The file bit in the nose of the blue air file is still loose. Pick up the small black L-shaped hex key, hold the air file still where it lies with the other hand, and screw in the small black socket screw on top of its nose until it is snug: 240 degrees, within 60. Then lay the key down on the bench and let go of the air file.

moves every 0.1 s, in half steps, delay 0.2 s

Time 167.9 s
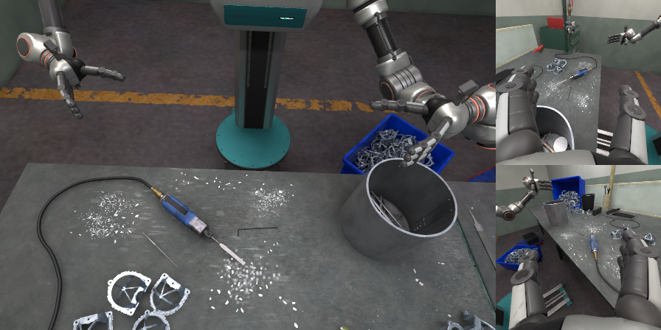C557 R404632392582514444444502417126t500425645i523574647m500574647r477574647e360575494 L582611348404518479479504598126t500576645i523426647m500426647r477426647e628648428

hold
Ri500503499r500503499
Ri500511495r500511495
Ri500517491r500517491
Ri500521487r500521487
Ri500516489r500516489
Ri500511492r500511492
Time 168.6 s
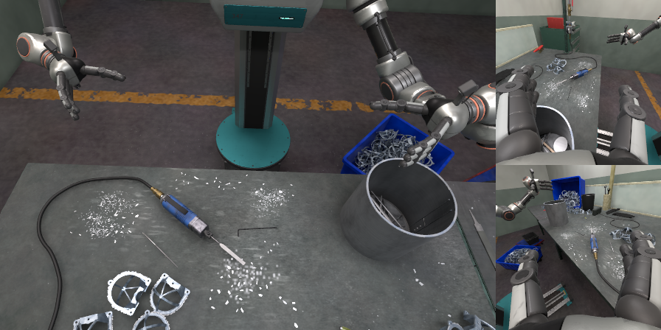C557 R404632392582514444444502417126t500425645i523586641m500574647r477586641e360575494 L582611348404518479479504598126t500576645i523426647m500426647r477426647e628648428

Ri500507495r500507495
Ri500505496r500505496
hold
Li500498499r500498499
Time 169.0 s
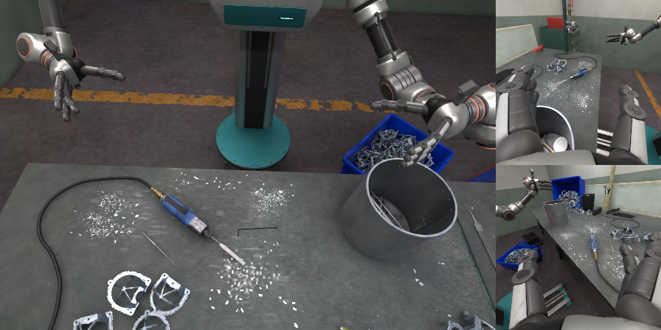C557 R404632392582514444444502417126t500424645i523602630m500574647r477602630e360575494 L582611348404518479479504598126t500576645i523426647m500426647r477426647e628648428

Ri500502498r500502498 Li500490495r500490495
Li500486493r500486493
Li500480489r500480489
Li500485491r500485491
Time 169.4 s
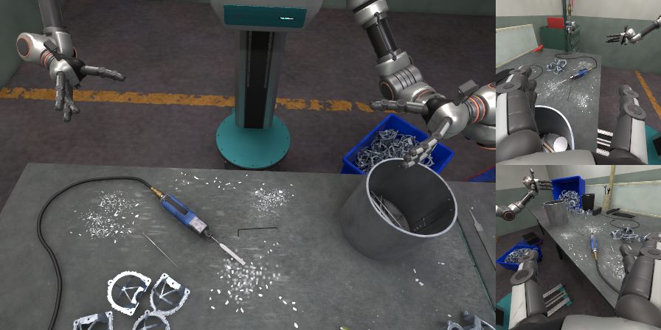C557 R404632392582514444444502417126t500424645i523600631m500574647r477600631e360575494 L582611348404518479479504598126t500576645i523421644m500426647r477421644e628648428

Li500487491r500487491
Li500491493r500491493
hold
Ri500502498r500502498 Lt500499500m500501500
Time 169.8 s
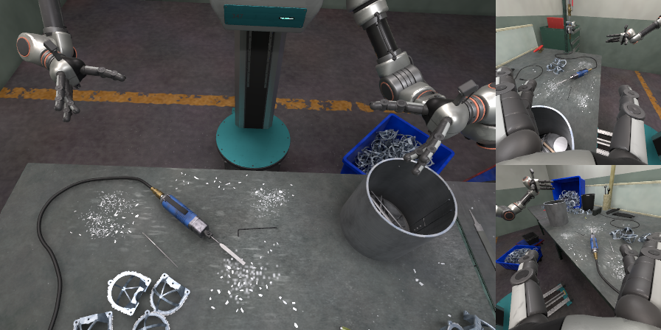C557 R404632392582514444444502417126t500424645i523601631m500574647r477601631e360575494 L582611348404518479479504598126t500576645i523401633m500426647r477401633e628648428

R521502498478490507500t500506500m500494500 L503496505518498502500t500494500m500506500
R553506493444472521500t500512500m500489500 L506490510548492504500t500488500m500512500
R574508489422464528500t500511500m500489500 L507486514567490504500t500489500m500512500
R580508489414462526500t500510499m500490499 L509486514571488505500t500490500m500511500
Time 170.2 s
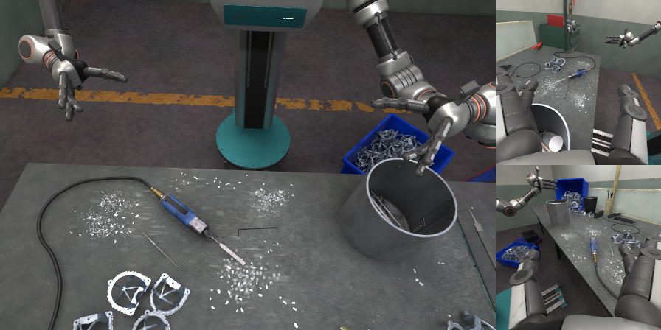C557 R408632391585511448449489415124t500428645i523600631m500570647r477600631e360577494 L582611349404519480478493597124t500572645i523398630m500430647r477398630e629648428

R582508491411464524500t500507499m500489499 L509486516571486505500t500493500m500511500
R584508492409464521500t500506500m500489500 L509488516571486505500t500494500m500511500
R586506492410464517500t500506500m500488500 L509490516569486505500t500494499m500511499e516484501
R586506492409466515500t500507500m500487496 L509490514569484503500t500493499m500511497
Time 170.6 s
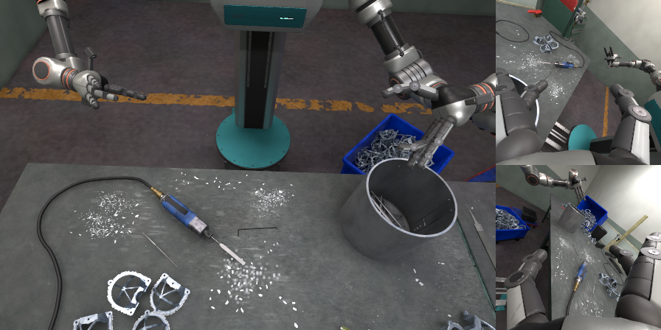C557 R426633390595501469480428433098t500440645i523600631m500555646r477600631e359595485 L584608352405526482470444577098t500560646i523398630m500445647r477398630e634644429

R585506494407466513500t500508500m500488493 L509492514569482503500t500492500m500512492
R587506494408466509500t500509500m500488487 L511492517569480503500t500492500m500513486
R589506495407466506500t500509500m500488488 L509494516569480503500t500491499m500512487
R589506497405466502500t500509496m500489491 L509496514569480501500t500491496m500511492
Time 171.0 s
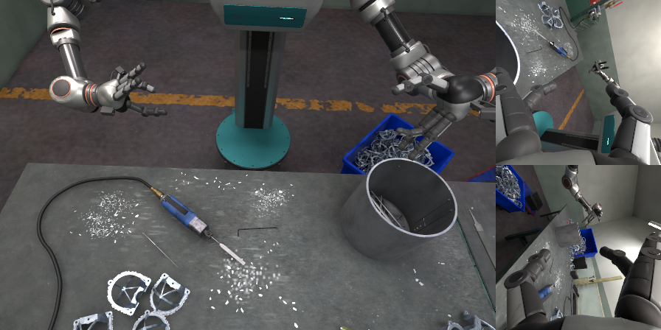C557 R445635389600499496499400494075t500447645i523600631m500539641r477600631e363613472 L586606356406532485465413534075t500553645i523398630m500461641r477398630e639640429

R587504496406464500500t500509492m500490496e550552419 L509500514569478501500t500490492m500510497
R587504496406462498500t500509490m500491499e555540416 L509500516567476500500t500491490m500510499
R587504496409460497500t500511487m500490500 L509502516566476500500t500489487m500505500
R586504498410458493500t500511490m500495500 L509502514566474500500t500489490m500505500e517486508
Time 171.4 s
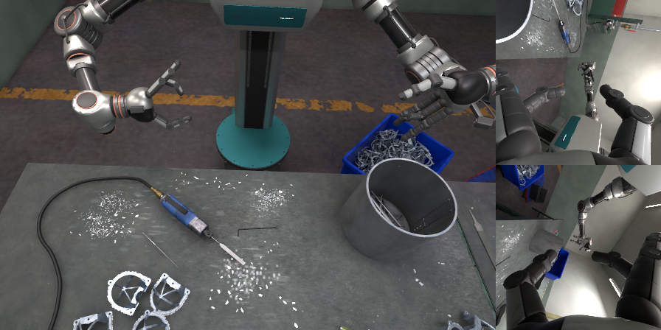C557 R464636389598506521492421561050t500458641i523600631m500525631r477600631e373628456 L588606359408538488465409480049t500541640i523398630m500475631r477398630e644635431

R586504498410456491500t500509494m500495500 L509504514567474500500t500491494m500505500e515488507
R584502498410454489500t500507498 L509504514568472498500t500493498e518484510
R583502495413452487500t500506500 L509506516566472498500t500494500
R583502495413448485500t500508501 L509506516564472498500t500493501m500501500
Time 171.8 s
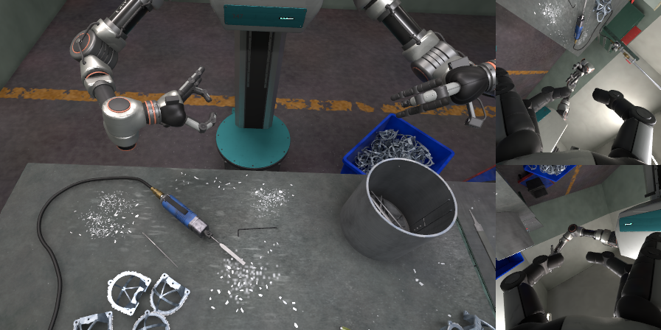C557 R483638389588523542463478590030t500471629i523600631m500518631r477600631e387635438 L590606362410544491474432432030t500529628i523398630m500481631r477398630e648632433

R580500497415446486500t500506500 L509502516564470496500
R579500497419444485500t500505500 L509500516564468496500t500495500
R575500494421440485500t500505500 L509496516564468496500t500498500
R575498494423436487500t500501499i500502498m500497499r500502498 L509496514562466495500t500498498i500500499m500505497r500500499
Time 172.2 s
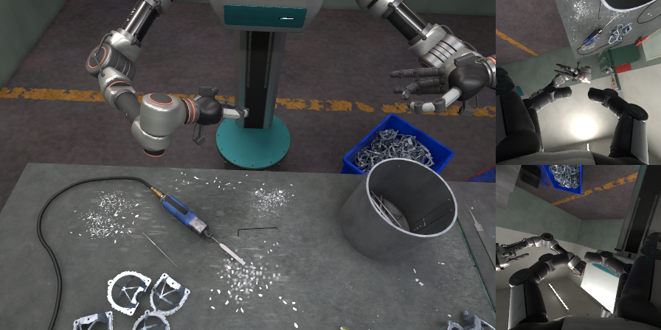C557 R500639388572545553431537562021t500478629i523600631m500517631r477600631e404634421 L592608366413550494492474404022t500522629i523398630m500483631r477398630e653627436

R574494491425434488500t500504497i500499500m500492496r500499500 L509496514562464495500t500498500i500499499m500499500r500499499
R572494491429432489500t500501499i500502498m500499499r500502498 L509496516562464495500t500498499i500499499m500503499r500499499
R570492491432428491500m500503501 L509496516561464493500t500499500i500496496m500498501r500496496
R568488490434426494500t500500501i500503498r500503498 L509496516559464492500t500499500i500496497r500496497
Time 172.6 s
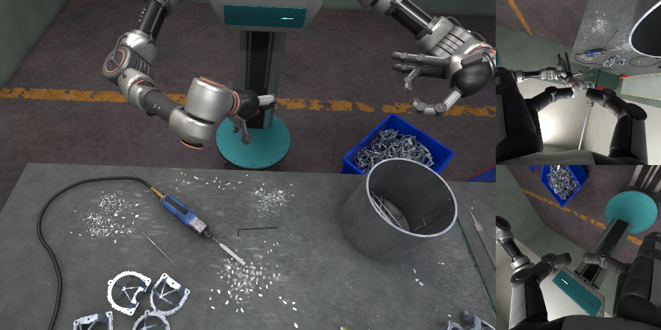C557 R516639386552568552423563494013t500481628i523598633m500512629r477598633e423627407 L594607369417555497518522404018t500520629i523400632m500484630r477400632e657622438

R568484490437424497500i500503498r500503498 L509496516559462492500m500498501
R566482490441422499500i500504496r500504496 L509494516559460492500i500498498r500498498e507484504
R564480489444420504500 L509496514559460492500e507482504
R564476489447420509500i500503497r500503497 L509496514559460490500e509480506
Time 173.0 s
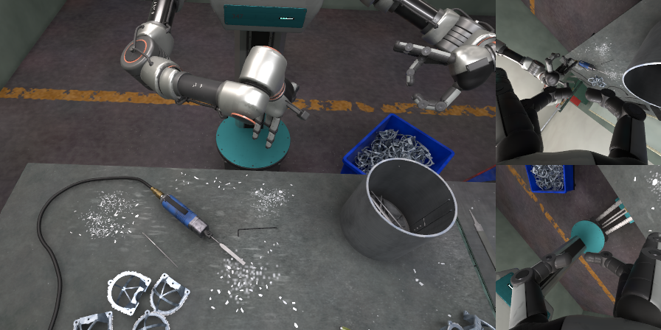C557 R531637384529589537449546427017t500481629i523600631m500516630r477600631e441614399 L596606373420561500545558432018t500519629i523398629m500483630r477398629e660616440

R563472491450420514500i500503498r500503498e581398495 L509496516557458490500e512474509
R562470495453420516500e579396503 L509496516555456490500e510478508
R544476497466440515500i500503497r500503497e559434509 L506496511541468492500e507484506
R519488498484474507500 L503498505519486498500e502494500
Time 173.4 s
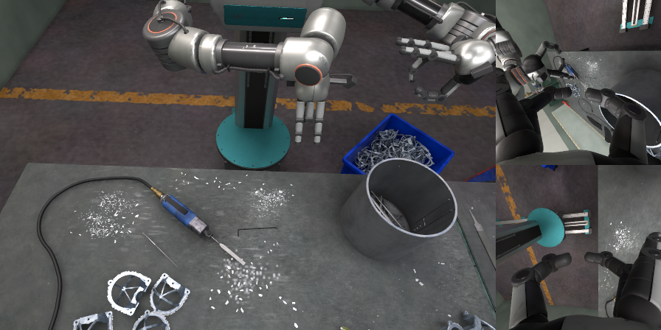C557 R544632381506599510503510401017t500481629i523601631m500516630r477601631e460595396 L598605376425566503564574480018t500519629i523397629m500483630r477397629e662612442

Rr500501499
R498500498500500498500
hold
R502500502
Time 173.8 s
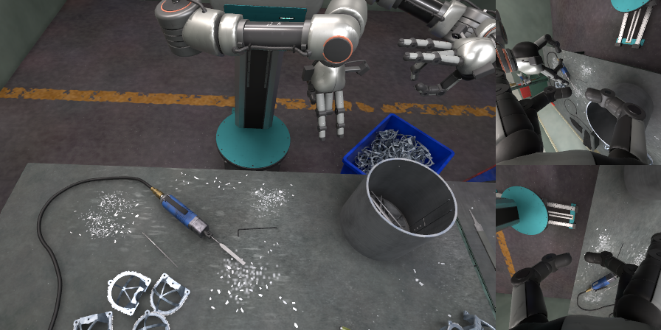C557 R548629380500600500522500402017t500481629i523603629m500516630r477602629e468586397 L598605377426567504567575497018t500519629i523397629m500483630r477397629e663610442

hold
B501500500
B508500497
B521500491
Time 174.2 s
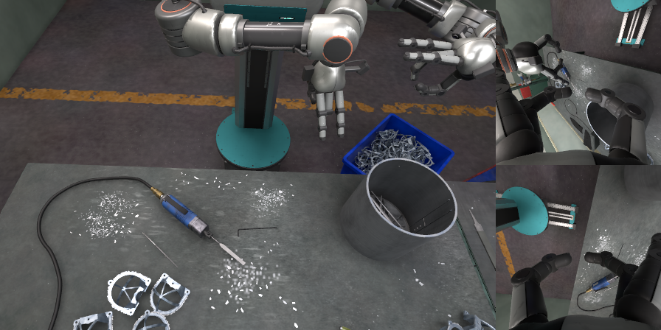C557 R548629380500600500522500402017t500481629i523603629m500516630r477603629e468587397 L599605377425567504566575496018t500519629i523397629m500483630r477397629e663610442

B535500486
B547501481
B555502478
B559502476
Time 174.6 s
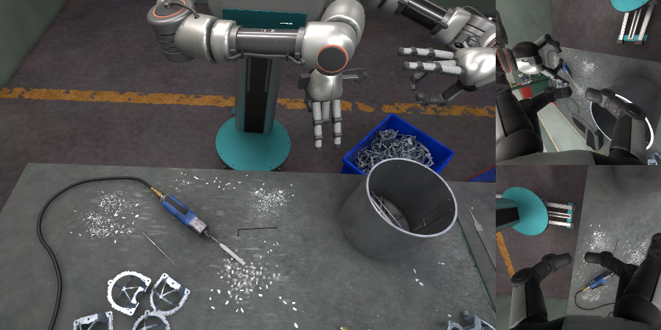C557 R544629369500600500519500402017t500481629i523603629m500516630r477603629e465587390 L594605365426567506566575494018t500519629i523397629m500483630r477397629e661610431

B560503476
B557505477
B551505479
B542505482
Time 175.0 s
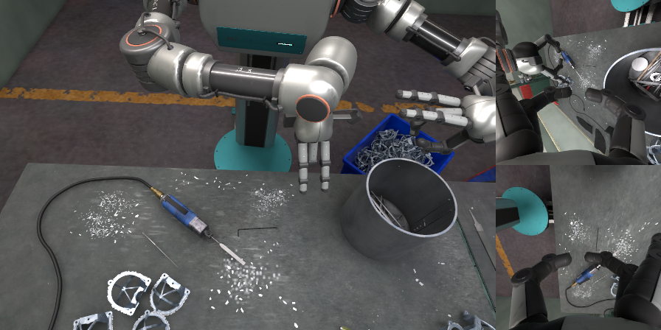C557 R534629341500600500512500401017t500481629i523603629m500516630r477603629e457587369 L584605333426567512566575490018t500519629i523397629m500483630r477397629e656610396

B531504487
B518502493
hold
hold
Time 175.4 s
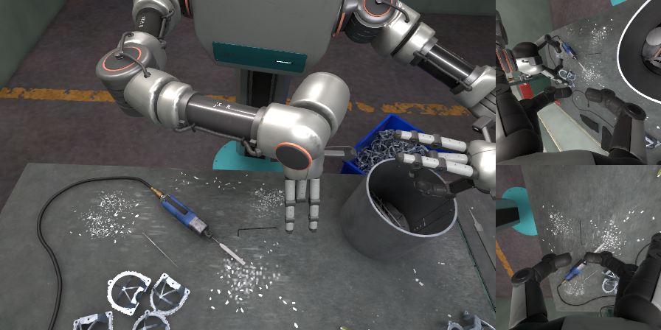C557 R528630323500600501507501400017t500481629i523603629m500516630r477603629e452587353 L577606312427567516565575487018t500519629i523397629m500483630r477397629e651610369

hold
hold
hold
hold
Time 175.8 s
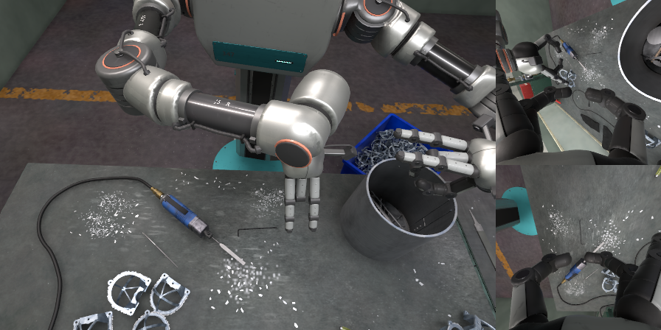C557 R528629324500600500507500400017t500481629i523603629m500516630r477603629e451587352 L578605313427567515565575486018t500519629i523397629m500483630r477397629e651610367

hold
hold
hold
hold
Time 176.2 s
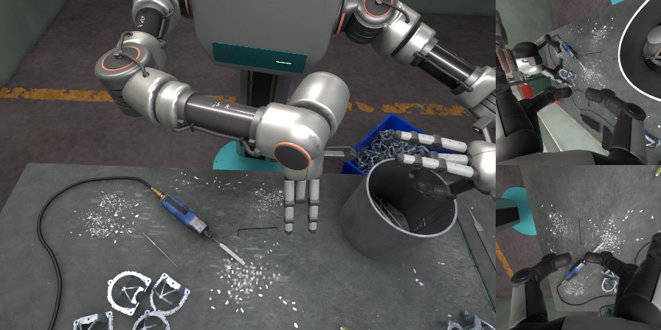C557 R528629323500600500507500400017t500481629i523603629m500516630r477603629e451587352 L577605313427567515565575486018t500519629i523397629m500483630r477397629e651610367

R500544500
R500586500
R500602498
R500602498
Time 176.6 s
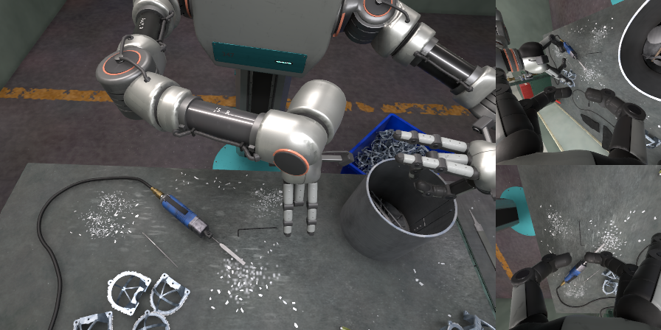C557 R528636323500600500507500400017t500481629i523603629m500516630r477603629e451589351 L577605313427567515565575486018t500519629i523397629m500483630r477397629e651610367

R500602500
R500602502
R500602500
R500598500
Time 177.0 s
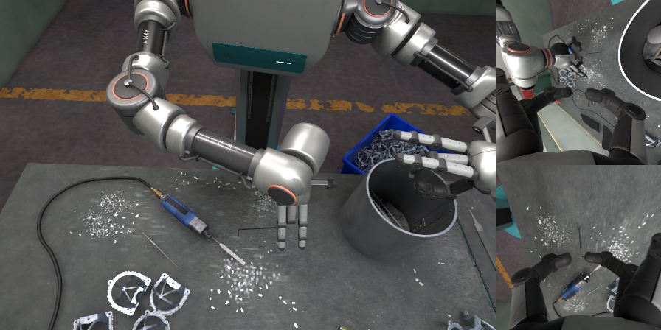C557 R528658323500600501507501400017t500481629i523603629m500516630r477603629e450601352 L577605312427567515565575486018t500519629i523397629m500483630r477397629e651610367

R500578500
R500552500
R500526500
hold
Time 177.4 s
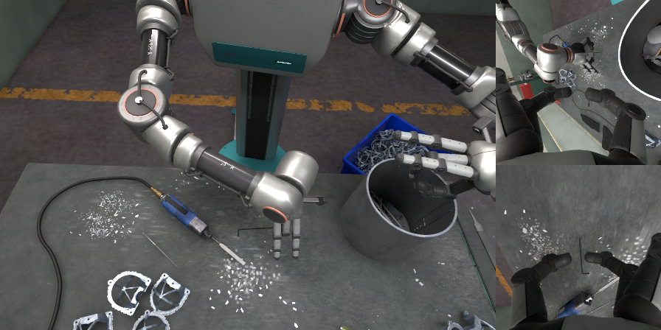C557 R528677323500600501507501400017t500481629i523603629m500516630r477603629e451611354 L577605312427567515565575486018t500519629i523397629m500483630r477397629e651610367

hold
hold
R482528496
R467556493
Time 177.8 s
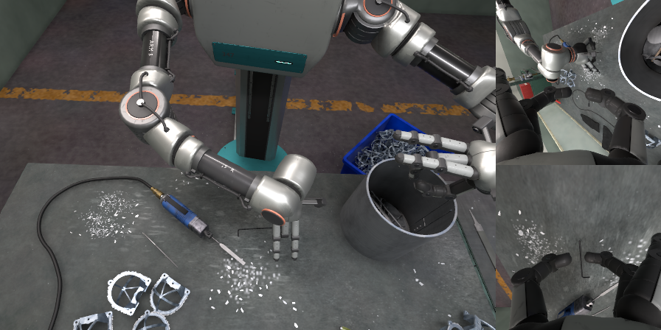C557 R528679323500600500507500400017t500481629i523603629m500516630r477603629e451613354 L577605312427567515565575486018t500519629i523397629m500483630r477397629e651610367

R475558494
R490544498
R502532502
R502522500
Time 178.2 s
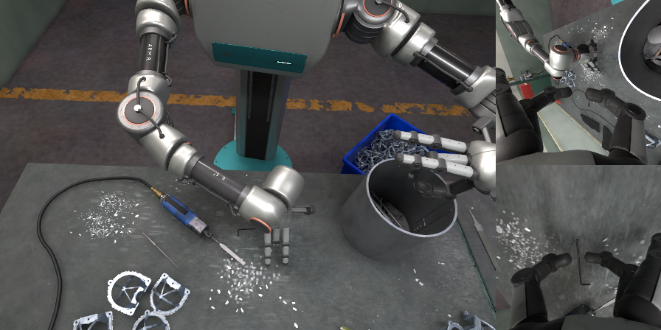C557 R523689322500600500507500400017t500481629i523603629m500516630r477603629e448617355 L577605312427567515565575486018t500519629i523397629m500483630r477397629e651610367

R500512500
hold
hold
hold
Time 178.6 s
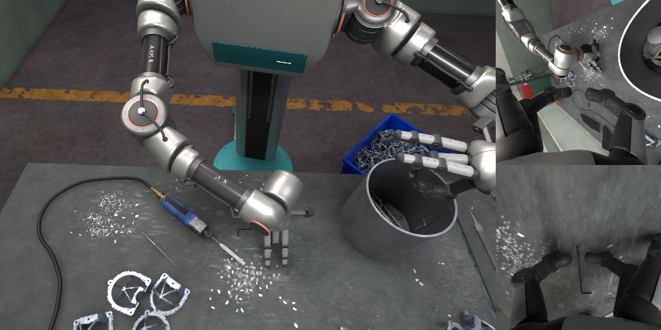C557 R523693322500600500507500400017t500482628i523603629m500516630r477603629e449620356 L577605313427567515565575486018t500519629i523397629m500483630r477397629e651610367

Rt500502501m500498501
Rt500505501m500496501
hold
Rt500504500m500495500
Rt500503500m500495500
Rt500503500m500495500
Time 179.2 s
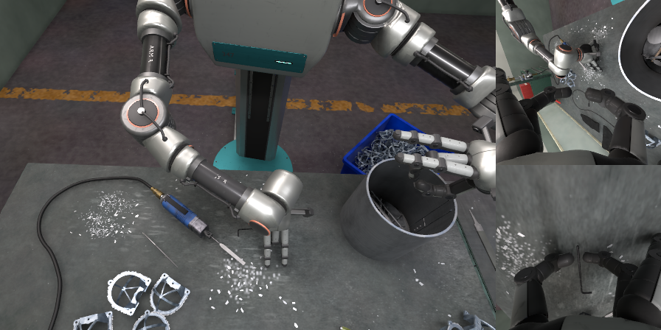C557 R523693322500600500507500400010t500485629i523603629m500513631r477603629e449620356 L577605313427567515565575486018t500519629i523397629m500483630r477397629e651610367

Rt500503500m500495500
Rt500503500m500495500
Rt500504500
hold
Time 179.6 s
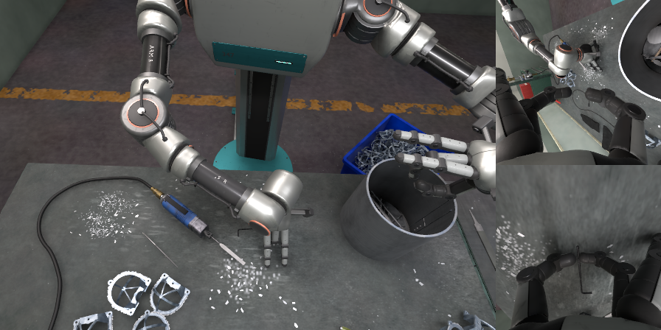C557 R523693322500600500507500400002t500488628i523603629m500507630r477603629e449620356 L577605313427567515565575486018t500519629i523397629m500483630r477397629e651610367

Rt500504501
Rt500504500
Rt500500499i500499501m500497498r500499501
Rt500503497i500495504m500492495r500495504
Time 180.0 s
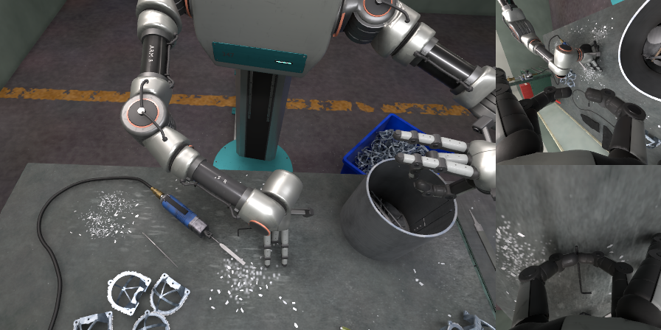C557 R523693322500600500507500400000t500491629i523603629m500506631r477603629e449620356 L577605313427567515565575486018t500519629i523397629m500483630r477397629e651610367

Rt500505496i500494505m500488493r500494505
Rt500506496i500494505r500494505
Ri500494505r500494505
Ri500494505m500489493r500494505
Ri500494505r500494505
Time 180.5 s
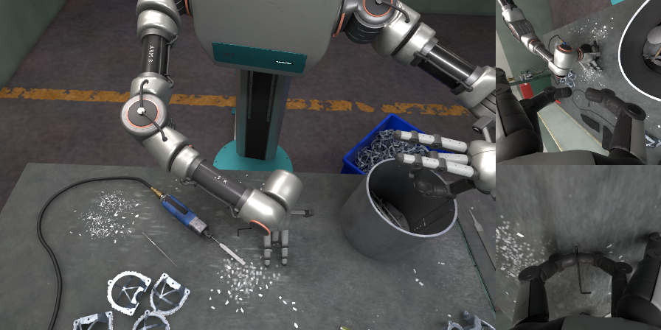C557 R523693322500600500507500400000t500491628i523599632m500505630r477600632e449620356 L577605313427567515565575486018t500519629i523397629m500483630r477397629e651610367

Ri500494505r500494505
hold
hold
R500496500i500492506r500492506
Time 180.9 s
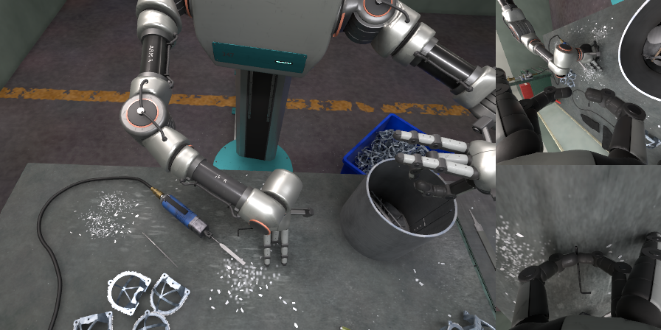C557 R523693322500600499507499400000t500491629i523598633m500505630r477599633e449620356 L577605313427567515565575486018t500519629i523397629m500483630r477397629e651610367

R500488502
R500478502i500492506r500492506
R500468500
R500450500e495480495
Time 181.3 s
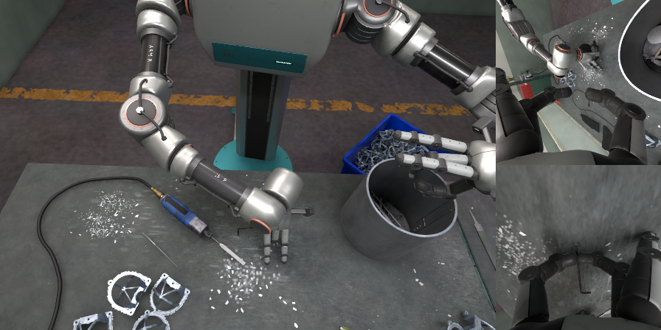C557 R523691322500600499507499400000t500491629i523592638m500505630r477593638e448619356 L577605312427567515565575486018t500519629i523397629m500483630r477397629e651610367

R500432500e493472492
R500422500e494464490
R494424499500504498500 L494502501
R462442494501534488500 L456514507
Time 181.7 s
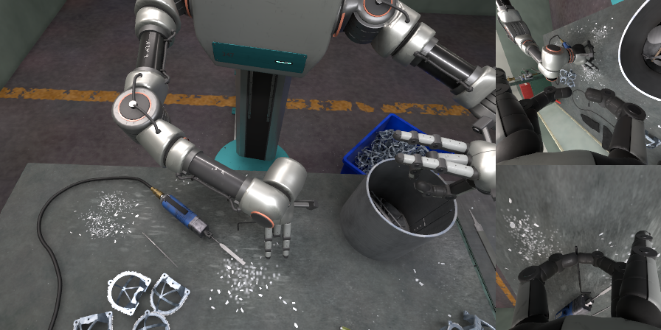C557 R523679322500600500507500400000t500491629i523589640m500505630r477589640e447614354 L577605312427567515565575486018t500519629i523397629m500483630r477397629e651610367

R429460489499564475500 L415528514
R409468484503578468500 L394532518
R407470486510580465500 L394532518
R413470487514578464500 L398532517
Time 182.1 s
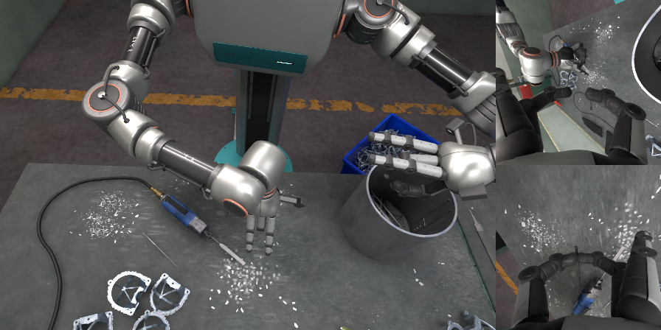C557 R513667320512599497475500403000t500491629i523589640m500505630r477589640e434610355 L565609314427567515565574486018t500519629i523397629m500483631r477397629e649613365

R415470486518578465500 L400532517
R413470485522576464500 L398532519
R411472485527574463500 L396532518
R411472485531570462500 L396532518
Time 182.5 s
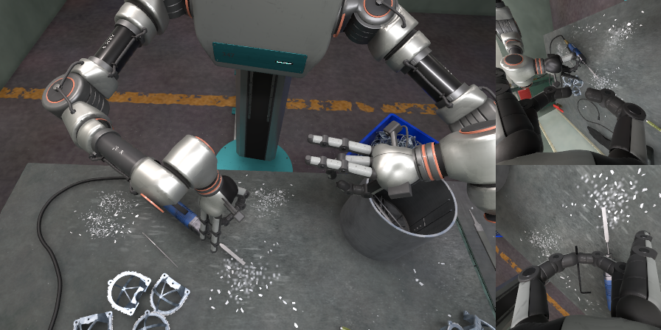C557 R495660317536593493427523435000t500491629i523589640m500505630r477589640e408615365 L543616318427567516565574486018t500519629i523397629m500483631r477397629e640618358

R413470487533568460500 L398534517
R413470485538566459500 L400534517
R419474486539560461500 L398532517
R451486491524536476500 L396532516e424524471
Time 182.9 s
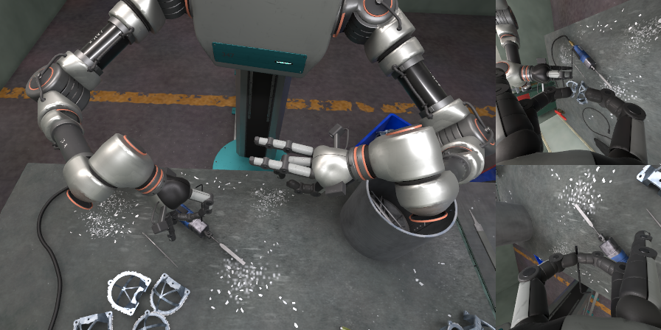C557 R476653314557582489418556488000t500491629i523589640m500505630r477589640e390621379 L520624322427567516565574486018t500519629i523397629m500483631r477397629e628623350

R484496497508512492500 L398534517e422526475
R504502499500498502500 L505504495500498500500
hold
hold
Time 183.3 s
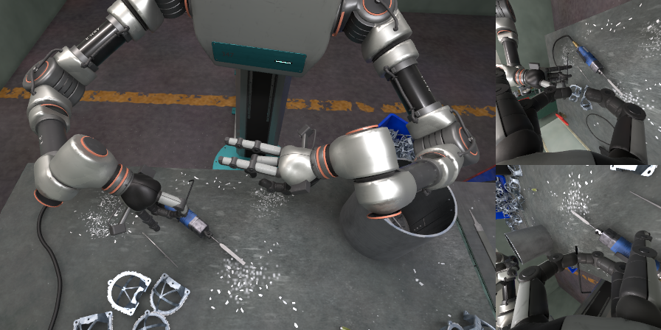C557 R467650313565574486427567515000t500491629i523589640m500505630r477589640e383623387 L509627324427567515565574486018t500519629i523397629m500483631r477397629e619626346

R501502496
hold
hold
hold
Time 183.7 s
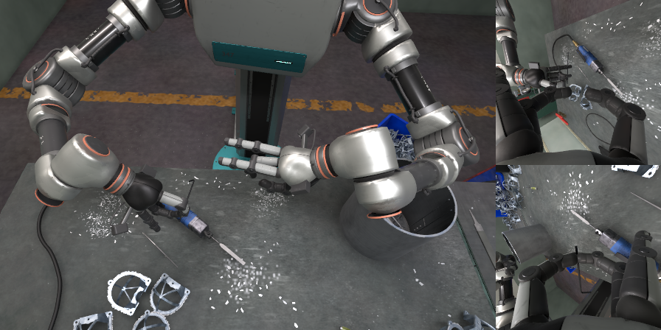C557 R467650313565575487426566513000t500491629i523589640m500505630r477589640e383623387 L508627324427567515566574487018t500519629i523397629m500483631r477397629e618626346

hold
hold
hold
hold
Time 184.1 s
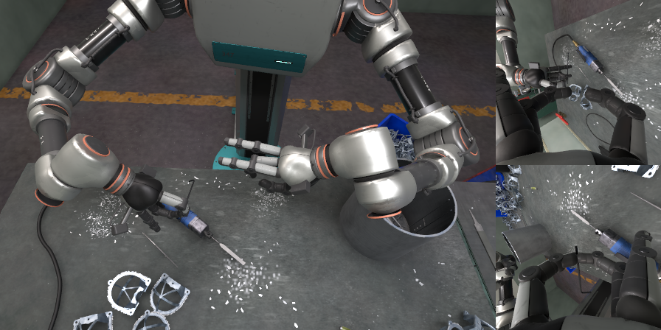C557 R467650313565575487426566513000t500491629i523589640m500505630r477589640e383623387 L508627324427567515566574487018t500519629i523397629m500483631r477397629e618626346

hold
Le502492498
Le515468495
Le528444494
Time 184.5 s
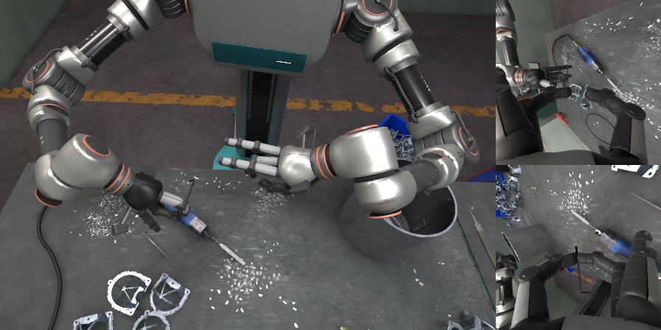C557 R467650313565575487426566513000t500491629i523589640m500505630r477589640e383623387 L508627324427567515566574487018t500519629i523397629m500483631r477397629e618626346

Le530434494
Le526434495
Le521436496
L500500498500502500500e519436498
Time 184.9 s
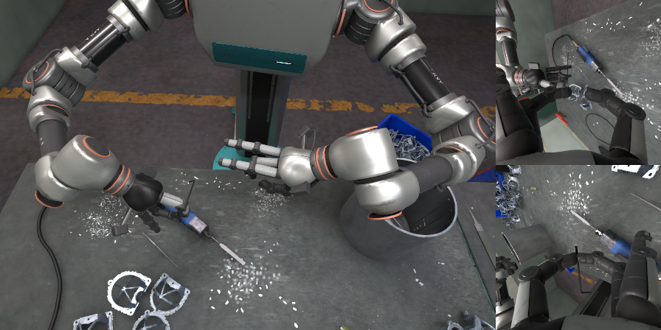C557 R468650313565575487426566513000t500491629i523589640m500505630r477589640e383623387 L508627324427567515566574487018t500519629i523397629m500483631r477397629e623616344

Le516438499
Le514440501
Le512442503
L502500500
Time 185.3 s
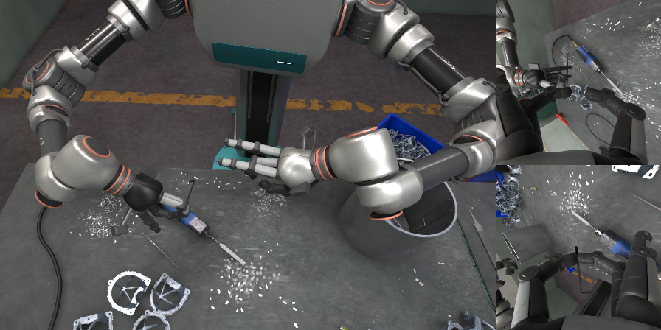C557 R468650312565575487426566513000t500491629i523589640m500505630r477589640e383623387 L509627324428567515566574486018t500519629i523397629m500483631r477397629e627602344

hold
hold
hold
hold
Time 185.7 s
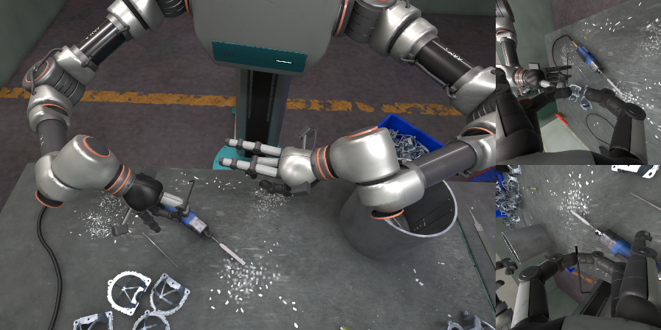C557 R468650312565575487426566513000t500491629i523589640m500505630r477589640e383622387 L509627324427567515566574486018t500519629i523397629m500483631r477397629e629594344

hold
hold
hold
hold
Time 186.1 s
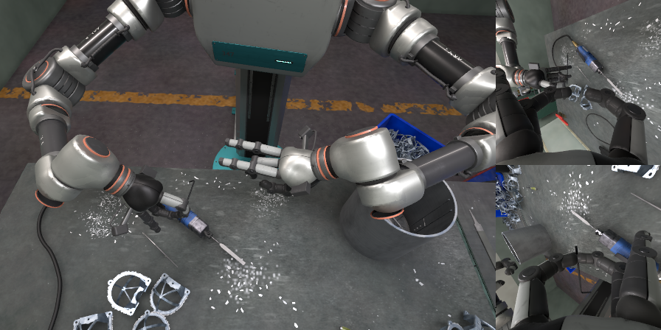C557 R468650312565575487426566513000t500491629i523589640m500505630r477589640e383622387 L509627324428567515566574486018t500519629i523397629m500483631r477397629e629595344

hold
hold
hold
hold
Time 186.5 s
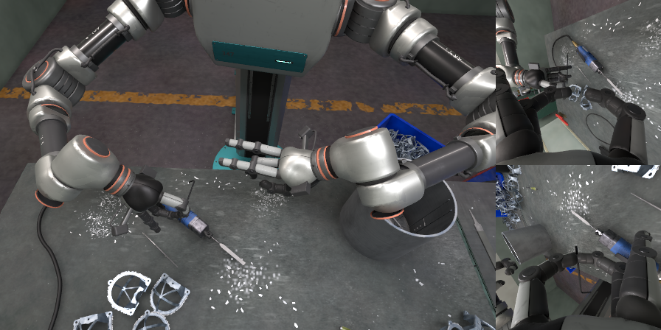C557 R468650312565575487426566513000t500491629i523589640m500505630r477589640e383622387 L509627324428567515566574486018t500519629i523397629m500483631r477397629e629595344

hold
hold
hold
hold
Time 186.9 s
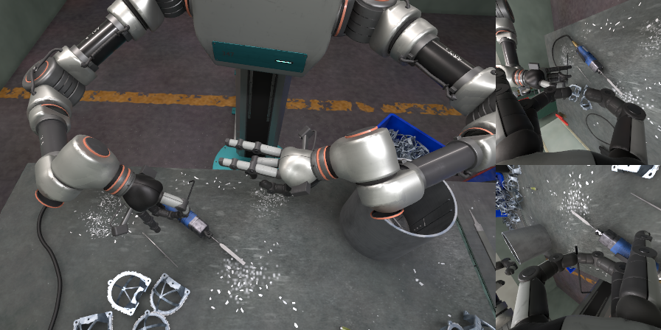C557 R468650312565575487426566513000t500491629i523589640m500505630r477589640e383622387 L509627324428567515566574486018t500519629i523397629m500483631r477397629e629595344

hold
hold
hold
hold
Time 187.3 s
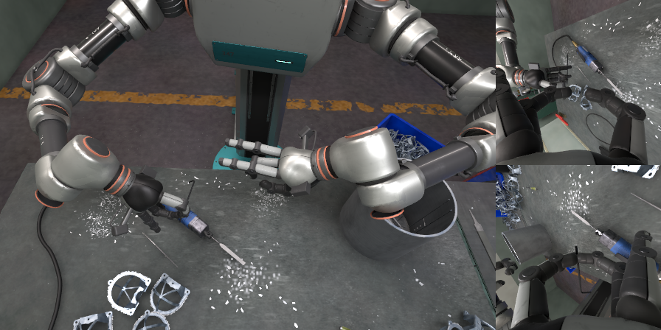C557 R468650312565575487426566513000t500491629i523589640m500505630r477589640e383622387 L509627324428567515566574486018t500519629i523397629m500483631r477397629e629595344

hold
L459522508500498500500
L420542518
L404550520500498502500e426508462
L404548520e426508465
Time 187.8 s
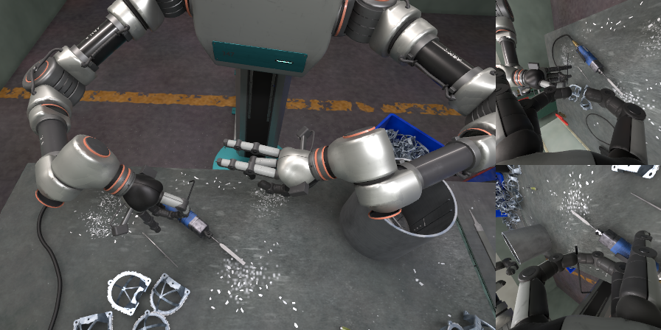C557 R468650313565575487426566513000t500491629i523589640m500505630r477589640e383622387 L506629324427567515566574486018t500519629i523397629m500483631r477397629e626595343

L406548520498498502500
L410546519497496503500
L425546516
L445542510
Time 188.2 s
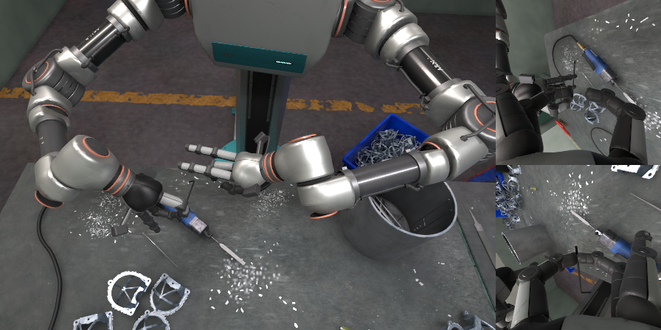C557 R468650312565575487426566513000t500491629i523589640m500505630r477589640e383623387 L485640329427567514565575487018t500519629i523397629m500483631r477397629e609598335

L464532506500500500500
L477520503
L489510504
L496504501
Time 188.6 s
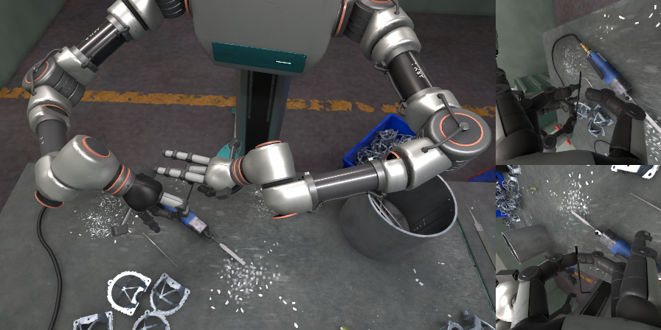C557 R468650312565575487426566513000t500491629i523589640m500505630r477589640e383623387 L472649331426566514565575487018t500519629i523397629m500483631r477397629e597601332

hold
hold
Lt500497500m500503500
Lt500495500m500505500
Lm500505500
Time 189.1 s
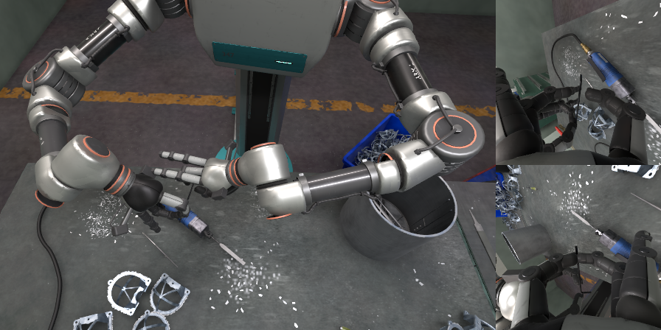C557 R468650312565575487426566513000t500491629i523589640m500505630r477589640e383623387 L470650332426566513565575487018t500519629i523397629m500483631r477397629e596602331

Lt500496500m500505500
Lt500497500m500505500
Lt500497500m500505500
Lt500496500m500505500
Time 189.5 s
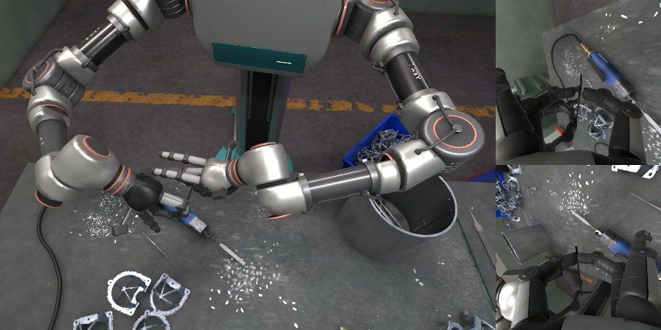C557 R468650312565575487426566513000t500491629i523589640m500505630r477589640e383623387 L470650332426566513565575487008t500514629i523397629m500489631r477397629e596602331

Lt500496500m500505500
Lt500496500
Lt500500499m500502499
Rm500488492 Lt500498497i500503503m500505496r500503503
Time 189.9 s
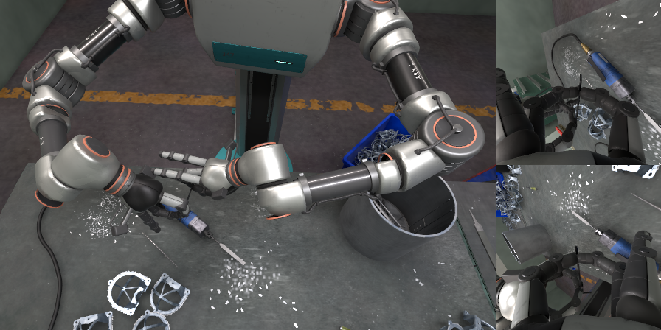C557 R468650312565575487426566513000t500491629i523589640m500505630r477589640e383623387 L470650332426566513565575487000t500511629i523397629m500494631r477397629e596602331

Lt500498498i500506505r500506505
Lt500497498m500505497
Rt500505497m500491494 Lt500496499m500505498
Rt500502499m500497498 Lt500496498i500505504m500506497r500505504
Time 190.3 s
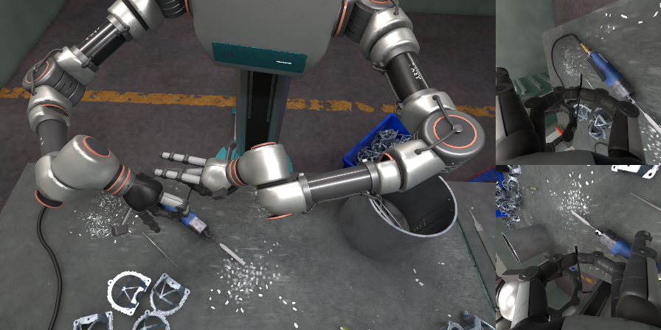C557 R468650312565575487426566513000t500491629i523589640m500505630r477589640e383623387 L470650332426566513565575487000t500510628i523401632m500495630r477401632e596602331

Rt500499500m500501500 Li500506504m500507496r500506504
Rt500498500 Lt500495497i500506504m500508495r500506504
Rt500497500m500502500 Li500505503m500509495r500505503
Rt500497500m500503500 Lt500494497i500506504r500506504
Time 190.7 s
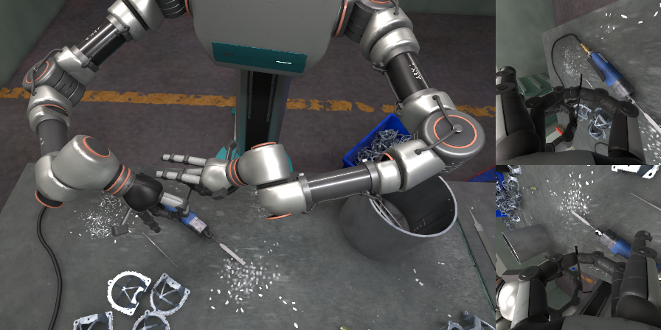C557 R468650312565575487426566513000t500490629i523589640m500505630r477589640e383623387 L470650332426566513565575487000t500510629i523407637m500495630r477407637e596602331

Rt500494500i500503498m500507500r500502498 Li500507504m500510494r500507504
Rt500494500i500506495m500509500r500506495 Lt500493496i500507504m500511493r500507504
Ri500509493r500506496
Ri500507495r500513490 Li500505503m500512492r500505503
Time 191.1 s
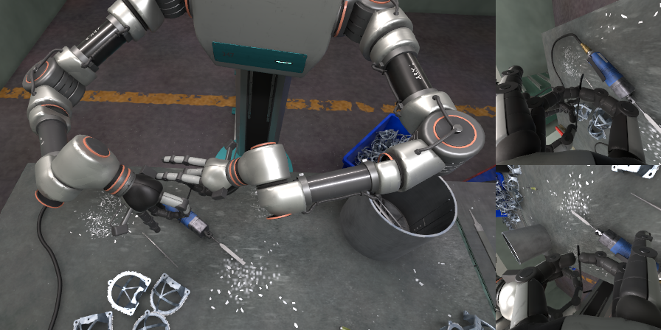C557 R468650312565575487426566513006t500486629i523590640m500510631r477588640e383623387 L470650332426566513565575487000t500510629i523415641m500495631r477415641e596602331

Ri500507495r500511491
Ri500504497r500506495
Ri500504496r500504497
Ri500504496r500505495
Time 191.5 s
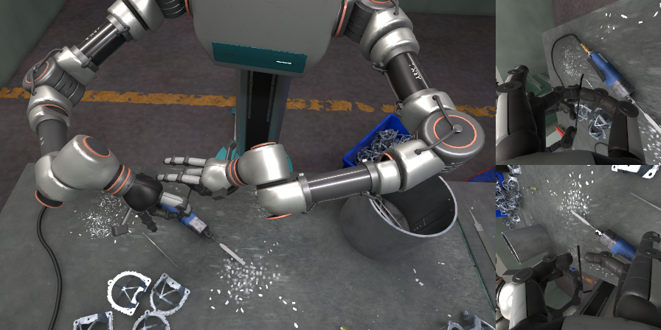C557 R468650312565575487426566513015t500483628i523596635m500516631r477597634e383623387 L470650332426566513565575487000t500510629i523420644m500495631r477420644e596602331

Rr500504497
Ri500503498r500504497
hold
R498498500i500504497
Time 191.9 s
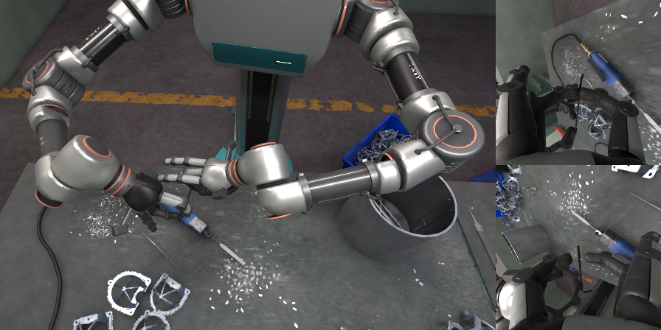C557 R468650312565575487426566513016t500482629i523596635m500516631r477601631e383623387 L470650332426566513565575487000t500510629i523420645m500495631r477420645e596602331

R491488502i500505496
R483478504 L502498500
R474472505r500502498 L506494499
R474470507 L513488497
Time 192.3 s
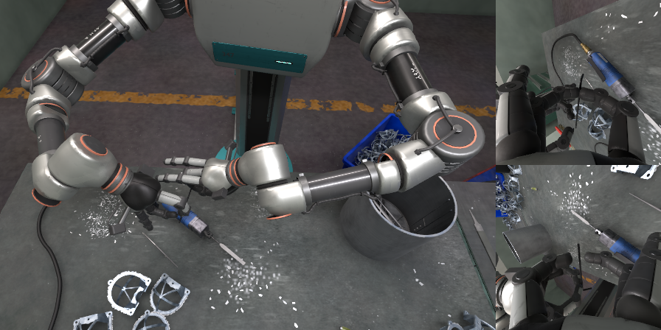C557 R466648313565575487426566513016t500482629i523601631m500516631r477601631e383622387 L470650332426566513565575487000t500510629i523420645m500495631r477420645e596602331

R480478506 L526476495
R485486505498498500500 L540468494496504499500
R472492514487494501500 L544480503477524495500
R451498528476488505500 L543500511457546491500
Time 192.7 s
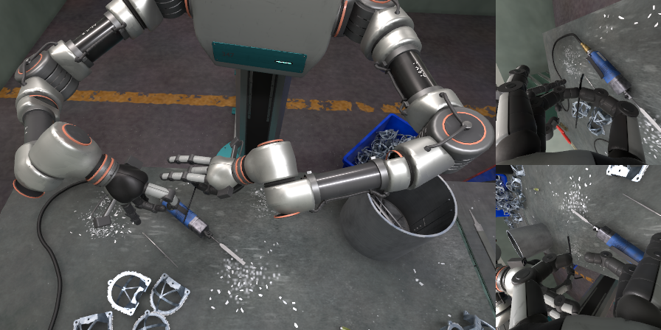C557 R461643314565575486426566513016t500482629i523603629m500516631r477601631e380619389 L475646331426566513565575487000t500510629i523420645m500495631r477420645e599600332

R439502536472486506500 L539508517450558487500
R439502536470484506500 L539508519450564487500
R441500534470484508500 L541508519452566487500
R448500532474486509500 L540508515457562489500
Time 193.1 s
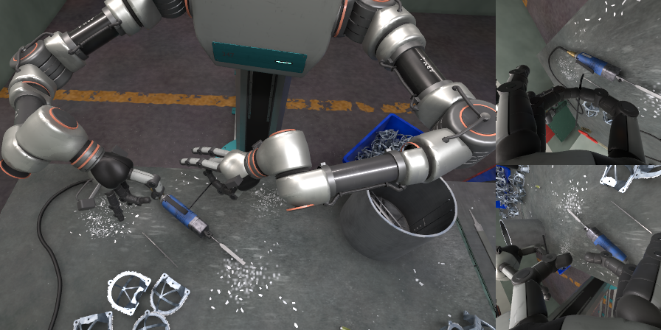C557 R451643320563574479423564495016t500482629i523603629m500516631r477601631e373619399 L484646333436575515557560444000t500510629i523420645m500495631r477420645e604597333

R467500521485492505500 L525506509475540493500
L507504504491516496500
hold
hold
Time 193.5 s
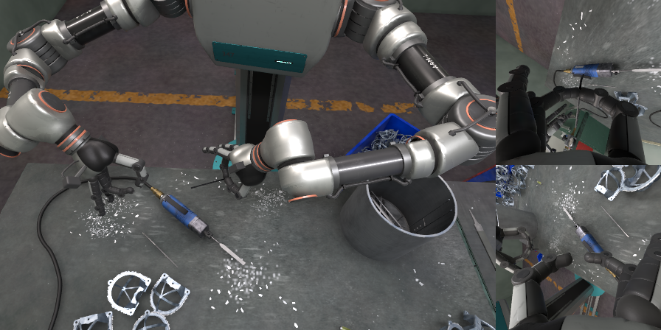C557 R442642325562573472422558479016t500482629i523603629m500516631r477601631e366617412 L491647336446583516534539415000t500510629i523420645m500495631r477420645e605594333

hold
hold
Rt500498503i500499501m500502502r500501499
Rt500486512i500492506m500514511r500494504 L500500500
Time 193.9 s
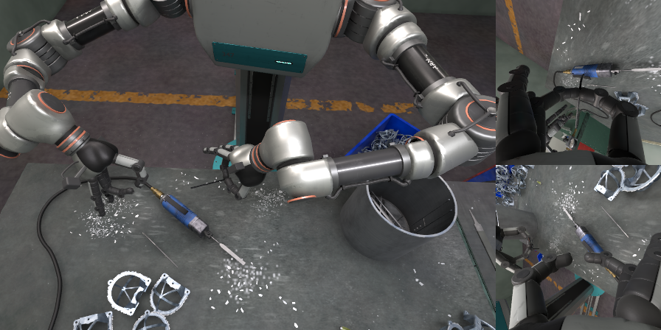C557 R442642325562573472422559479016t500482629i523603629m500516631r477601631e366617412 L491647336447583516534539414000t500510629i523420645m500495631r477420645e605594333

Rt500468518i500483512m500535517r500488508
Rt500453515i500476515m500547514r500482512
Rt500458506i500479511m500542504r500481509
Rt500470499m500525499
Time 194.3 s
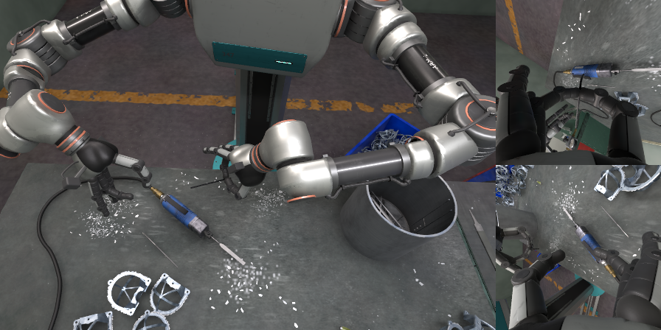C557 R442642325562573472422559479058t500463644i523591638m500539646r477590639e366617412 L491647336447583516534539414000t500510629i523420645m500495631r477420645e605594333

Rt500484497i500494503m500512498
Ri500498501
Rt500497499
R499522514485490505500t500504499i500493500m500494500r500494500 L497504495490518498500
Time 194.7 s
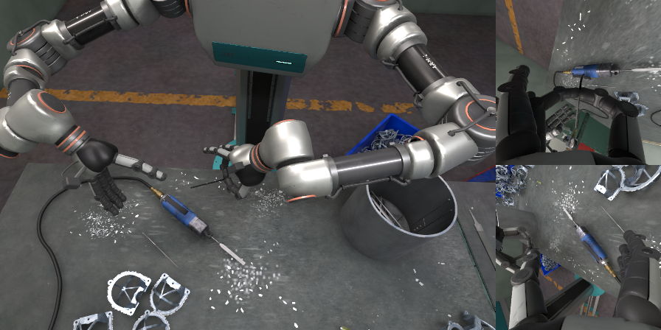C557 R442642325562573472422559479126t500426646i523575646m500574647r477573647e366617412 L491647336447583516534539414000t500510629i523420645m500495631r477420645e605594333

R498560536461472512500t500511499i500488500m500488500r500489500 L493510486473550494500
R499586553445460519500t500510499i500488500r500488500 L486514481463572490500
R497594559438458523500t500509499i500489500m500490499r500488500 L484516478462580488500
R497596559437460525500t500507500i500489500m500490500r500488500 L487518477466582488500
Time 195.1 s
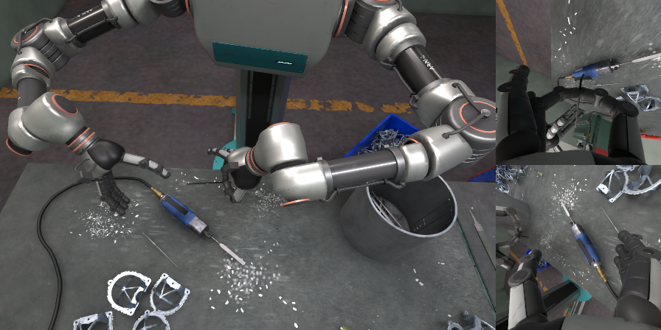C557 R442651330562571467423548458115t500432646i523565647m500565647r477565647e364619418 L490649334453587517512526404000t500510629i523420645m500495631r477420645e601594332

R499594559439462528500t500506500i500489500m500489500r500488500 L489518477470584489500
R500572547454470523500t500506500i500489500m500489500r500488500 L487516477473586490500
R499534522479486512500t500507500i500496500m500490500r500495500 L487516477477588491500e430490493
R499508504t500508500i500495500m500496500r500495500 L487518477482588490500
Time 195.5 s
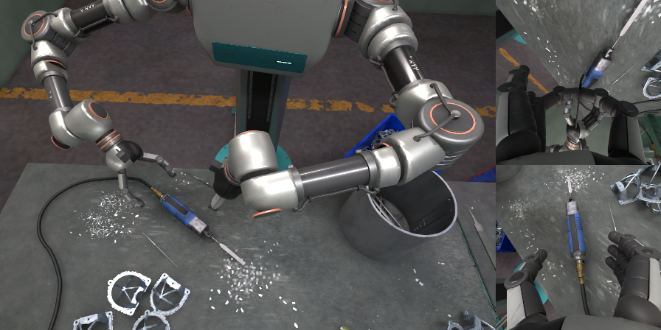C557 R442671342560565454436506424095t500440645i523552647m500553647r477551647e361621436 L488653329472594519453504412000t500510629i523420645m500495631r477420645e588594330

R500500498500500500500t500509500i500496500m500496500 L487518477486588491500
Rt500502500i500499500m500499500r500499500 L486518479492590490500
Rt500502500i500497500m500496500r500497500 L486518479496590489500
Ri500499500m500499500r500499500 L486518479498590489500
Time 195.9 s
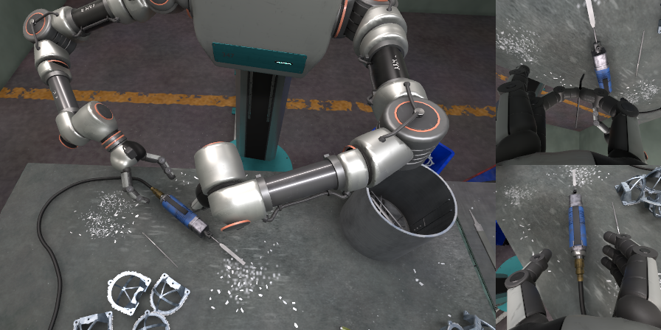C557 R441673344560564453438500421080t500448645i523546647m500546647r477545647e361622439 L486657324492598519408501460000t500510629i523420645m500495631r477421645e573593329

Rt500506499 L486518479502590490500
Ri500498500m500498500r500498500 L487518477508590492500
Rt500510500i500495500m500495500r500496500 L487518477512588490500
Rt500501500i500499500m500500499r500501500 L489530483512568492500
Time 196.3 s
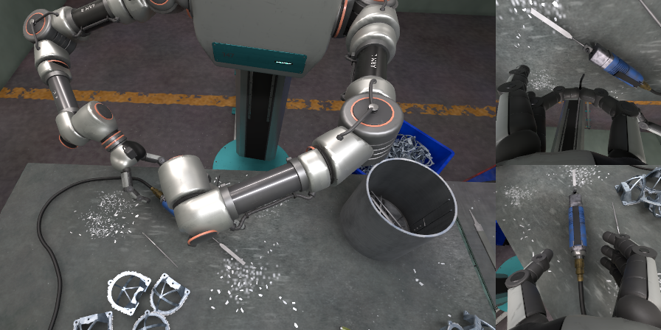C557 R441673344560564453438500421075t500451645i523545647m500544647r477544647e361622439 L483660319513597519404508528000t500510629i523420645m500495631r477421645e556594332

Rt500501500i500501500m500502500r500502500 L493552492505534497500
Rt500498500 L500550498
Rt500499500 L502526500
Lm500513491
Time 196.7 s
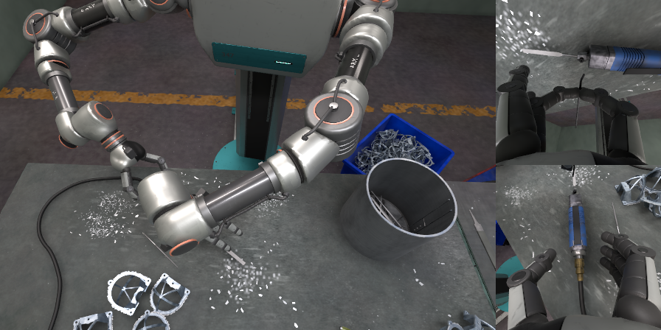C557 R441673344560564453438500421071t500455645i523543647m500543647r477544647e361622439 L481669316525595518423508563000t500510629i523420645m500495631r477421645e543598336

hold
hold
R517518487t500504500i500496500m500496500r500496500e508516481 L500504498493502492500
R534536475i500498500m500498500r500498500e518536463 L500510498489506485500
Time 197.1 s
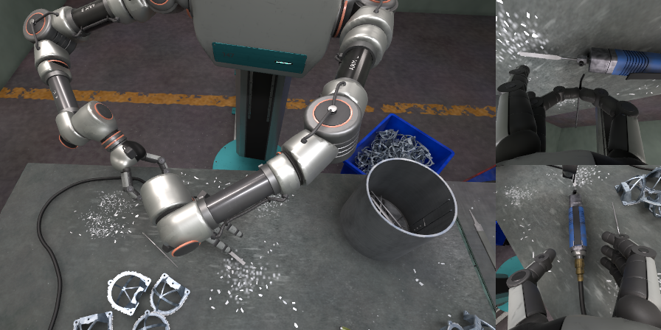C557 R441673344560564453438500421072t500454645i523544647m500544647r477544647e361622439 L482670317525595518423508563000t500510629i523420645m500496631r477421645e543600336

R539544470t500502500r500498500 L498514498485506482500
R539542472t500502500i500499500m500499500r500499500 L498516498487506483500
R531532478t500507500i500496500m500496500r500496500 L500512500492504488500
R519520486t500501500i500499500m500499500r500499500 L500510500
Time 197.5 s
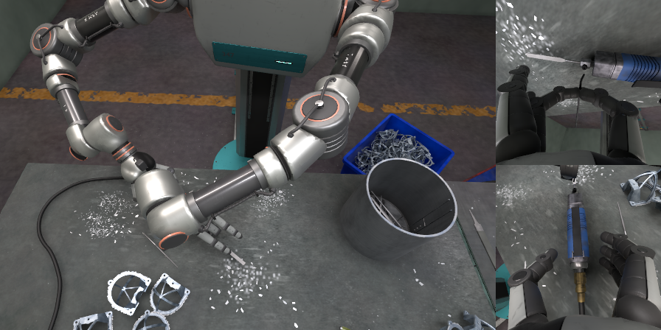C557 R448681338560564453438500421067t500457645i523542647m500542647r477542647e364628433 L482673316535593509427521565000t500510629i523420645m500496631r477421645e538599339

R510508492t500506500i500496500m500496500r500496500 L500506500
R503502497t500498500i500500499m500499500r500499500
Ri500500499 L500500500
Ri500501500m500501500r500501500
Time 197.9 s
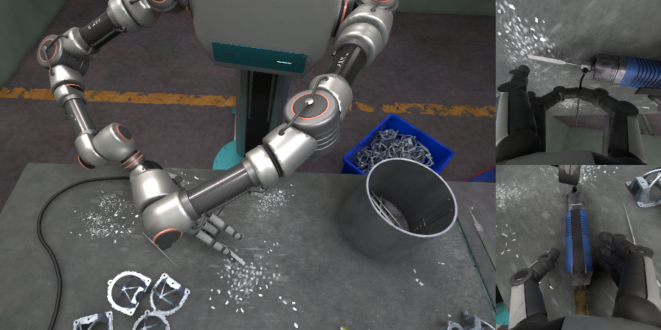C557 R452684335560564453438500421061t500461645i523539647m500539647r477539647e368634429 L482675316538592507428525565000t500510629i523420645m500496631r477421645e534600340

Rt500503500i500497501m500497500r500497500
Rt500505500i500495501m500495500r500495500
Ri500495500
Rt500505500i500495500m500495500r500495500
Rt500505500i500495500m500495500r500495500
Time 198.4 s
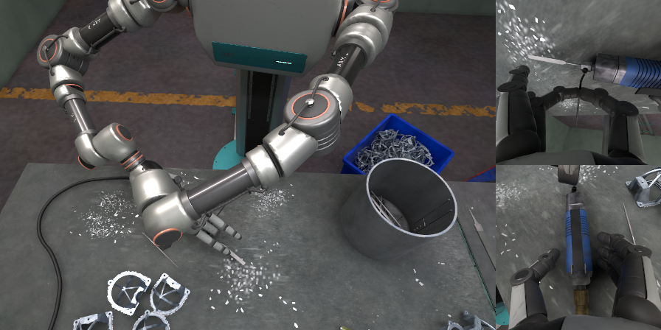C557 R452685336560564453438500421056t500462645i523536647m500536647r477536647e368634429 L482675316538592506428525565000t500510629i523420645m500496631r477421645e535600340

Rt500505500i500495500m500494500r500495500
Rt500505500i500495500m500494500r500495500
Rt500505500i500495500m500494500r500495500
Rt500506500i500494500m500494500r500495500
Rt500506500i500494500m500494500r500495500
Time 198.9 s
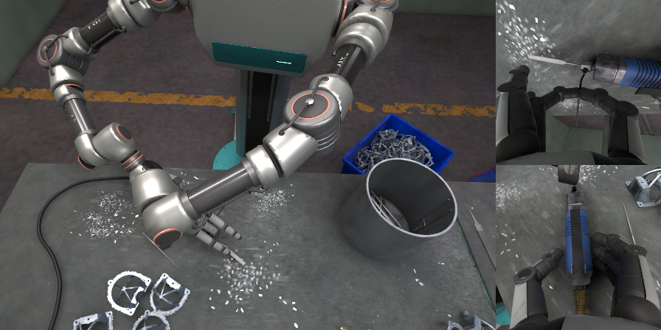C557 R452685336560564453438500421044t500468645i523530647m500529647r477530647e368634429 L482675316538592506428525565000t500510629i523420645m500496631r477421645e535600340

Rt500506500i500494500m500499500r500495500
Rt500500499i500494500r500499500
Rt500500499i500494499
Ri500494499m500499499r500500499
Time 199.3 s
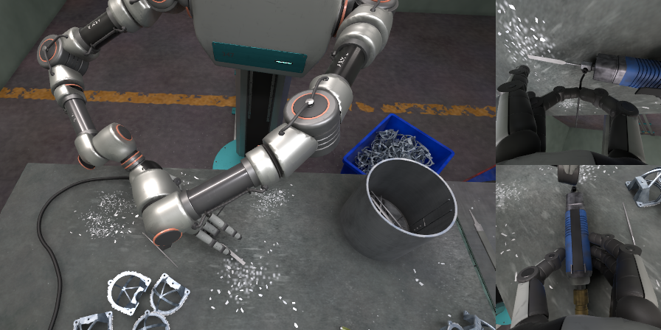C557 R452685336560564453438500421036t500472646i523523647m500526647r477526647e368634429 L482675316538592506428525565000t500510629i523420645m500496631r477421645e535600340

Ri500495500
Ri500501500m500498499r500498499
Rt500507498i500498499m500495499r500496499
Rt500513497i500495498m500493499r500493499
Rt500516495i500492497m500491498r500491498
Rt500515496
Rt500512496m500492498r500493498
Rt500510498i500494499m500494499r500494499
hold
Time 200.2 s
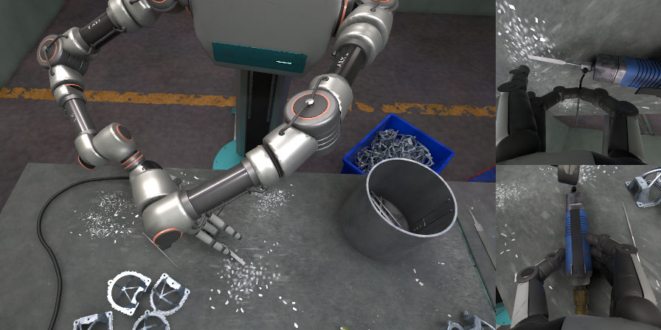C557 R452685335560564452438500421035t500473645i523518647m500525647r477525647e368634429 L482675316538592506428525565000t500510629i523420645m500496631r477421645e535600340

hold
Rt500510497i500494498 L502504500
L502508500
L502508500
L500506502
L500504500
L500504500
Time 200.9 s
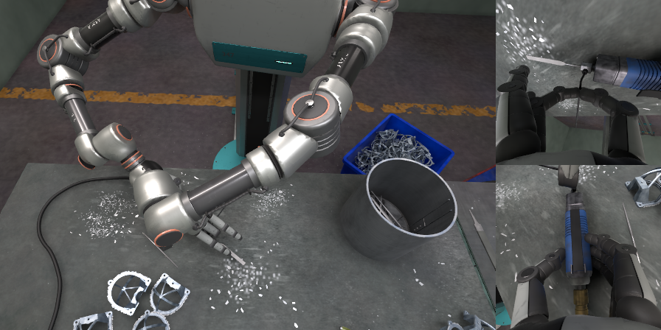C557 R452685335560564452438500421035t500473645i523518647m500525647r477525647e368634429 L482676316538592506428525565000t500510629i523420645m500496631r477421645e535601340

L500504500
L500504500498500502500
L500504500492500507500
L502504502485500511500
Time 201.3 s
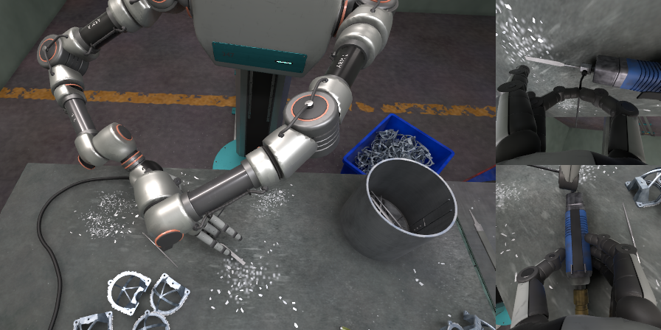C557 R452684335560564452438500421035t500473645i523518647m500525647r477525647e368634429 L482676316538592506428525565000t500510629i523420645m500495631r477421645e535601340

L503504503482500515500
Rt500511497m500493498r500493498 L503504503482500515500
Rt500512496i500492497m500492498r500492498 L503504503485500513500
L503504503485500511500
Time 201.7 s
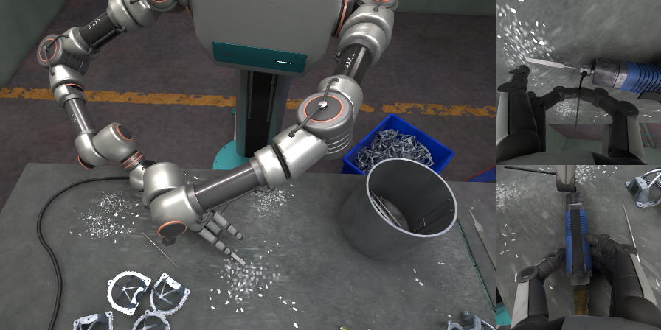C557 R452684336560564452438500421035t500473645i523518647m500525647r477525647e368634429 L482677316532595497426526563000t500510629i523420645m500495631r477421645e541598337

L503504505488500510500
L501502504490500508500
L500502502
L500502500502500500500t500494497m500513490
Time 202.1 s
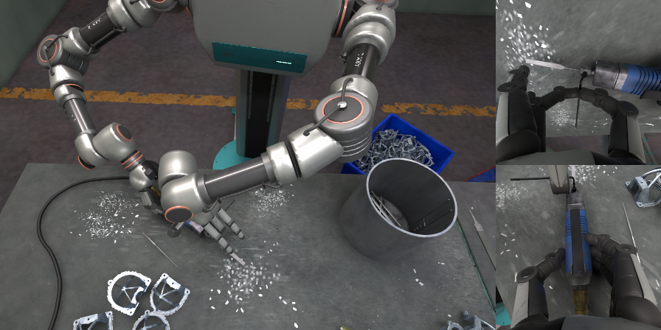C557 R452685335560564452438500421034t500473645i523518646m500525647r477525647e368634429 L483678317523596487424527560000t500510629i523420645m500496631r477421645e547596334

L500500500505500497500
L500500500
L500502500502500498500
hold
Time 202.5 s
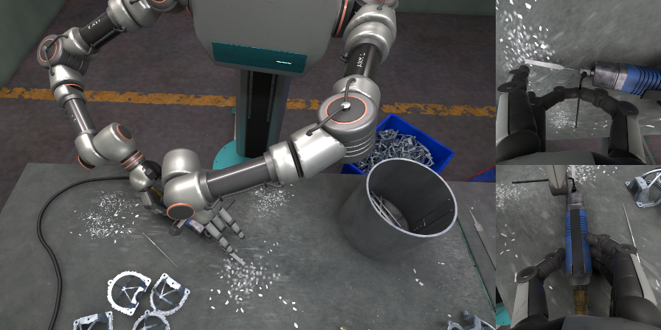C557 R452685335560564452438500421034t500473645i523518646m500525647r477525647e368634429 L483678317522596486424526560000t500510629i523420645m500496631r477421645e548595334

Rt500514496i500492497r500492498 L500500500
hold
Lt500495498m500510493
Lt500498499m500504497
Lt500501500m500499500
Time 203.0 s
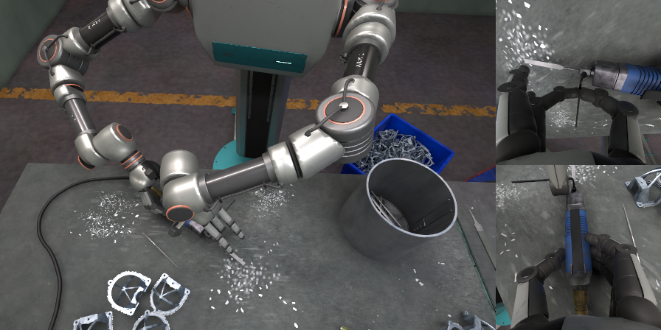C557 R452685335560564452438500421034t500473645i523518646m500525647r477525647e368634429 L483678317523596487424526560000t500510629i523420645m500496631r477421645e548596334

Lt500502500
Lt500503500m500498500
Lt500505500i500492496m500493500r500492496
Lt500506500i500487492m500491500r500487492
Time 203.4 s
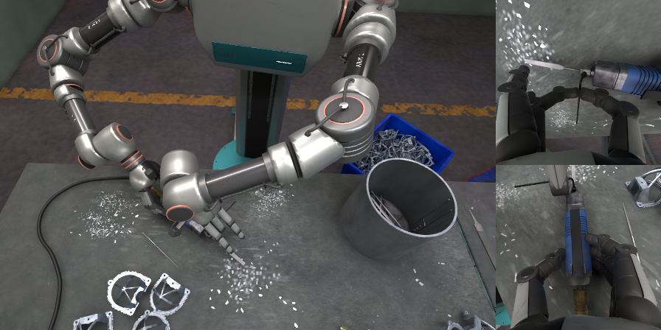C557 R452685335560564452438500421034t500473645i523518646m500525647r477525647e368634429 L483678317523596487424526560000t500511629i523420645m500495631r477421645e548596334

Lt500504500i500487492r500484489
Li500489492r500486490
Li500489491r500489492
Li500491493r500493495
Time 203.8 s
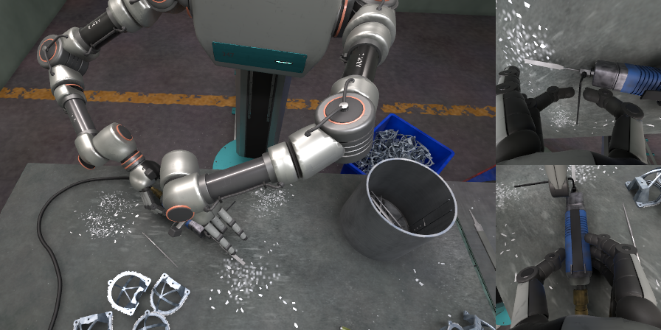C557 R452685335560564452438500421034t500473645i523518646m500525647r477525647e368634429 L483678317523596487424526560012t500516629i523408638m500486631r477407637e548596334

hold
Lr500499499
Lr500498498
hold
L500498500
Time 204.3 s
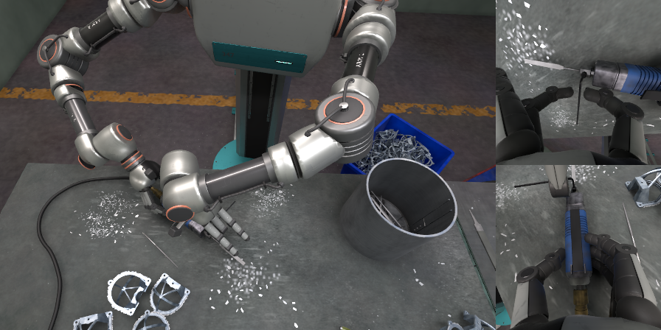C557 R452685335560564452438500421034t500473645i523518646m500525647r477525647e368634429 L483678317523596487424526560014t500517629i523398629m500486631r477399631e548596334

L500486500
L500470500
L500460500
L500460500
L500476500
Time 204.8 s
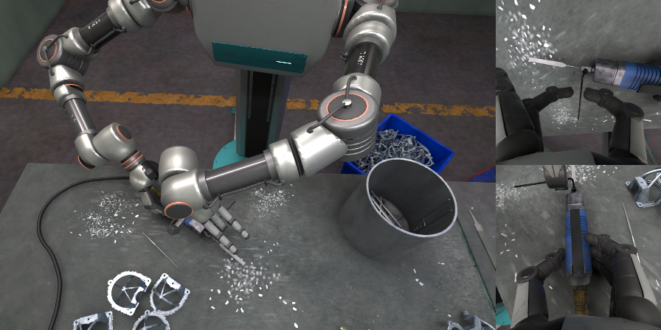C557 R452685335560564452438500421034t500473645i523518646m500525647r477525646e368634429 L483674317523596487424526560014t500517629i523398630m500486631r477399631e548594334

L500490500
hold
hold
Lt500502500m500497500
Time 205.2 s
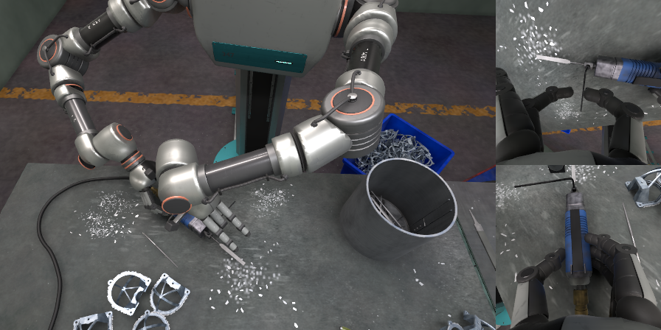C557 R452685335560564452438500421034t500473645i523518646m500525647r477525646e368634429 L483670317523596487424526560014t500517629i523398630m500485631r477399631e549591334

Lt500508500m500492500
Lt500513501m500486500
Lt500517502m500483502
Lt500517508m500482510
Lt500518515m500486514
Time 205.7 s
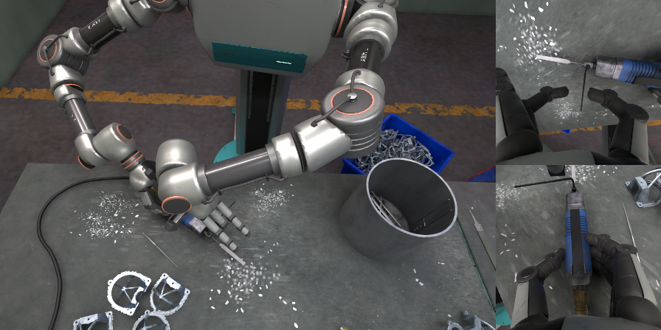C557 R452685335560564452438500421034t500473645i523518646m500525647r477525646e368634429 L483670317523596487424526560031t500525629i523398630m500476631r477399631e549591334

Lt500520513m500485511
Lt500521508m500482506
Lt500520503m500480503
Lt500519501m500480501
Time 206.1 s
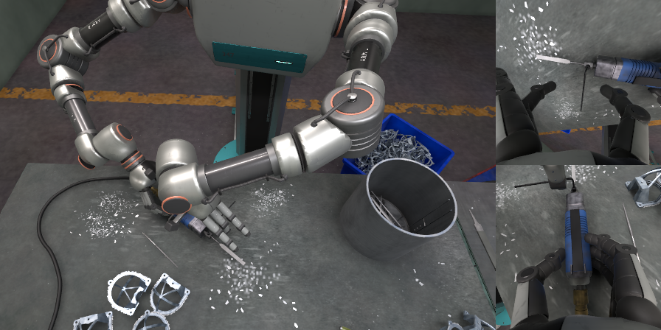C557 R452685335560564452438500421034t500473645i523518646m500525647r477525646e368634429 L483670317523596487424526560074t500547643i523398630m500455645r477399631e549591334

Lt500519500m500482500
L511498505496492501500t500512500m500487500
L539494517489468506500t500507499
L564488526482450508500m500498500
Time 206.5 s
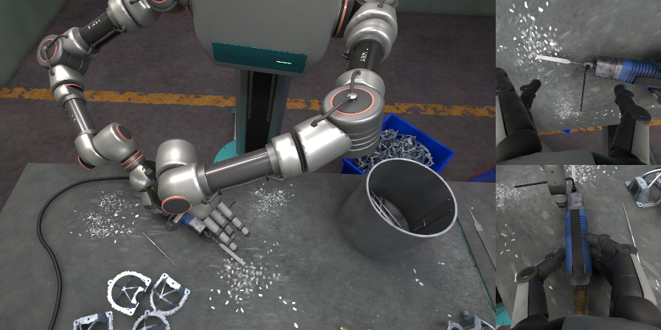C557 R452685335560564452438500421034t500473645i523518646m500525647r477525646e368634429 L483670317523596487424526559124t500571646i523398630m500430647r477399631e549591334

L573486530479444510500e567470486
L560494525484452509500e553476491
L532516513493472505500
L512530503
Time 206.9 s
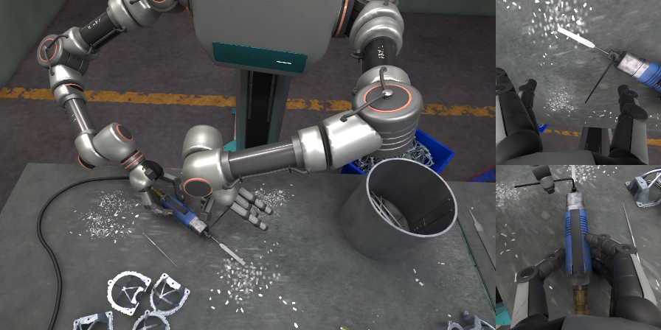C557 R452685335560564452438499421034t500473645i523518646m500525647r477525646e368634429 L496667322522596481407526525126t500575645i523398630m500426647r477399631e560586331

Ri500491497r500491497 L506528499
L511518498
L517508496
L523502491
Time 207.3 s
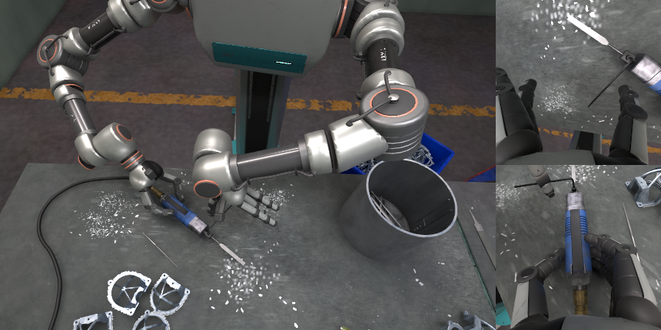C557 R452685335560564452438500421034t500473645i523518646m500525647r477524646e368634429 L499672323522596481405525517126t500575645i523398630m500426647r477399631e564587330

L526500483
L529500478
L529500471
L522500466
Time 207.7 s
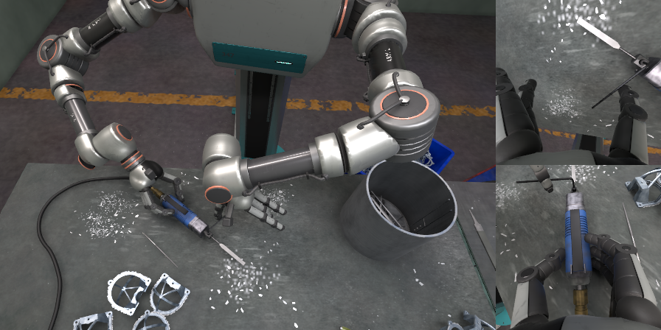C557 R452685335560564452438500421034t500473645i523518646m500525647r477524646e368634429 L505673321522596482405525518126t500575645i523398630m500426647r477399631e568587330

L514498462
L508500463
L502500462
L496500462
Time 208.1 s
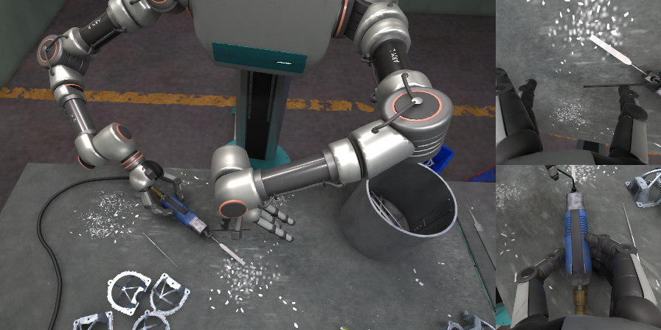C557 R452685335560564452438500421034t500473645i523518646m500525647r477524646e368634429 L509673313522596482405525518126t500575645i523398630m500426647r477399631e573587329

L488500463
L481500465
L474500470
L469500473
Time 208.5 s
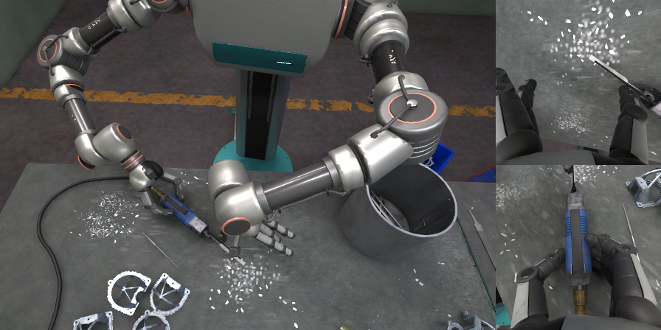C557 R452685335560564452438499421034t500473645i523518646m500525647r477524646e368634429 L507673305522596482405526518126t500575645i523398630m500426647r477399631e572589329

L466500478
L464500486
L462500494
L461500500
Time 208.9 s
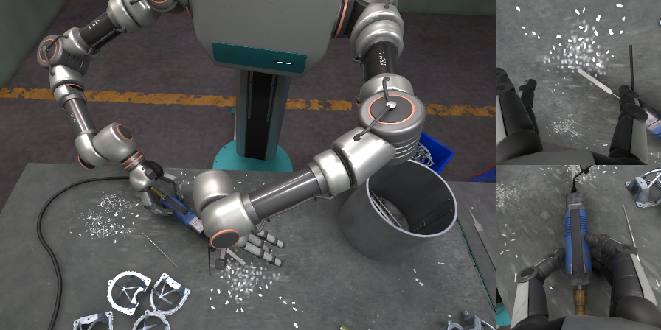C557 R452685335560564452438499421034t500473645i523518646m500525647r477524646e368634429 L501673299522596482405526518126t500575645i523398630m500426647r477399631e564590330

L460500506
L463498512
L465498519
L470500526
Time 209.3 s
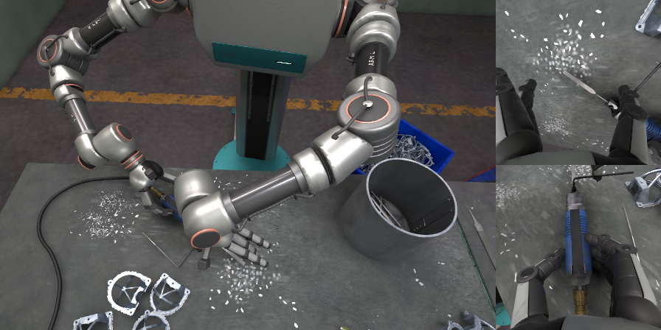C557 R452685335560564452438500421034t500473645i523518646m500525647r477524646e368634429 L492673300522596482405526518126t500575645i523398630m500426647r477399631e556592332

L475500531
L478500534
L487500532t500501500
L492500527
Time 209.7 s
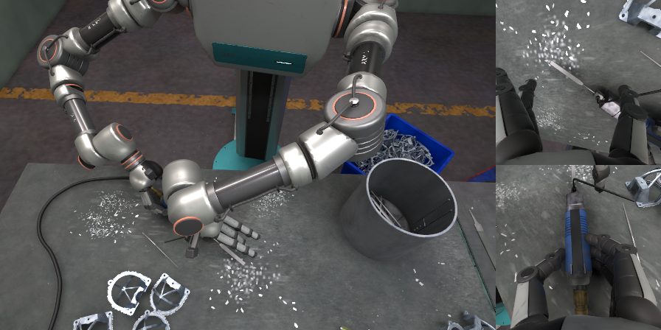C557 R452685335560564452438500421034t500473645i523518646m500525647r477524646e368634429 L486673305522596481405526517126t500575645i523398630m500426647r477399631e551592333

L497500524t500502500
L498500520
L501500516t500502499
L501500513t500502499
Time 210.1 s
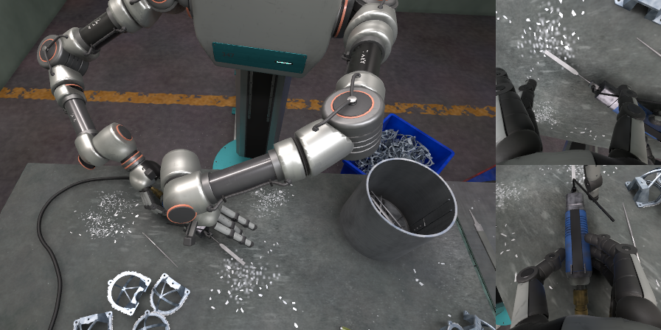C557 R452685335560564452438500421034t500473645i523518646m500525647r477524646e368634429 L484673311522596481405525517126t500575646i523398630m500426647r477399631e550592334

hold
hold
L500500502t500502499
hold
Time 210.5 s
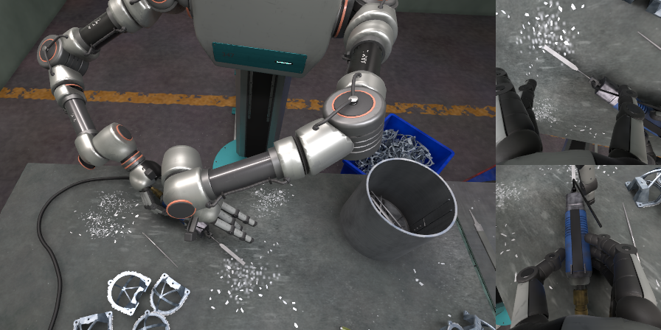C557 R452685335560564452438500421034t500473645i523518646m500525647r477524646e368634429 L485673313522596481405525517126t500575645i523398630m500426647r477399631e550592333

L500500498t500496500m500505500r500499499
L499498487t500490500m500510500
L500496480t500489500m500511500
L503490478t500490499m500510499r500498498
L502480480t500492499m500510499
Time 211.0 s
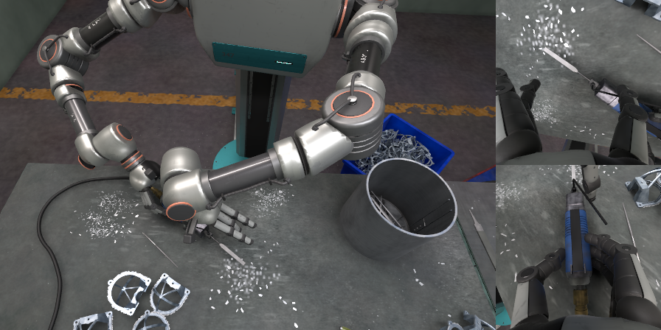C557 R452685335560564452438499421034t500473645i523518646m500525647r477524646e368634429 L484673311522596482405525517118t500570646i523398630m500434647r477399631e550592334

L503466486t500493499m500510499
L501462494502506500500t500493500m500512500
L494480501506522499500t500493500m500513498
L491496504513536499500t500493500m500513494
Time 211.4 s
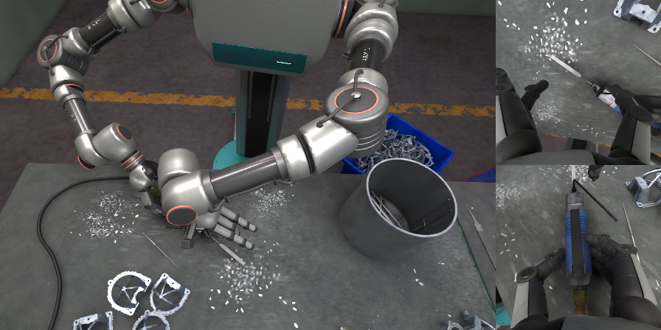C557 R452685335560564452438500421034t500473645i523518646m500525647r477524646e368634429 L485667308522596482405525518096t500560645i523398630m500446646r477400631e550590333

L489504506515540499500t500492500m500513488
L489504506512540501500t500491500m500512487
L489504506512540501500t500491498m500511491
L490504506512540501500t500490494m500510495
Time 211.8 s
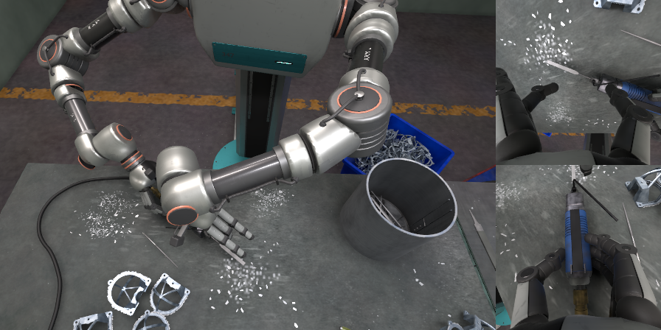C557 R452685335560564452438500421034t500473645i523518646m500525647r477524646e368634429 L483666309518597485413523544070t500552645i523398630m500464638r477400631e551589333

L490506506512540503500t500490491m500509498
L490506506512542503500t500490488m500511499
L489504506512542503500t500488489m500505500
L488502508510540502500t500490492m500505500
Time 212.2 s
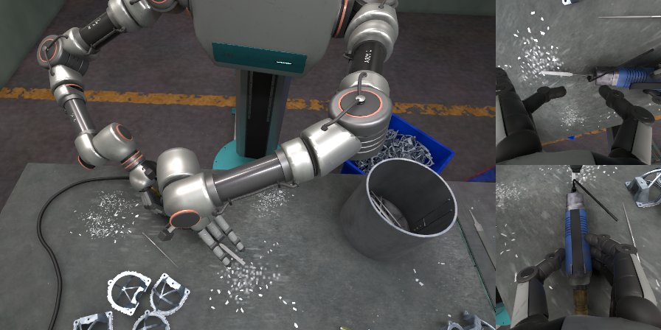C557 R452685335560564452438500421034t500473645i523518646m500525647r477524646e368634429 L480667310513598489431517570046t500539639i523398630m500476631r477400631e552591333

L488504508509540504500t500492496m500503500
L490504506509542504500t500494499
L490504506509542504500t500494500
L489504506507540504500t500494501
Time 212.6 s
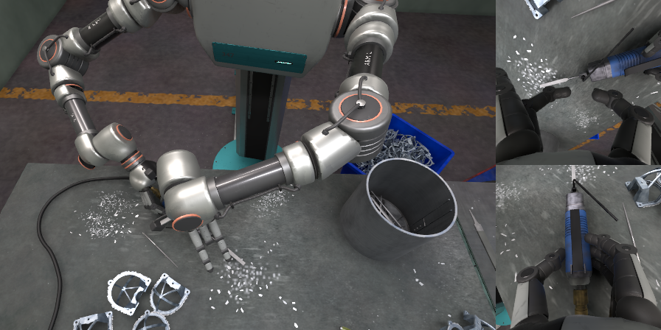C557 R452685335560564452438499421034t500473645i523518646m500525647r477524646e368634429 L478668312508599493457510590028t500528628i523398630m500482631r477400631e552593333

L489504506507540506500t500495500
L489504506507540506500t500495500
L490504506507540506500t500500499m500501500
L490508506507536506500t500498499i500501501m500505498r500499499
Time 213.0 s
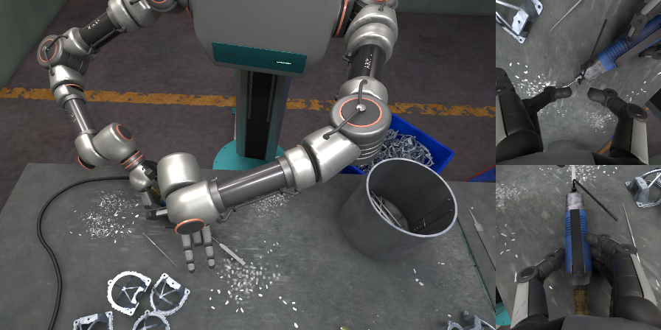C557 R452685335560564452438500421034t500473645i523518646m500525647r477524646e368634429 L475669313503600497487503599021t500522629i523398630m500483631r477400631e553595333

L495518503t500497500i500500499m500501500r500498498
L500524500500504502500t500497499i500501500m500504498
L500522500t500498500i500498498m500498501r500496496
L500516500500500500500i500498498
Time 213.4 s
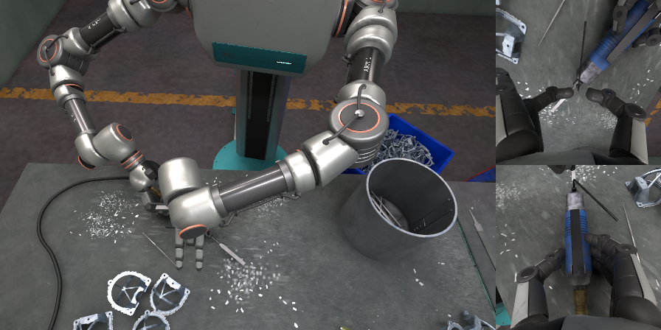C557 R452685335560564452438500421034t500473645i523518646m500525647r477524646e368634429 L474672314500600500506500600016t500520629i523399631m500486630r477401632e553598333

L500508500
Li500496496r500497498
Li500496496
Lr500497497
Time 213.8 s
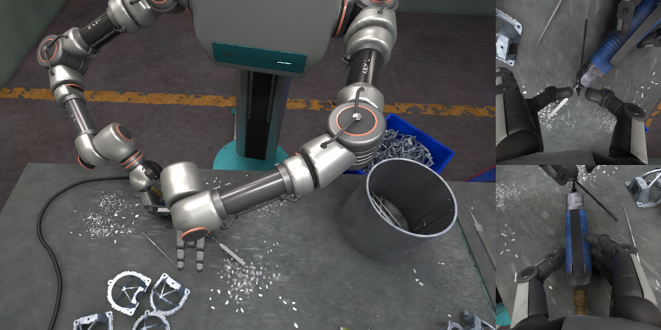C557 R452685335560564452438500421034t500473645i523518646m500525647r477524646e368634429 L474675314500600500507500600017t500519629i523401633m500484630r477400632e552600333

L500504500r500499499
L500516502500504500500r500499499
L500524502500506500500
L500522502
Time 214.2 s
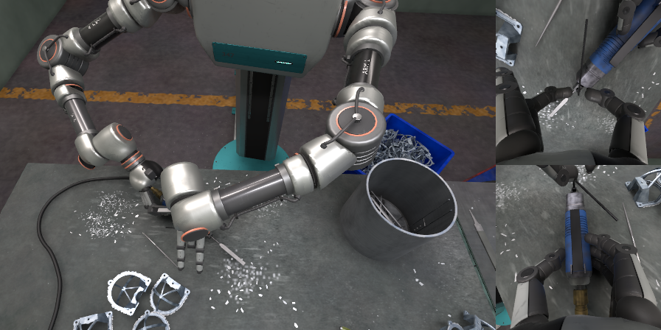C557 R452685335560564452438499421034t500473645i523518646m500525647r477524646e368634429 L474675314500600500507500600017t500518629i523401633m500484631r477398629e553600333

L500516502
hold
hold
hold
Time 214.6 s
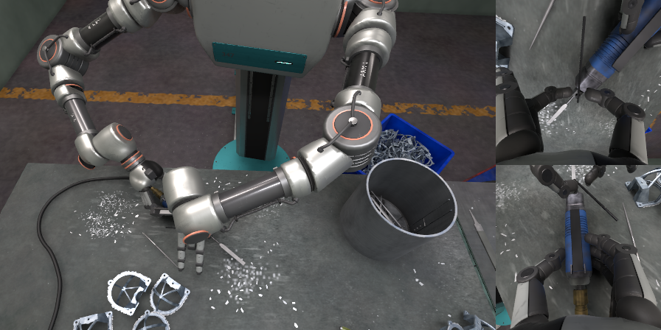C557 R452685335560564452438500421034t500473645i523518646m500525647r477524646e368634429 L474680314500600500509500600017t500518629i523401633m500484631r477397629e552603334

Lt500495500m500504500
Lm500505500
Lm500505500
Lt500496500m500505500
Lt500497500m500505500
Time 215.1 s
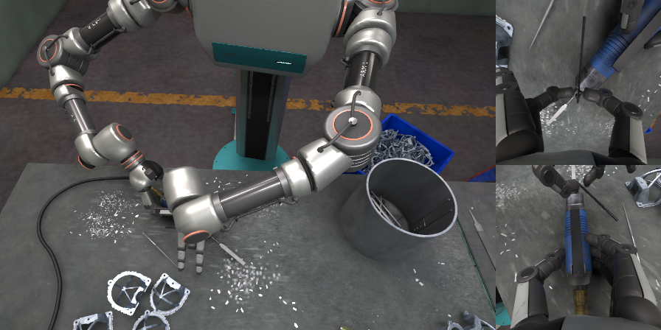C557 R452685335560564452438500421034t500473645i523518646m500525647r477524646e368634429 L474680314500600500509500600010t500515629i523401633m500487631r477397629e552603334

Ri500490496 Lt500497500m500505500
Lt500496500m500505500
Lt500496500
Lt500496500m500501500
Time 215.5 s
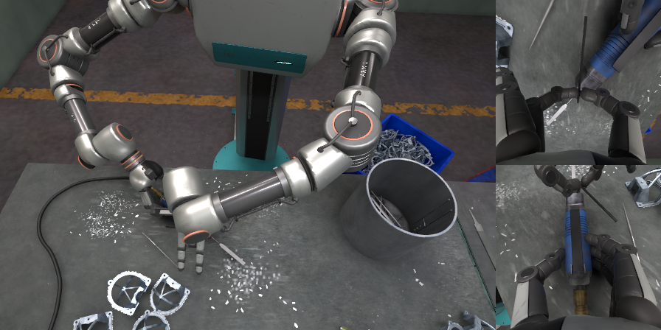C557 R452685335560564452438500421034t500473645i523518646m500525647r477524646e368634429 L474680314500600500509500600001t500512629i523401633m500493631r477397629e552603334

Lt500499498i500497497m500504497r500501501
Lt500498498i500499499m500506496r500504504
Lt500498498i500499500m500507496r500506505
Li500500499
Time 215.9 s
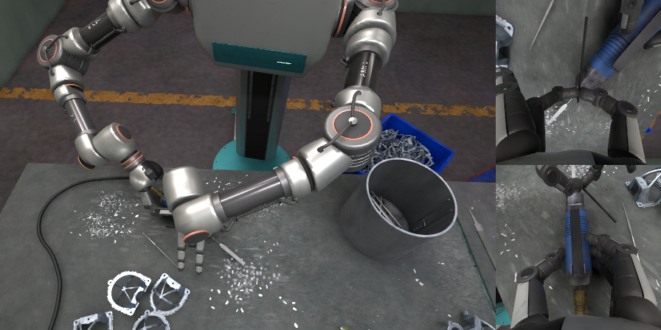C557 R452685335560564452438500421034t500473645i523518646m500525647r477524646e368634429 L474679314500600500509500600000t500510629i523402633m500494631r477398629e552603334

L500500500i500500499
L500498500i500503502r500504503
L500494500i500503503r500504503
L500490500
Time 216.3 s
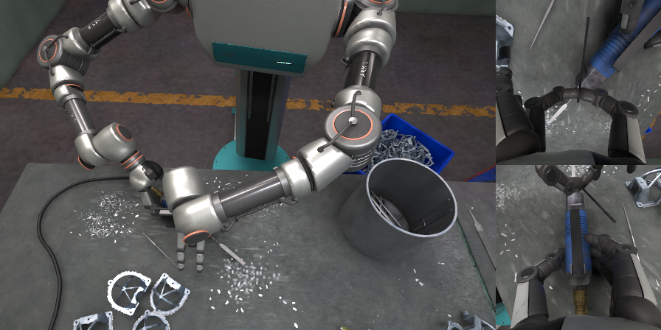C557 R452685335560564452438500421034t500473645i523518646m500525647r477524646e368634429 L474679314500600500509500600000t500510629i523403633m500495630r477403634e552603334

L500486500t500497498i500505504m500507496r500504503
L500482500t500496498i500503502r500504503
L500476500m500508495r500504502
L500470500t500495497i500503502m500509495r500503502
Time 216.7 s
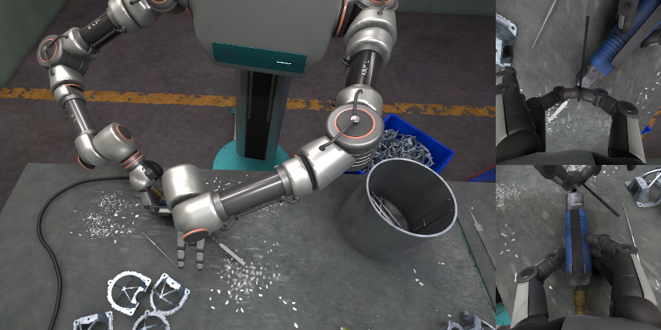C557 R452685335560564452438500421034t500473645i523518646m500525647r477524646e368634429 L474677314500600500509500600000t500510629i523407637m500495630r477408638e552602333

L500470500i500504503m500510494r500503502
L500482500t500494496i500505503r500505503
Lm500511493r500504502
Lt500493495m500511492r500504502
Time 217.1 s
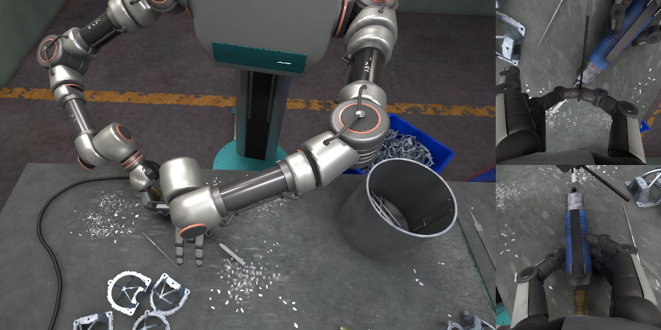C557 R452685335560564452438500421034t500473645i523518646m500525647r477524646e368634429 L474671314500600500509500600000t500510629i523410639m500496631r477412640e553598333

Lt500493496i500504502r500504502
L515502505494500499500i500505503r500505502
L553504518481500494500
L586506527469498491500i500504502r500504502e567452482
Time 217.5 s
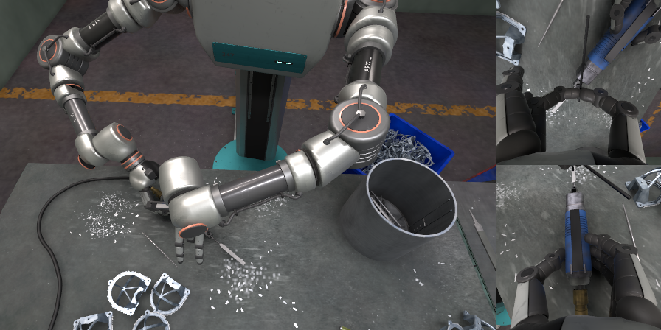C557 R452685335560564452438500421034t500473645i523518646m500525647r477524646e368634429 L474671314500600500509500600000t500509629i523415642m500496630r477417643e553598333

L598506529465496492500
L600506530465496490500
L598508529467498491500i500502500m500512492
L598508529467498491500
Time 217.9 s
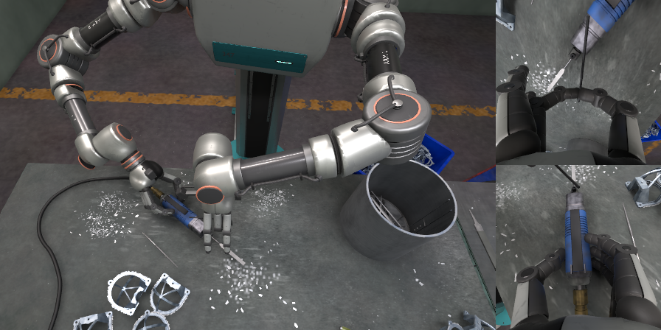C557 R452685335560564452438499421034t500473645i523518646m500525647r477524646e368634429 L492672319505597477508523597000t500509628i523420644m500496630r477422645e565590330

L600508530465496490500
L584518527470496489500t500493496i500501501
L544544514483498492500
L512562503
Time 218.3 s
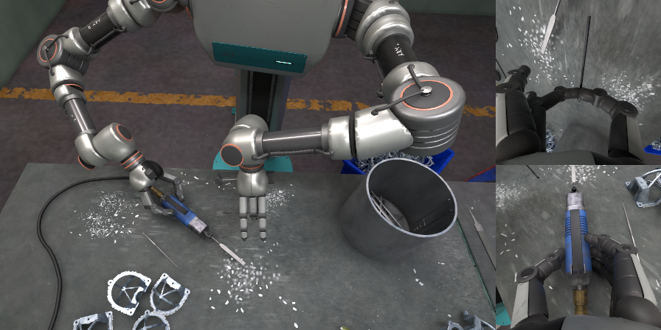C557 R452685335560564452438500421034t500473645i523518646m500525647r477524646e368634429 L513674325511587453508546588000t500509628i523422644m500496630r477422645e575582330

L500558500
L500542502
L500528500
L500518500
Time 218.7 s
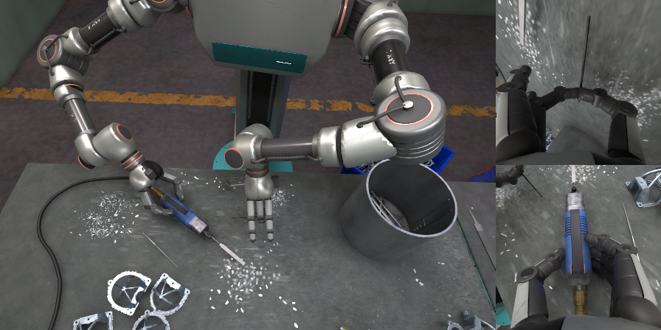C557 R452685335560564452438500421034t500473645i523518646m500525647r477524646e368634429 L517686326514585449509550586000t500508628i523423645m500496631r477422645e572588329

L500510500
hold
hold
Rt500512497i500492497m500494499r500492498 Lt500494496m500510493
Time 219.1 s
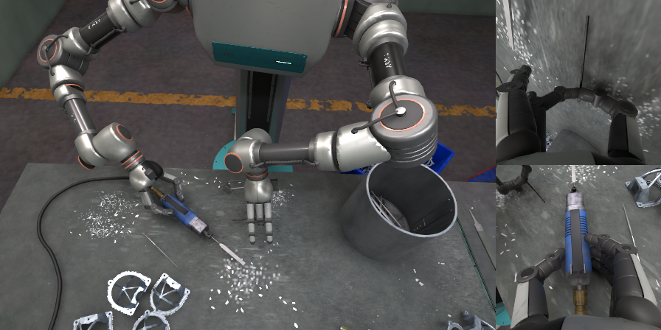C557 R452685335560564452438500421034t500473645i523518646m500525647r477524646e368634429 L517689326514585449509550586000t500508628i523423646m500496631r477422645e571591329

Rt500505499i500497499m500498500r500497499 Lt500497499m500505498
Rt500499500i500501500m500501500r500501500 Lt500501500m500499500
Rt500499500m500501500r500501500
Rt500498500i500502500m500502500r500502500 Lt500502500m500498500
Rt500498500i500503500m500502500r500502500 Lt500503500m500497500
Rt500495500i500506500m500505500r500504500 Lt500506500i500498499m500494500r500498499
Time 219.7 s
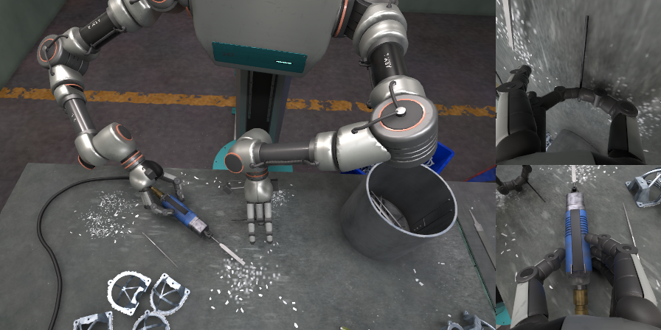C557 R452685336560564453438500421037t500471645i523518646m500526647r477526646e368634429 L517689326514585449509550586000t500509629i523423646m500496631r477422645e571591329

R500500500t500490500i500516500m500510499r500510500 Lt500512501i500487493m500488500r500487493
Rt500485500i500520500m500514499r500514500 Lt500517500i500484491m500484500r500484491
Rt500482500i500522500m500516499r500518500 Lt500518501i500485491m500482500r500484490
Rt500488500m500512500r500512500 Lt500518501i500487491r500487491
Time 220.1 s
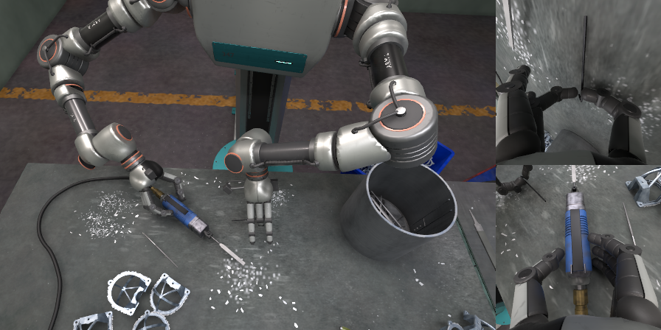C557 R452685336560564453438500421047t500467645i523525646m500531647r477531646e368634429 L517689326514585449509550586007t500515629i523419644m500490631r477419644e571591329

Rr500507500 Lt500516501i500490492r500491493
Lt500515502r500494495
Lt500514503i500497497
Lt500513504i500496497
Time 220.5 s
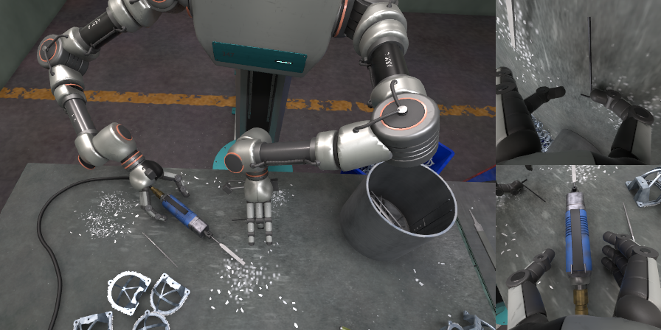C557 R452685336560564453438500421077t500452645i523546646m500547647r477546647e368634429 L517688326514585450509550586037t500527627i523401632m500473631r477401632e572591329

Lt500513504r500499499
Lt500512503i500497497
Li500499499
Lt500510503
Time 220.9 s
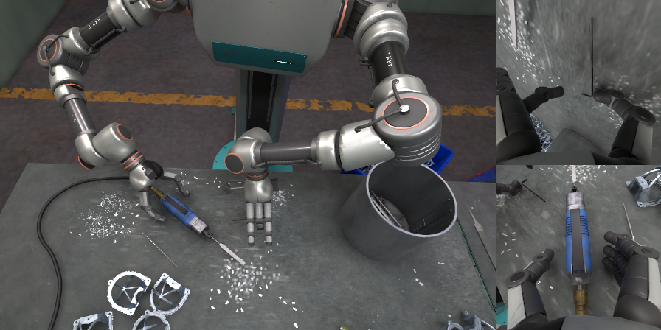C557 R452685336560564453438500421078t500451645i523547646m500547647r477547647e368634429 L517688326514586450509549587041t500531628i523398630m500472631r477398630e572590329

Lt500510503
hold
Lt500509503
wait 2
R493494505 L502502502t500508503
R485482511 L502486502
R475462521 L502464500
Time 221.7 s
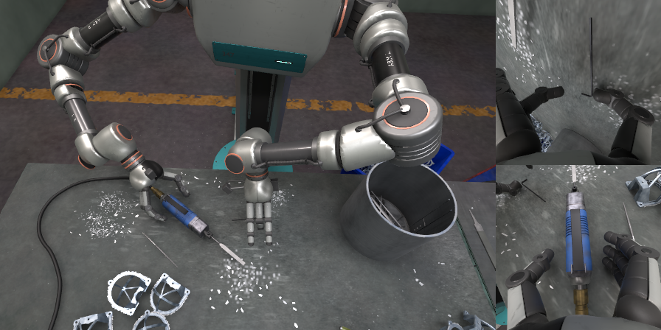C557 R452685336560564453438500421078t500451645i523547646m500547647r477547647e368634429 L517687326514586451509548587041t500530628i523397629m500472631r477398629e572590329

R467444528 L501442504t500498500
R465432527 L508422518t500493499
R471428522 L518408532t500493498
R473426521 L523402538500500500500
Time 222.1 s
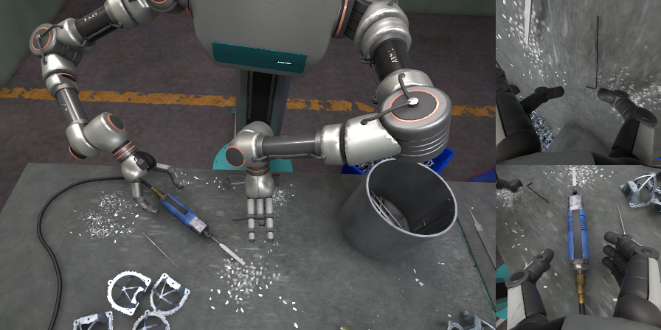C557 R447677340560564452438500422079t500451645i523547646m500547647r477547647e364627434 L517680326514585450509550586047t500537631i523397629m500472631r477398629e574585329

R475426521 L524402538t500497499
R473426521 L524402540
R475432519 L521408537
R485458511 L513442523
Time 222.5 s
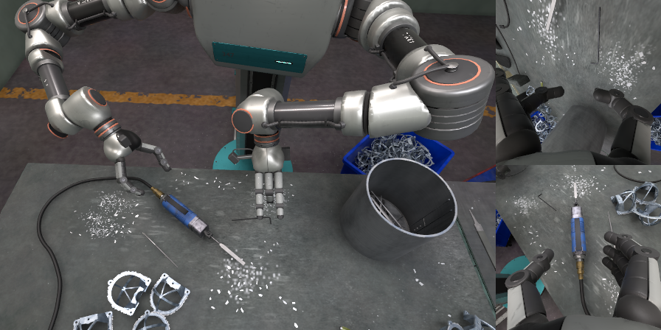C557 R441661345560564452438500422079t500451645i523547646m500547647r477547647e359614441 L521659334513585449509550586041t500531629i523397629m500472631r477398629e580571331

R495486503
hold
hold
L500500500
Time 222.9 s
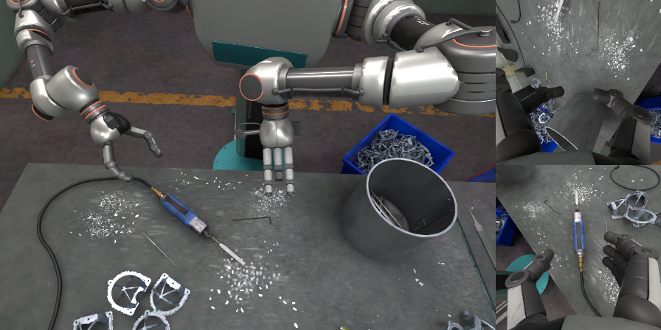C557 R437651348560564452438500421079t500451645i523547646m500547647r477547647e357607445 L524646340513585449509550586040t500530629i523397629m500472631r477398629e584563334

hold
hold
L500500500
hold
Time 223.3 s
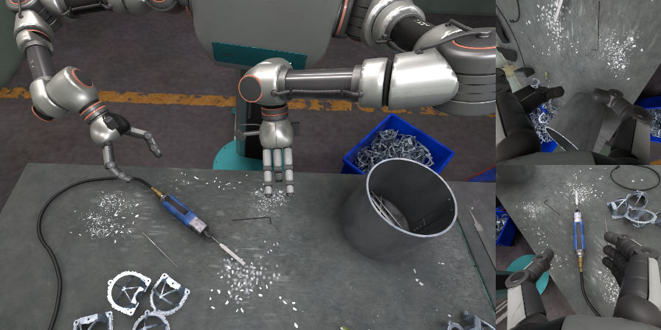C557 R437651348560564453438500421079t500451645i523547646m500547647r477547647e357607445 L524647339513585449509550586040t500530629i523397629m500472631r477398629e583563334

hold
hold
hold
hold
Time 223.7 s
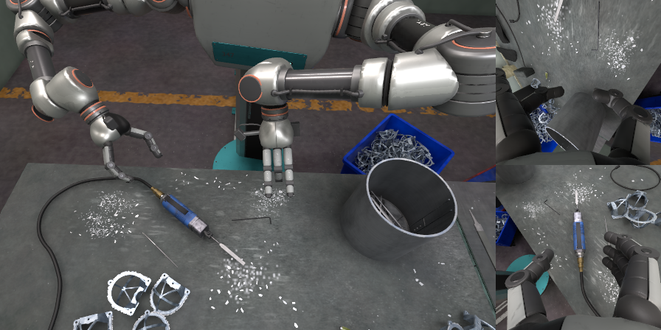C557 R437651347560564453438500421079t500451645i523547646m500547647r477547647e357607445 L524646339513585449509550586040t500530629i523397629m500472631r477398629e583563334

hold
hold
hold
hold
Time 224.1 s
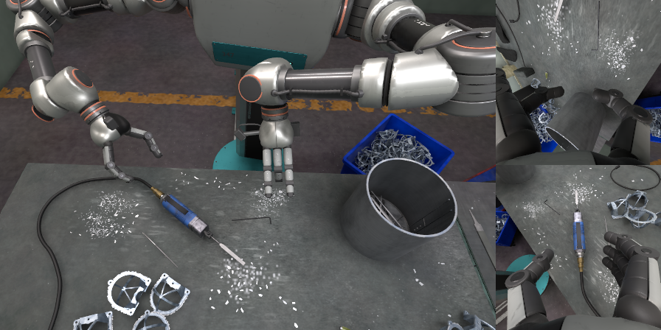C557 R437651347560564453438500421079t500451645i523547646m500547647r477547647e357607445 L524647339513585449509550586040t500530629i523397629m500472631r477398629e583563334

hold
hold
hold
hold
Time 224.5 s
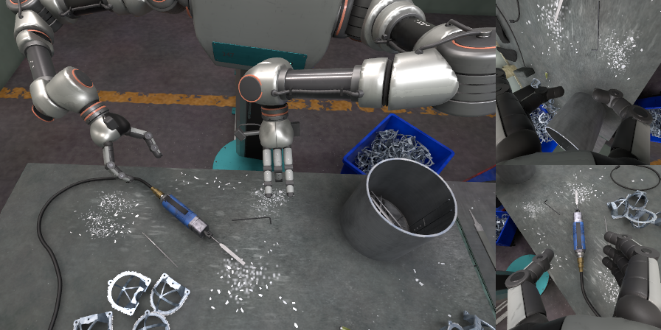C557 R437651347560564453438500421079t500451645i523547646m500547647r477547647e357607445 L524647339513585449509550586040t500530629i523397629m500472631r477398629e583563334

done
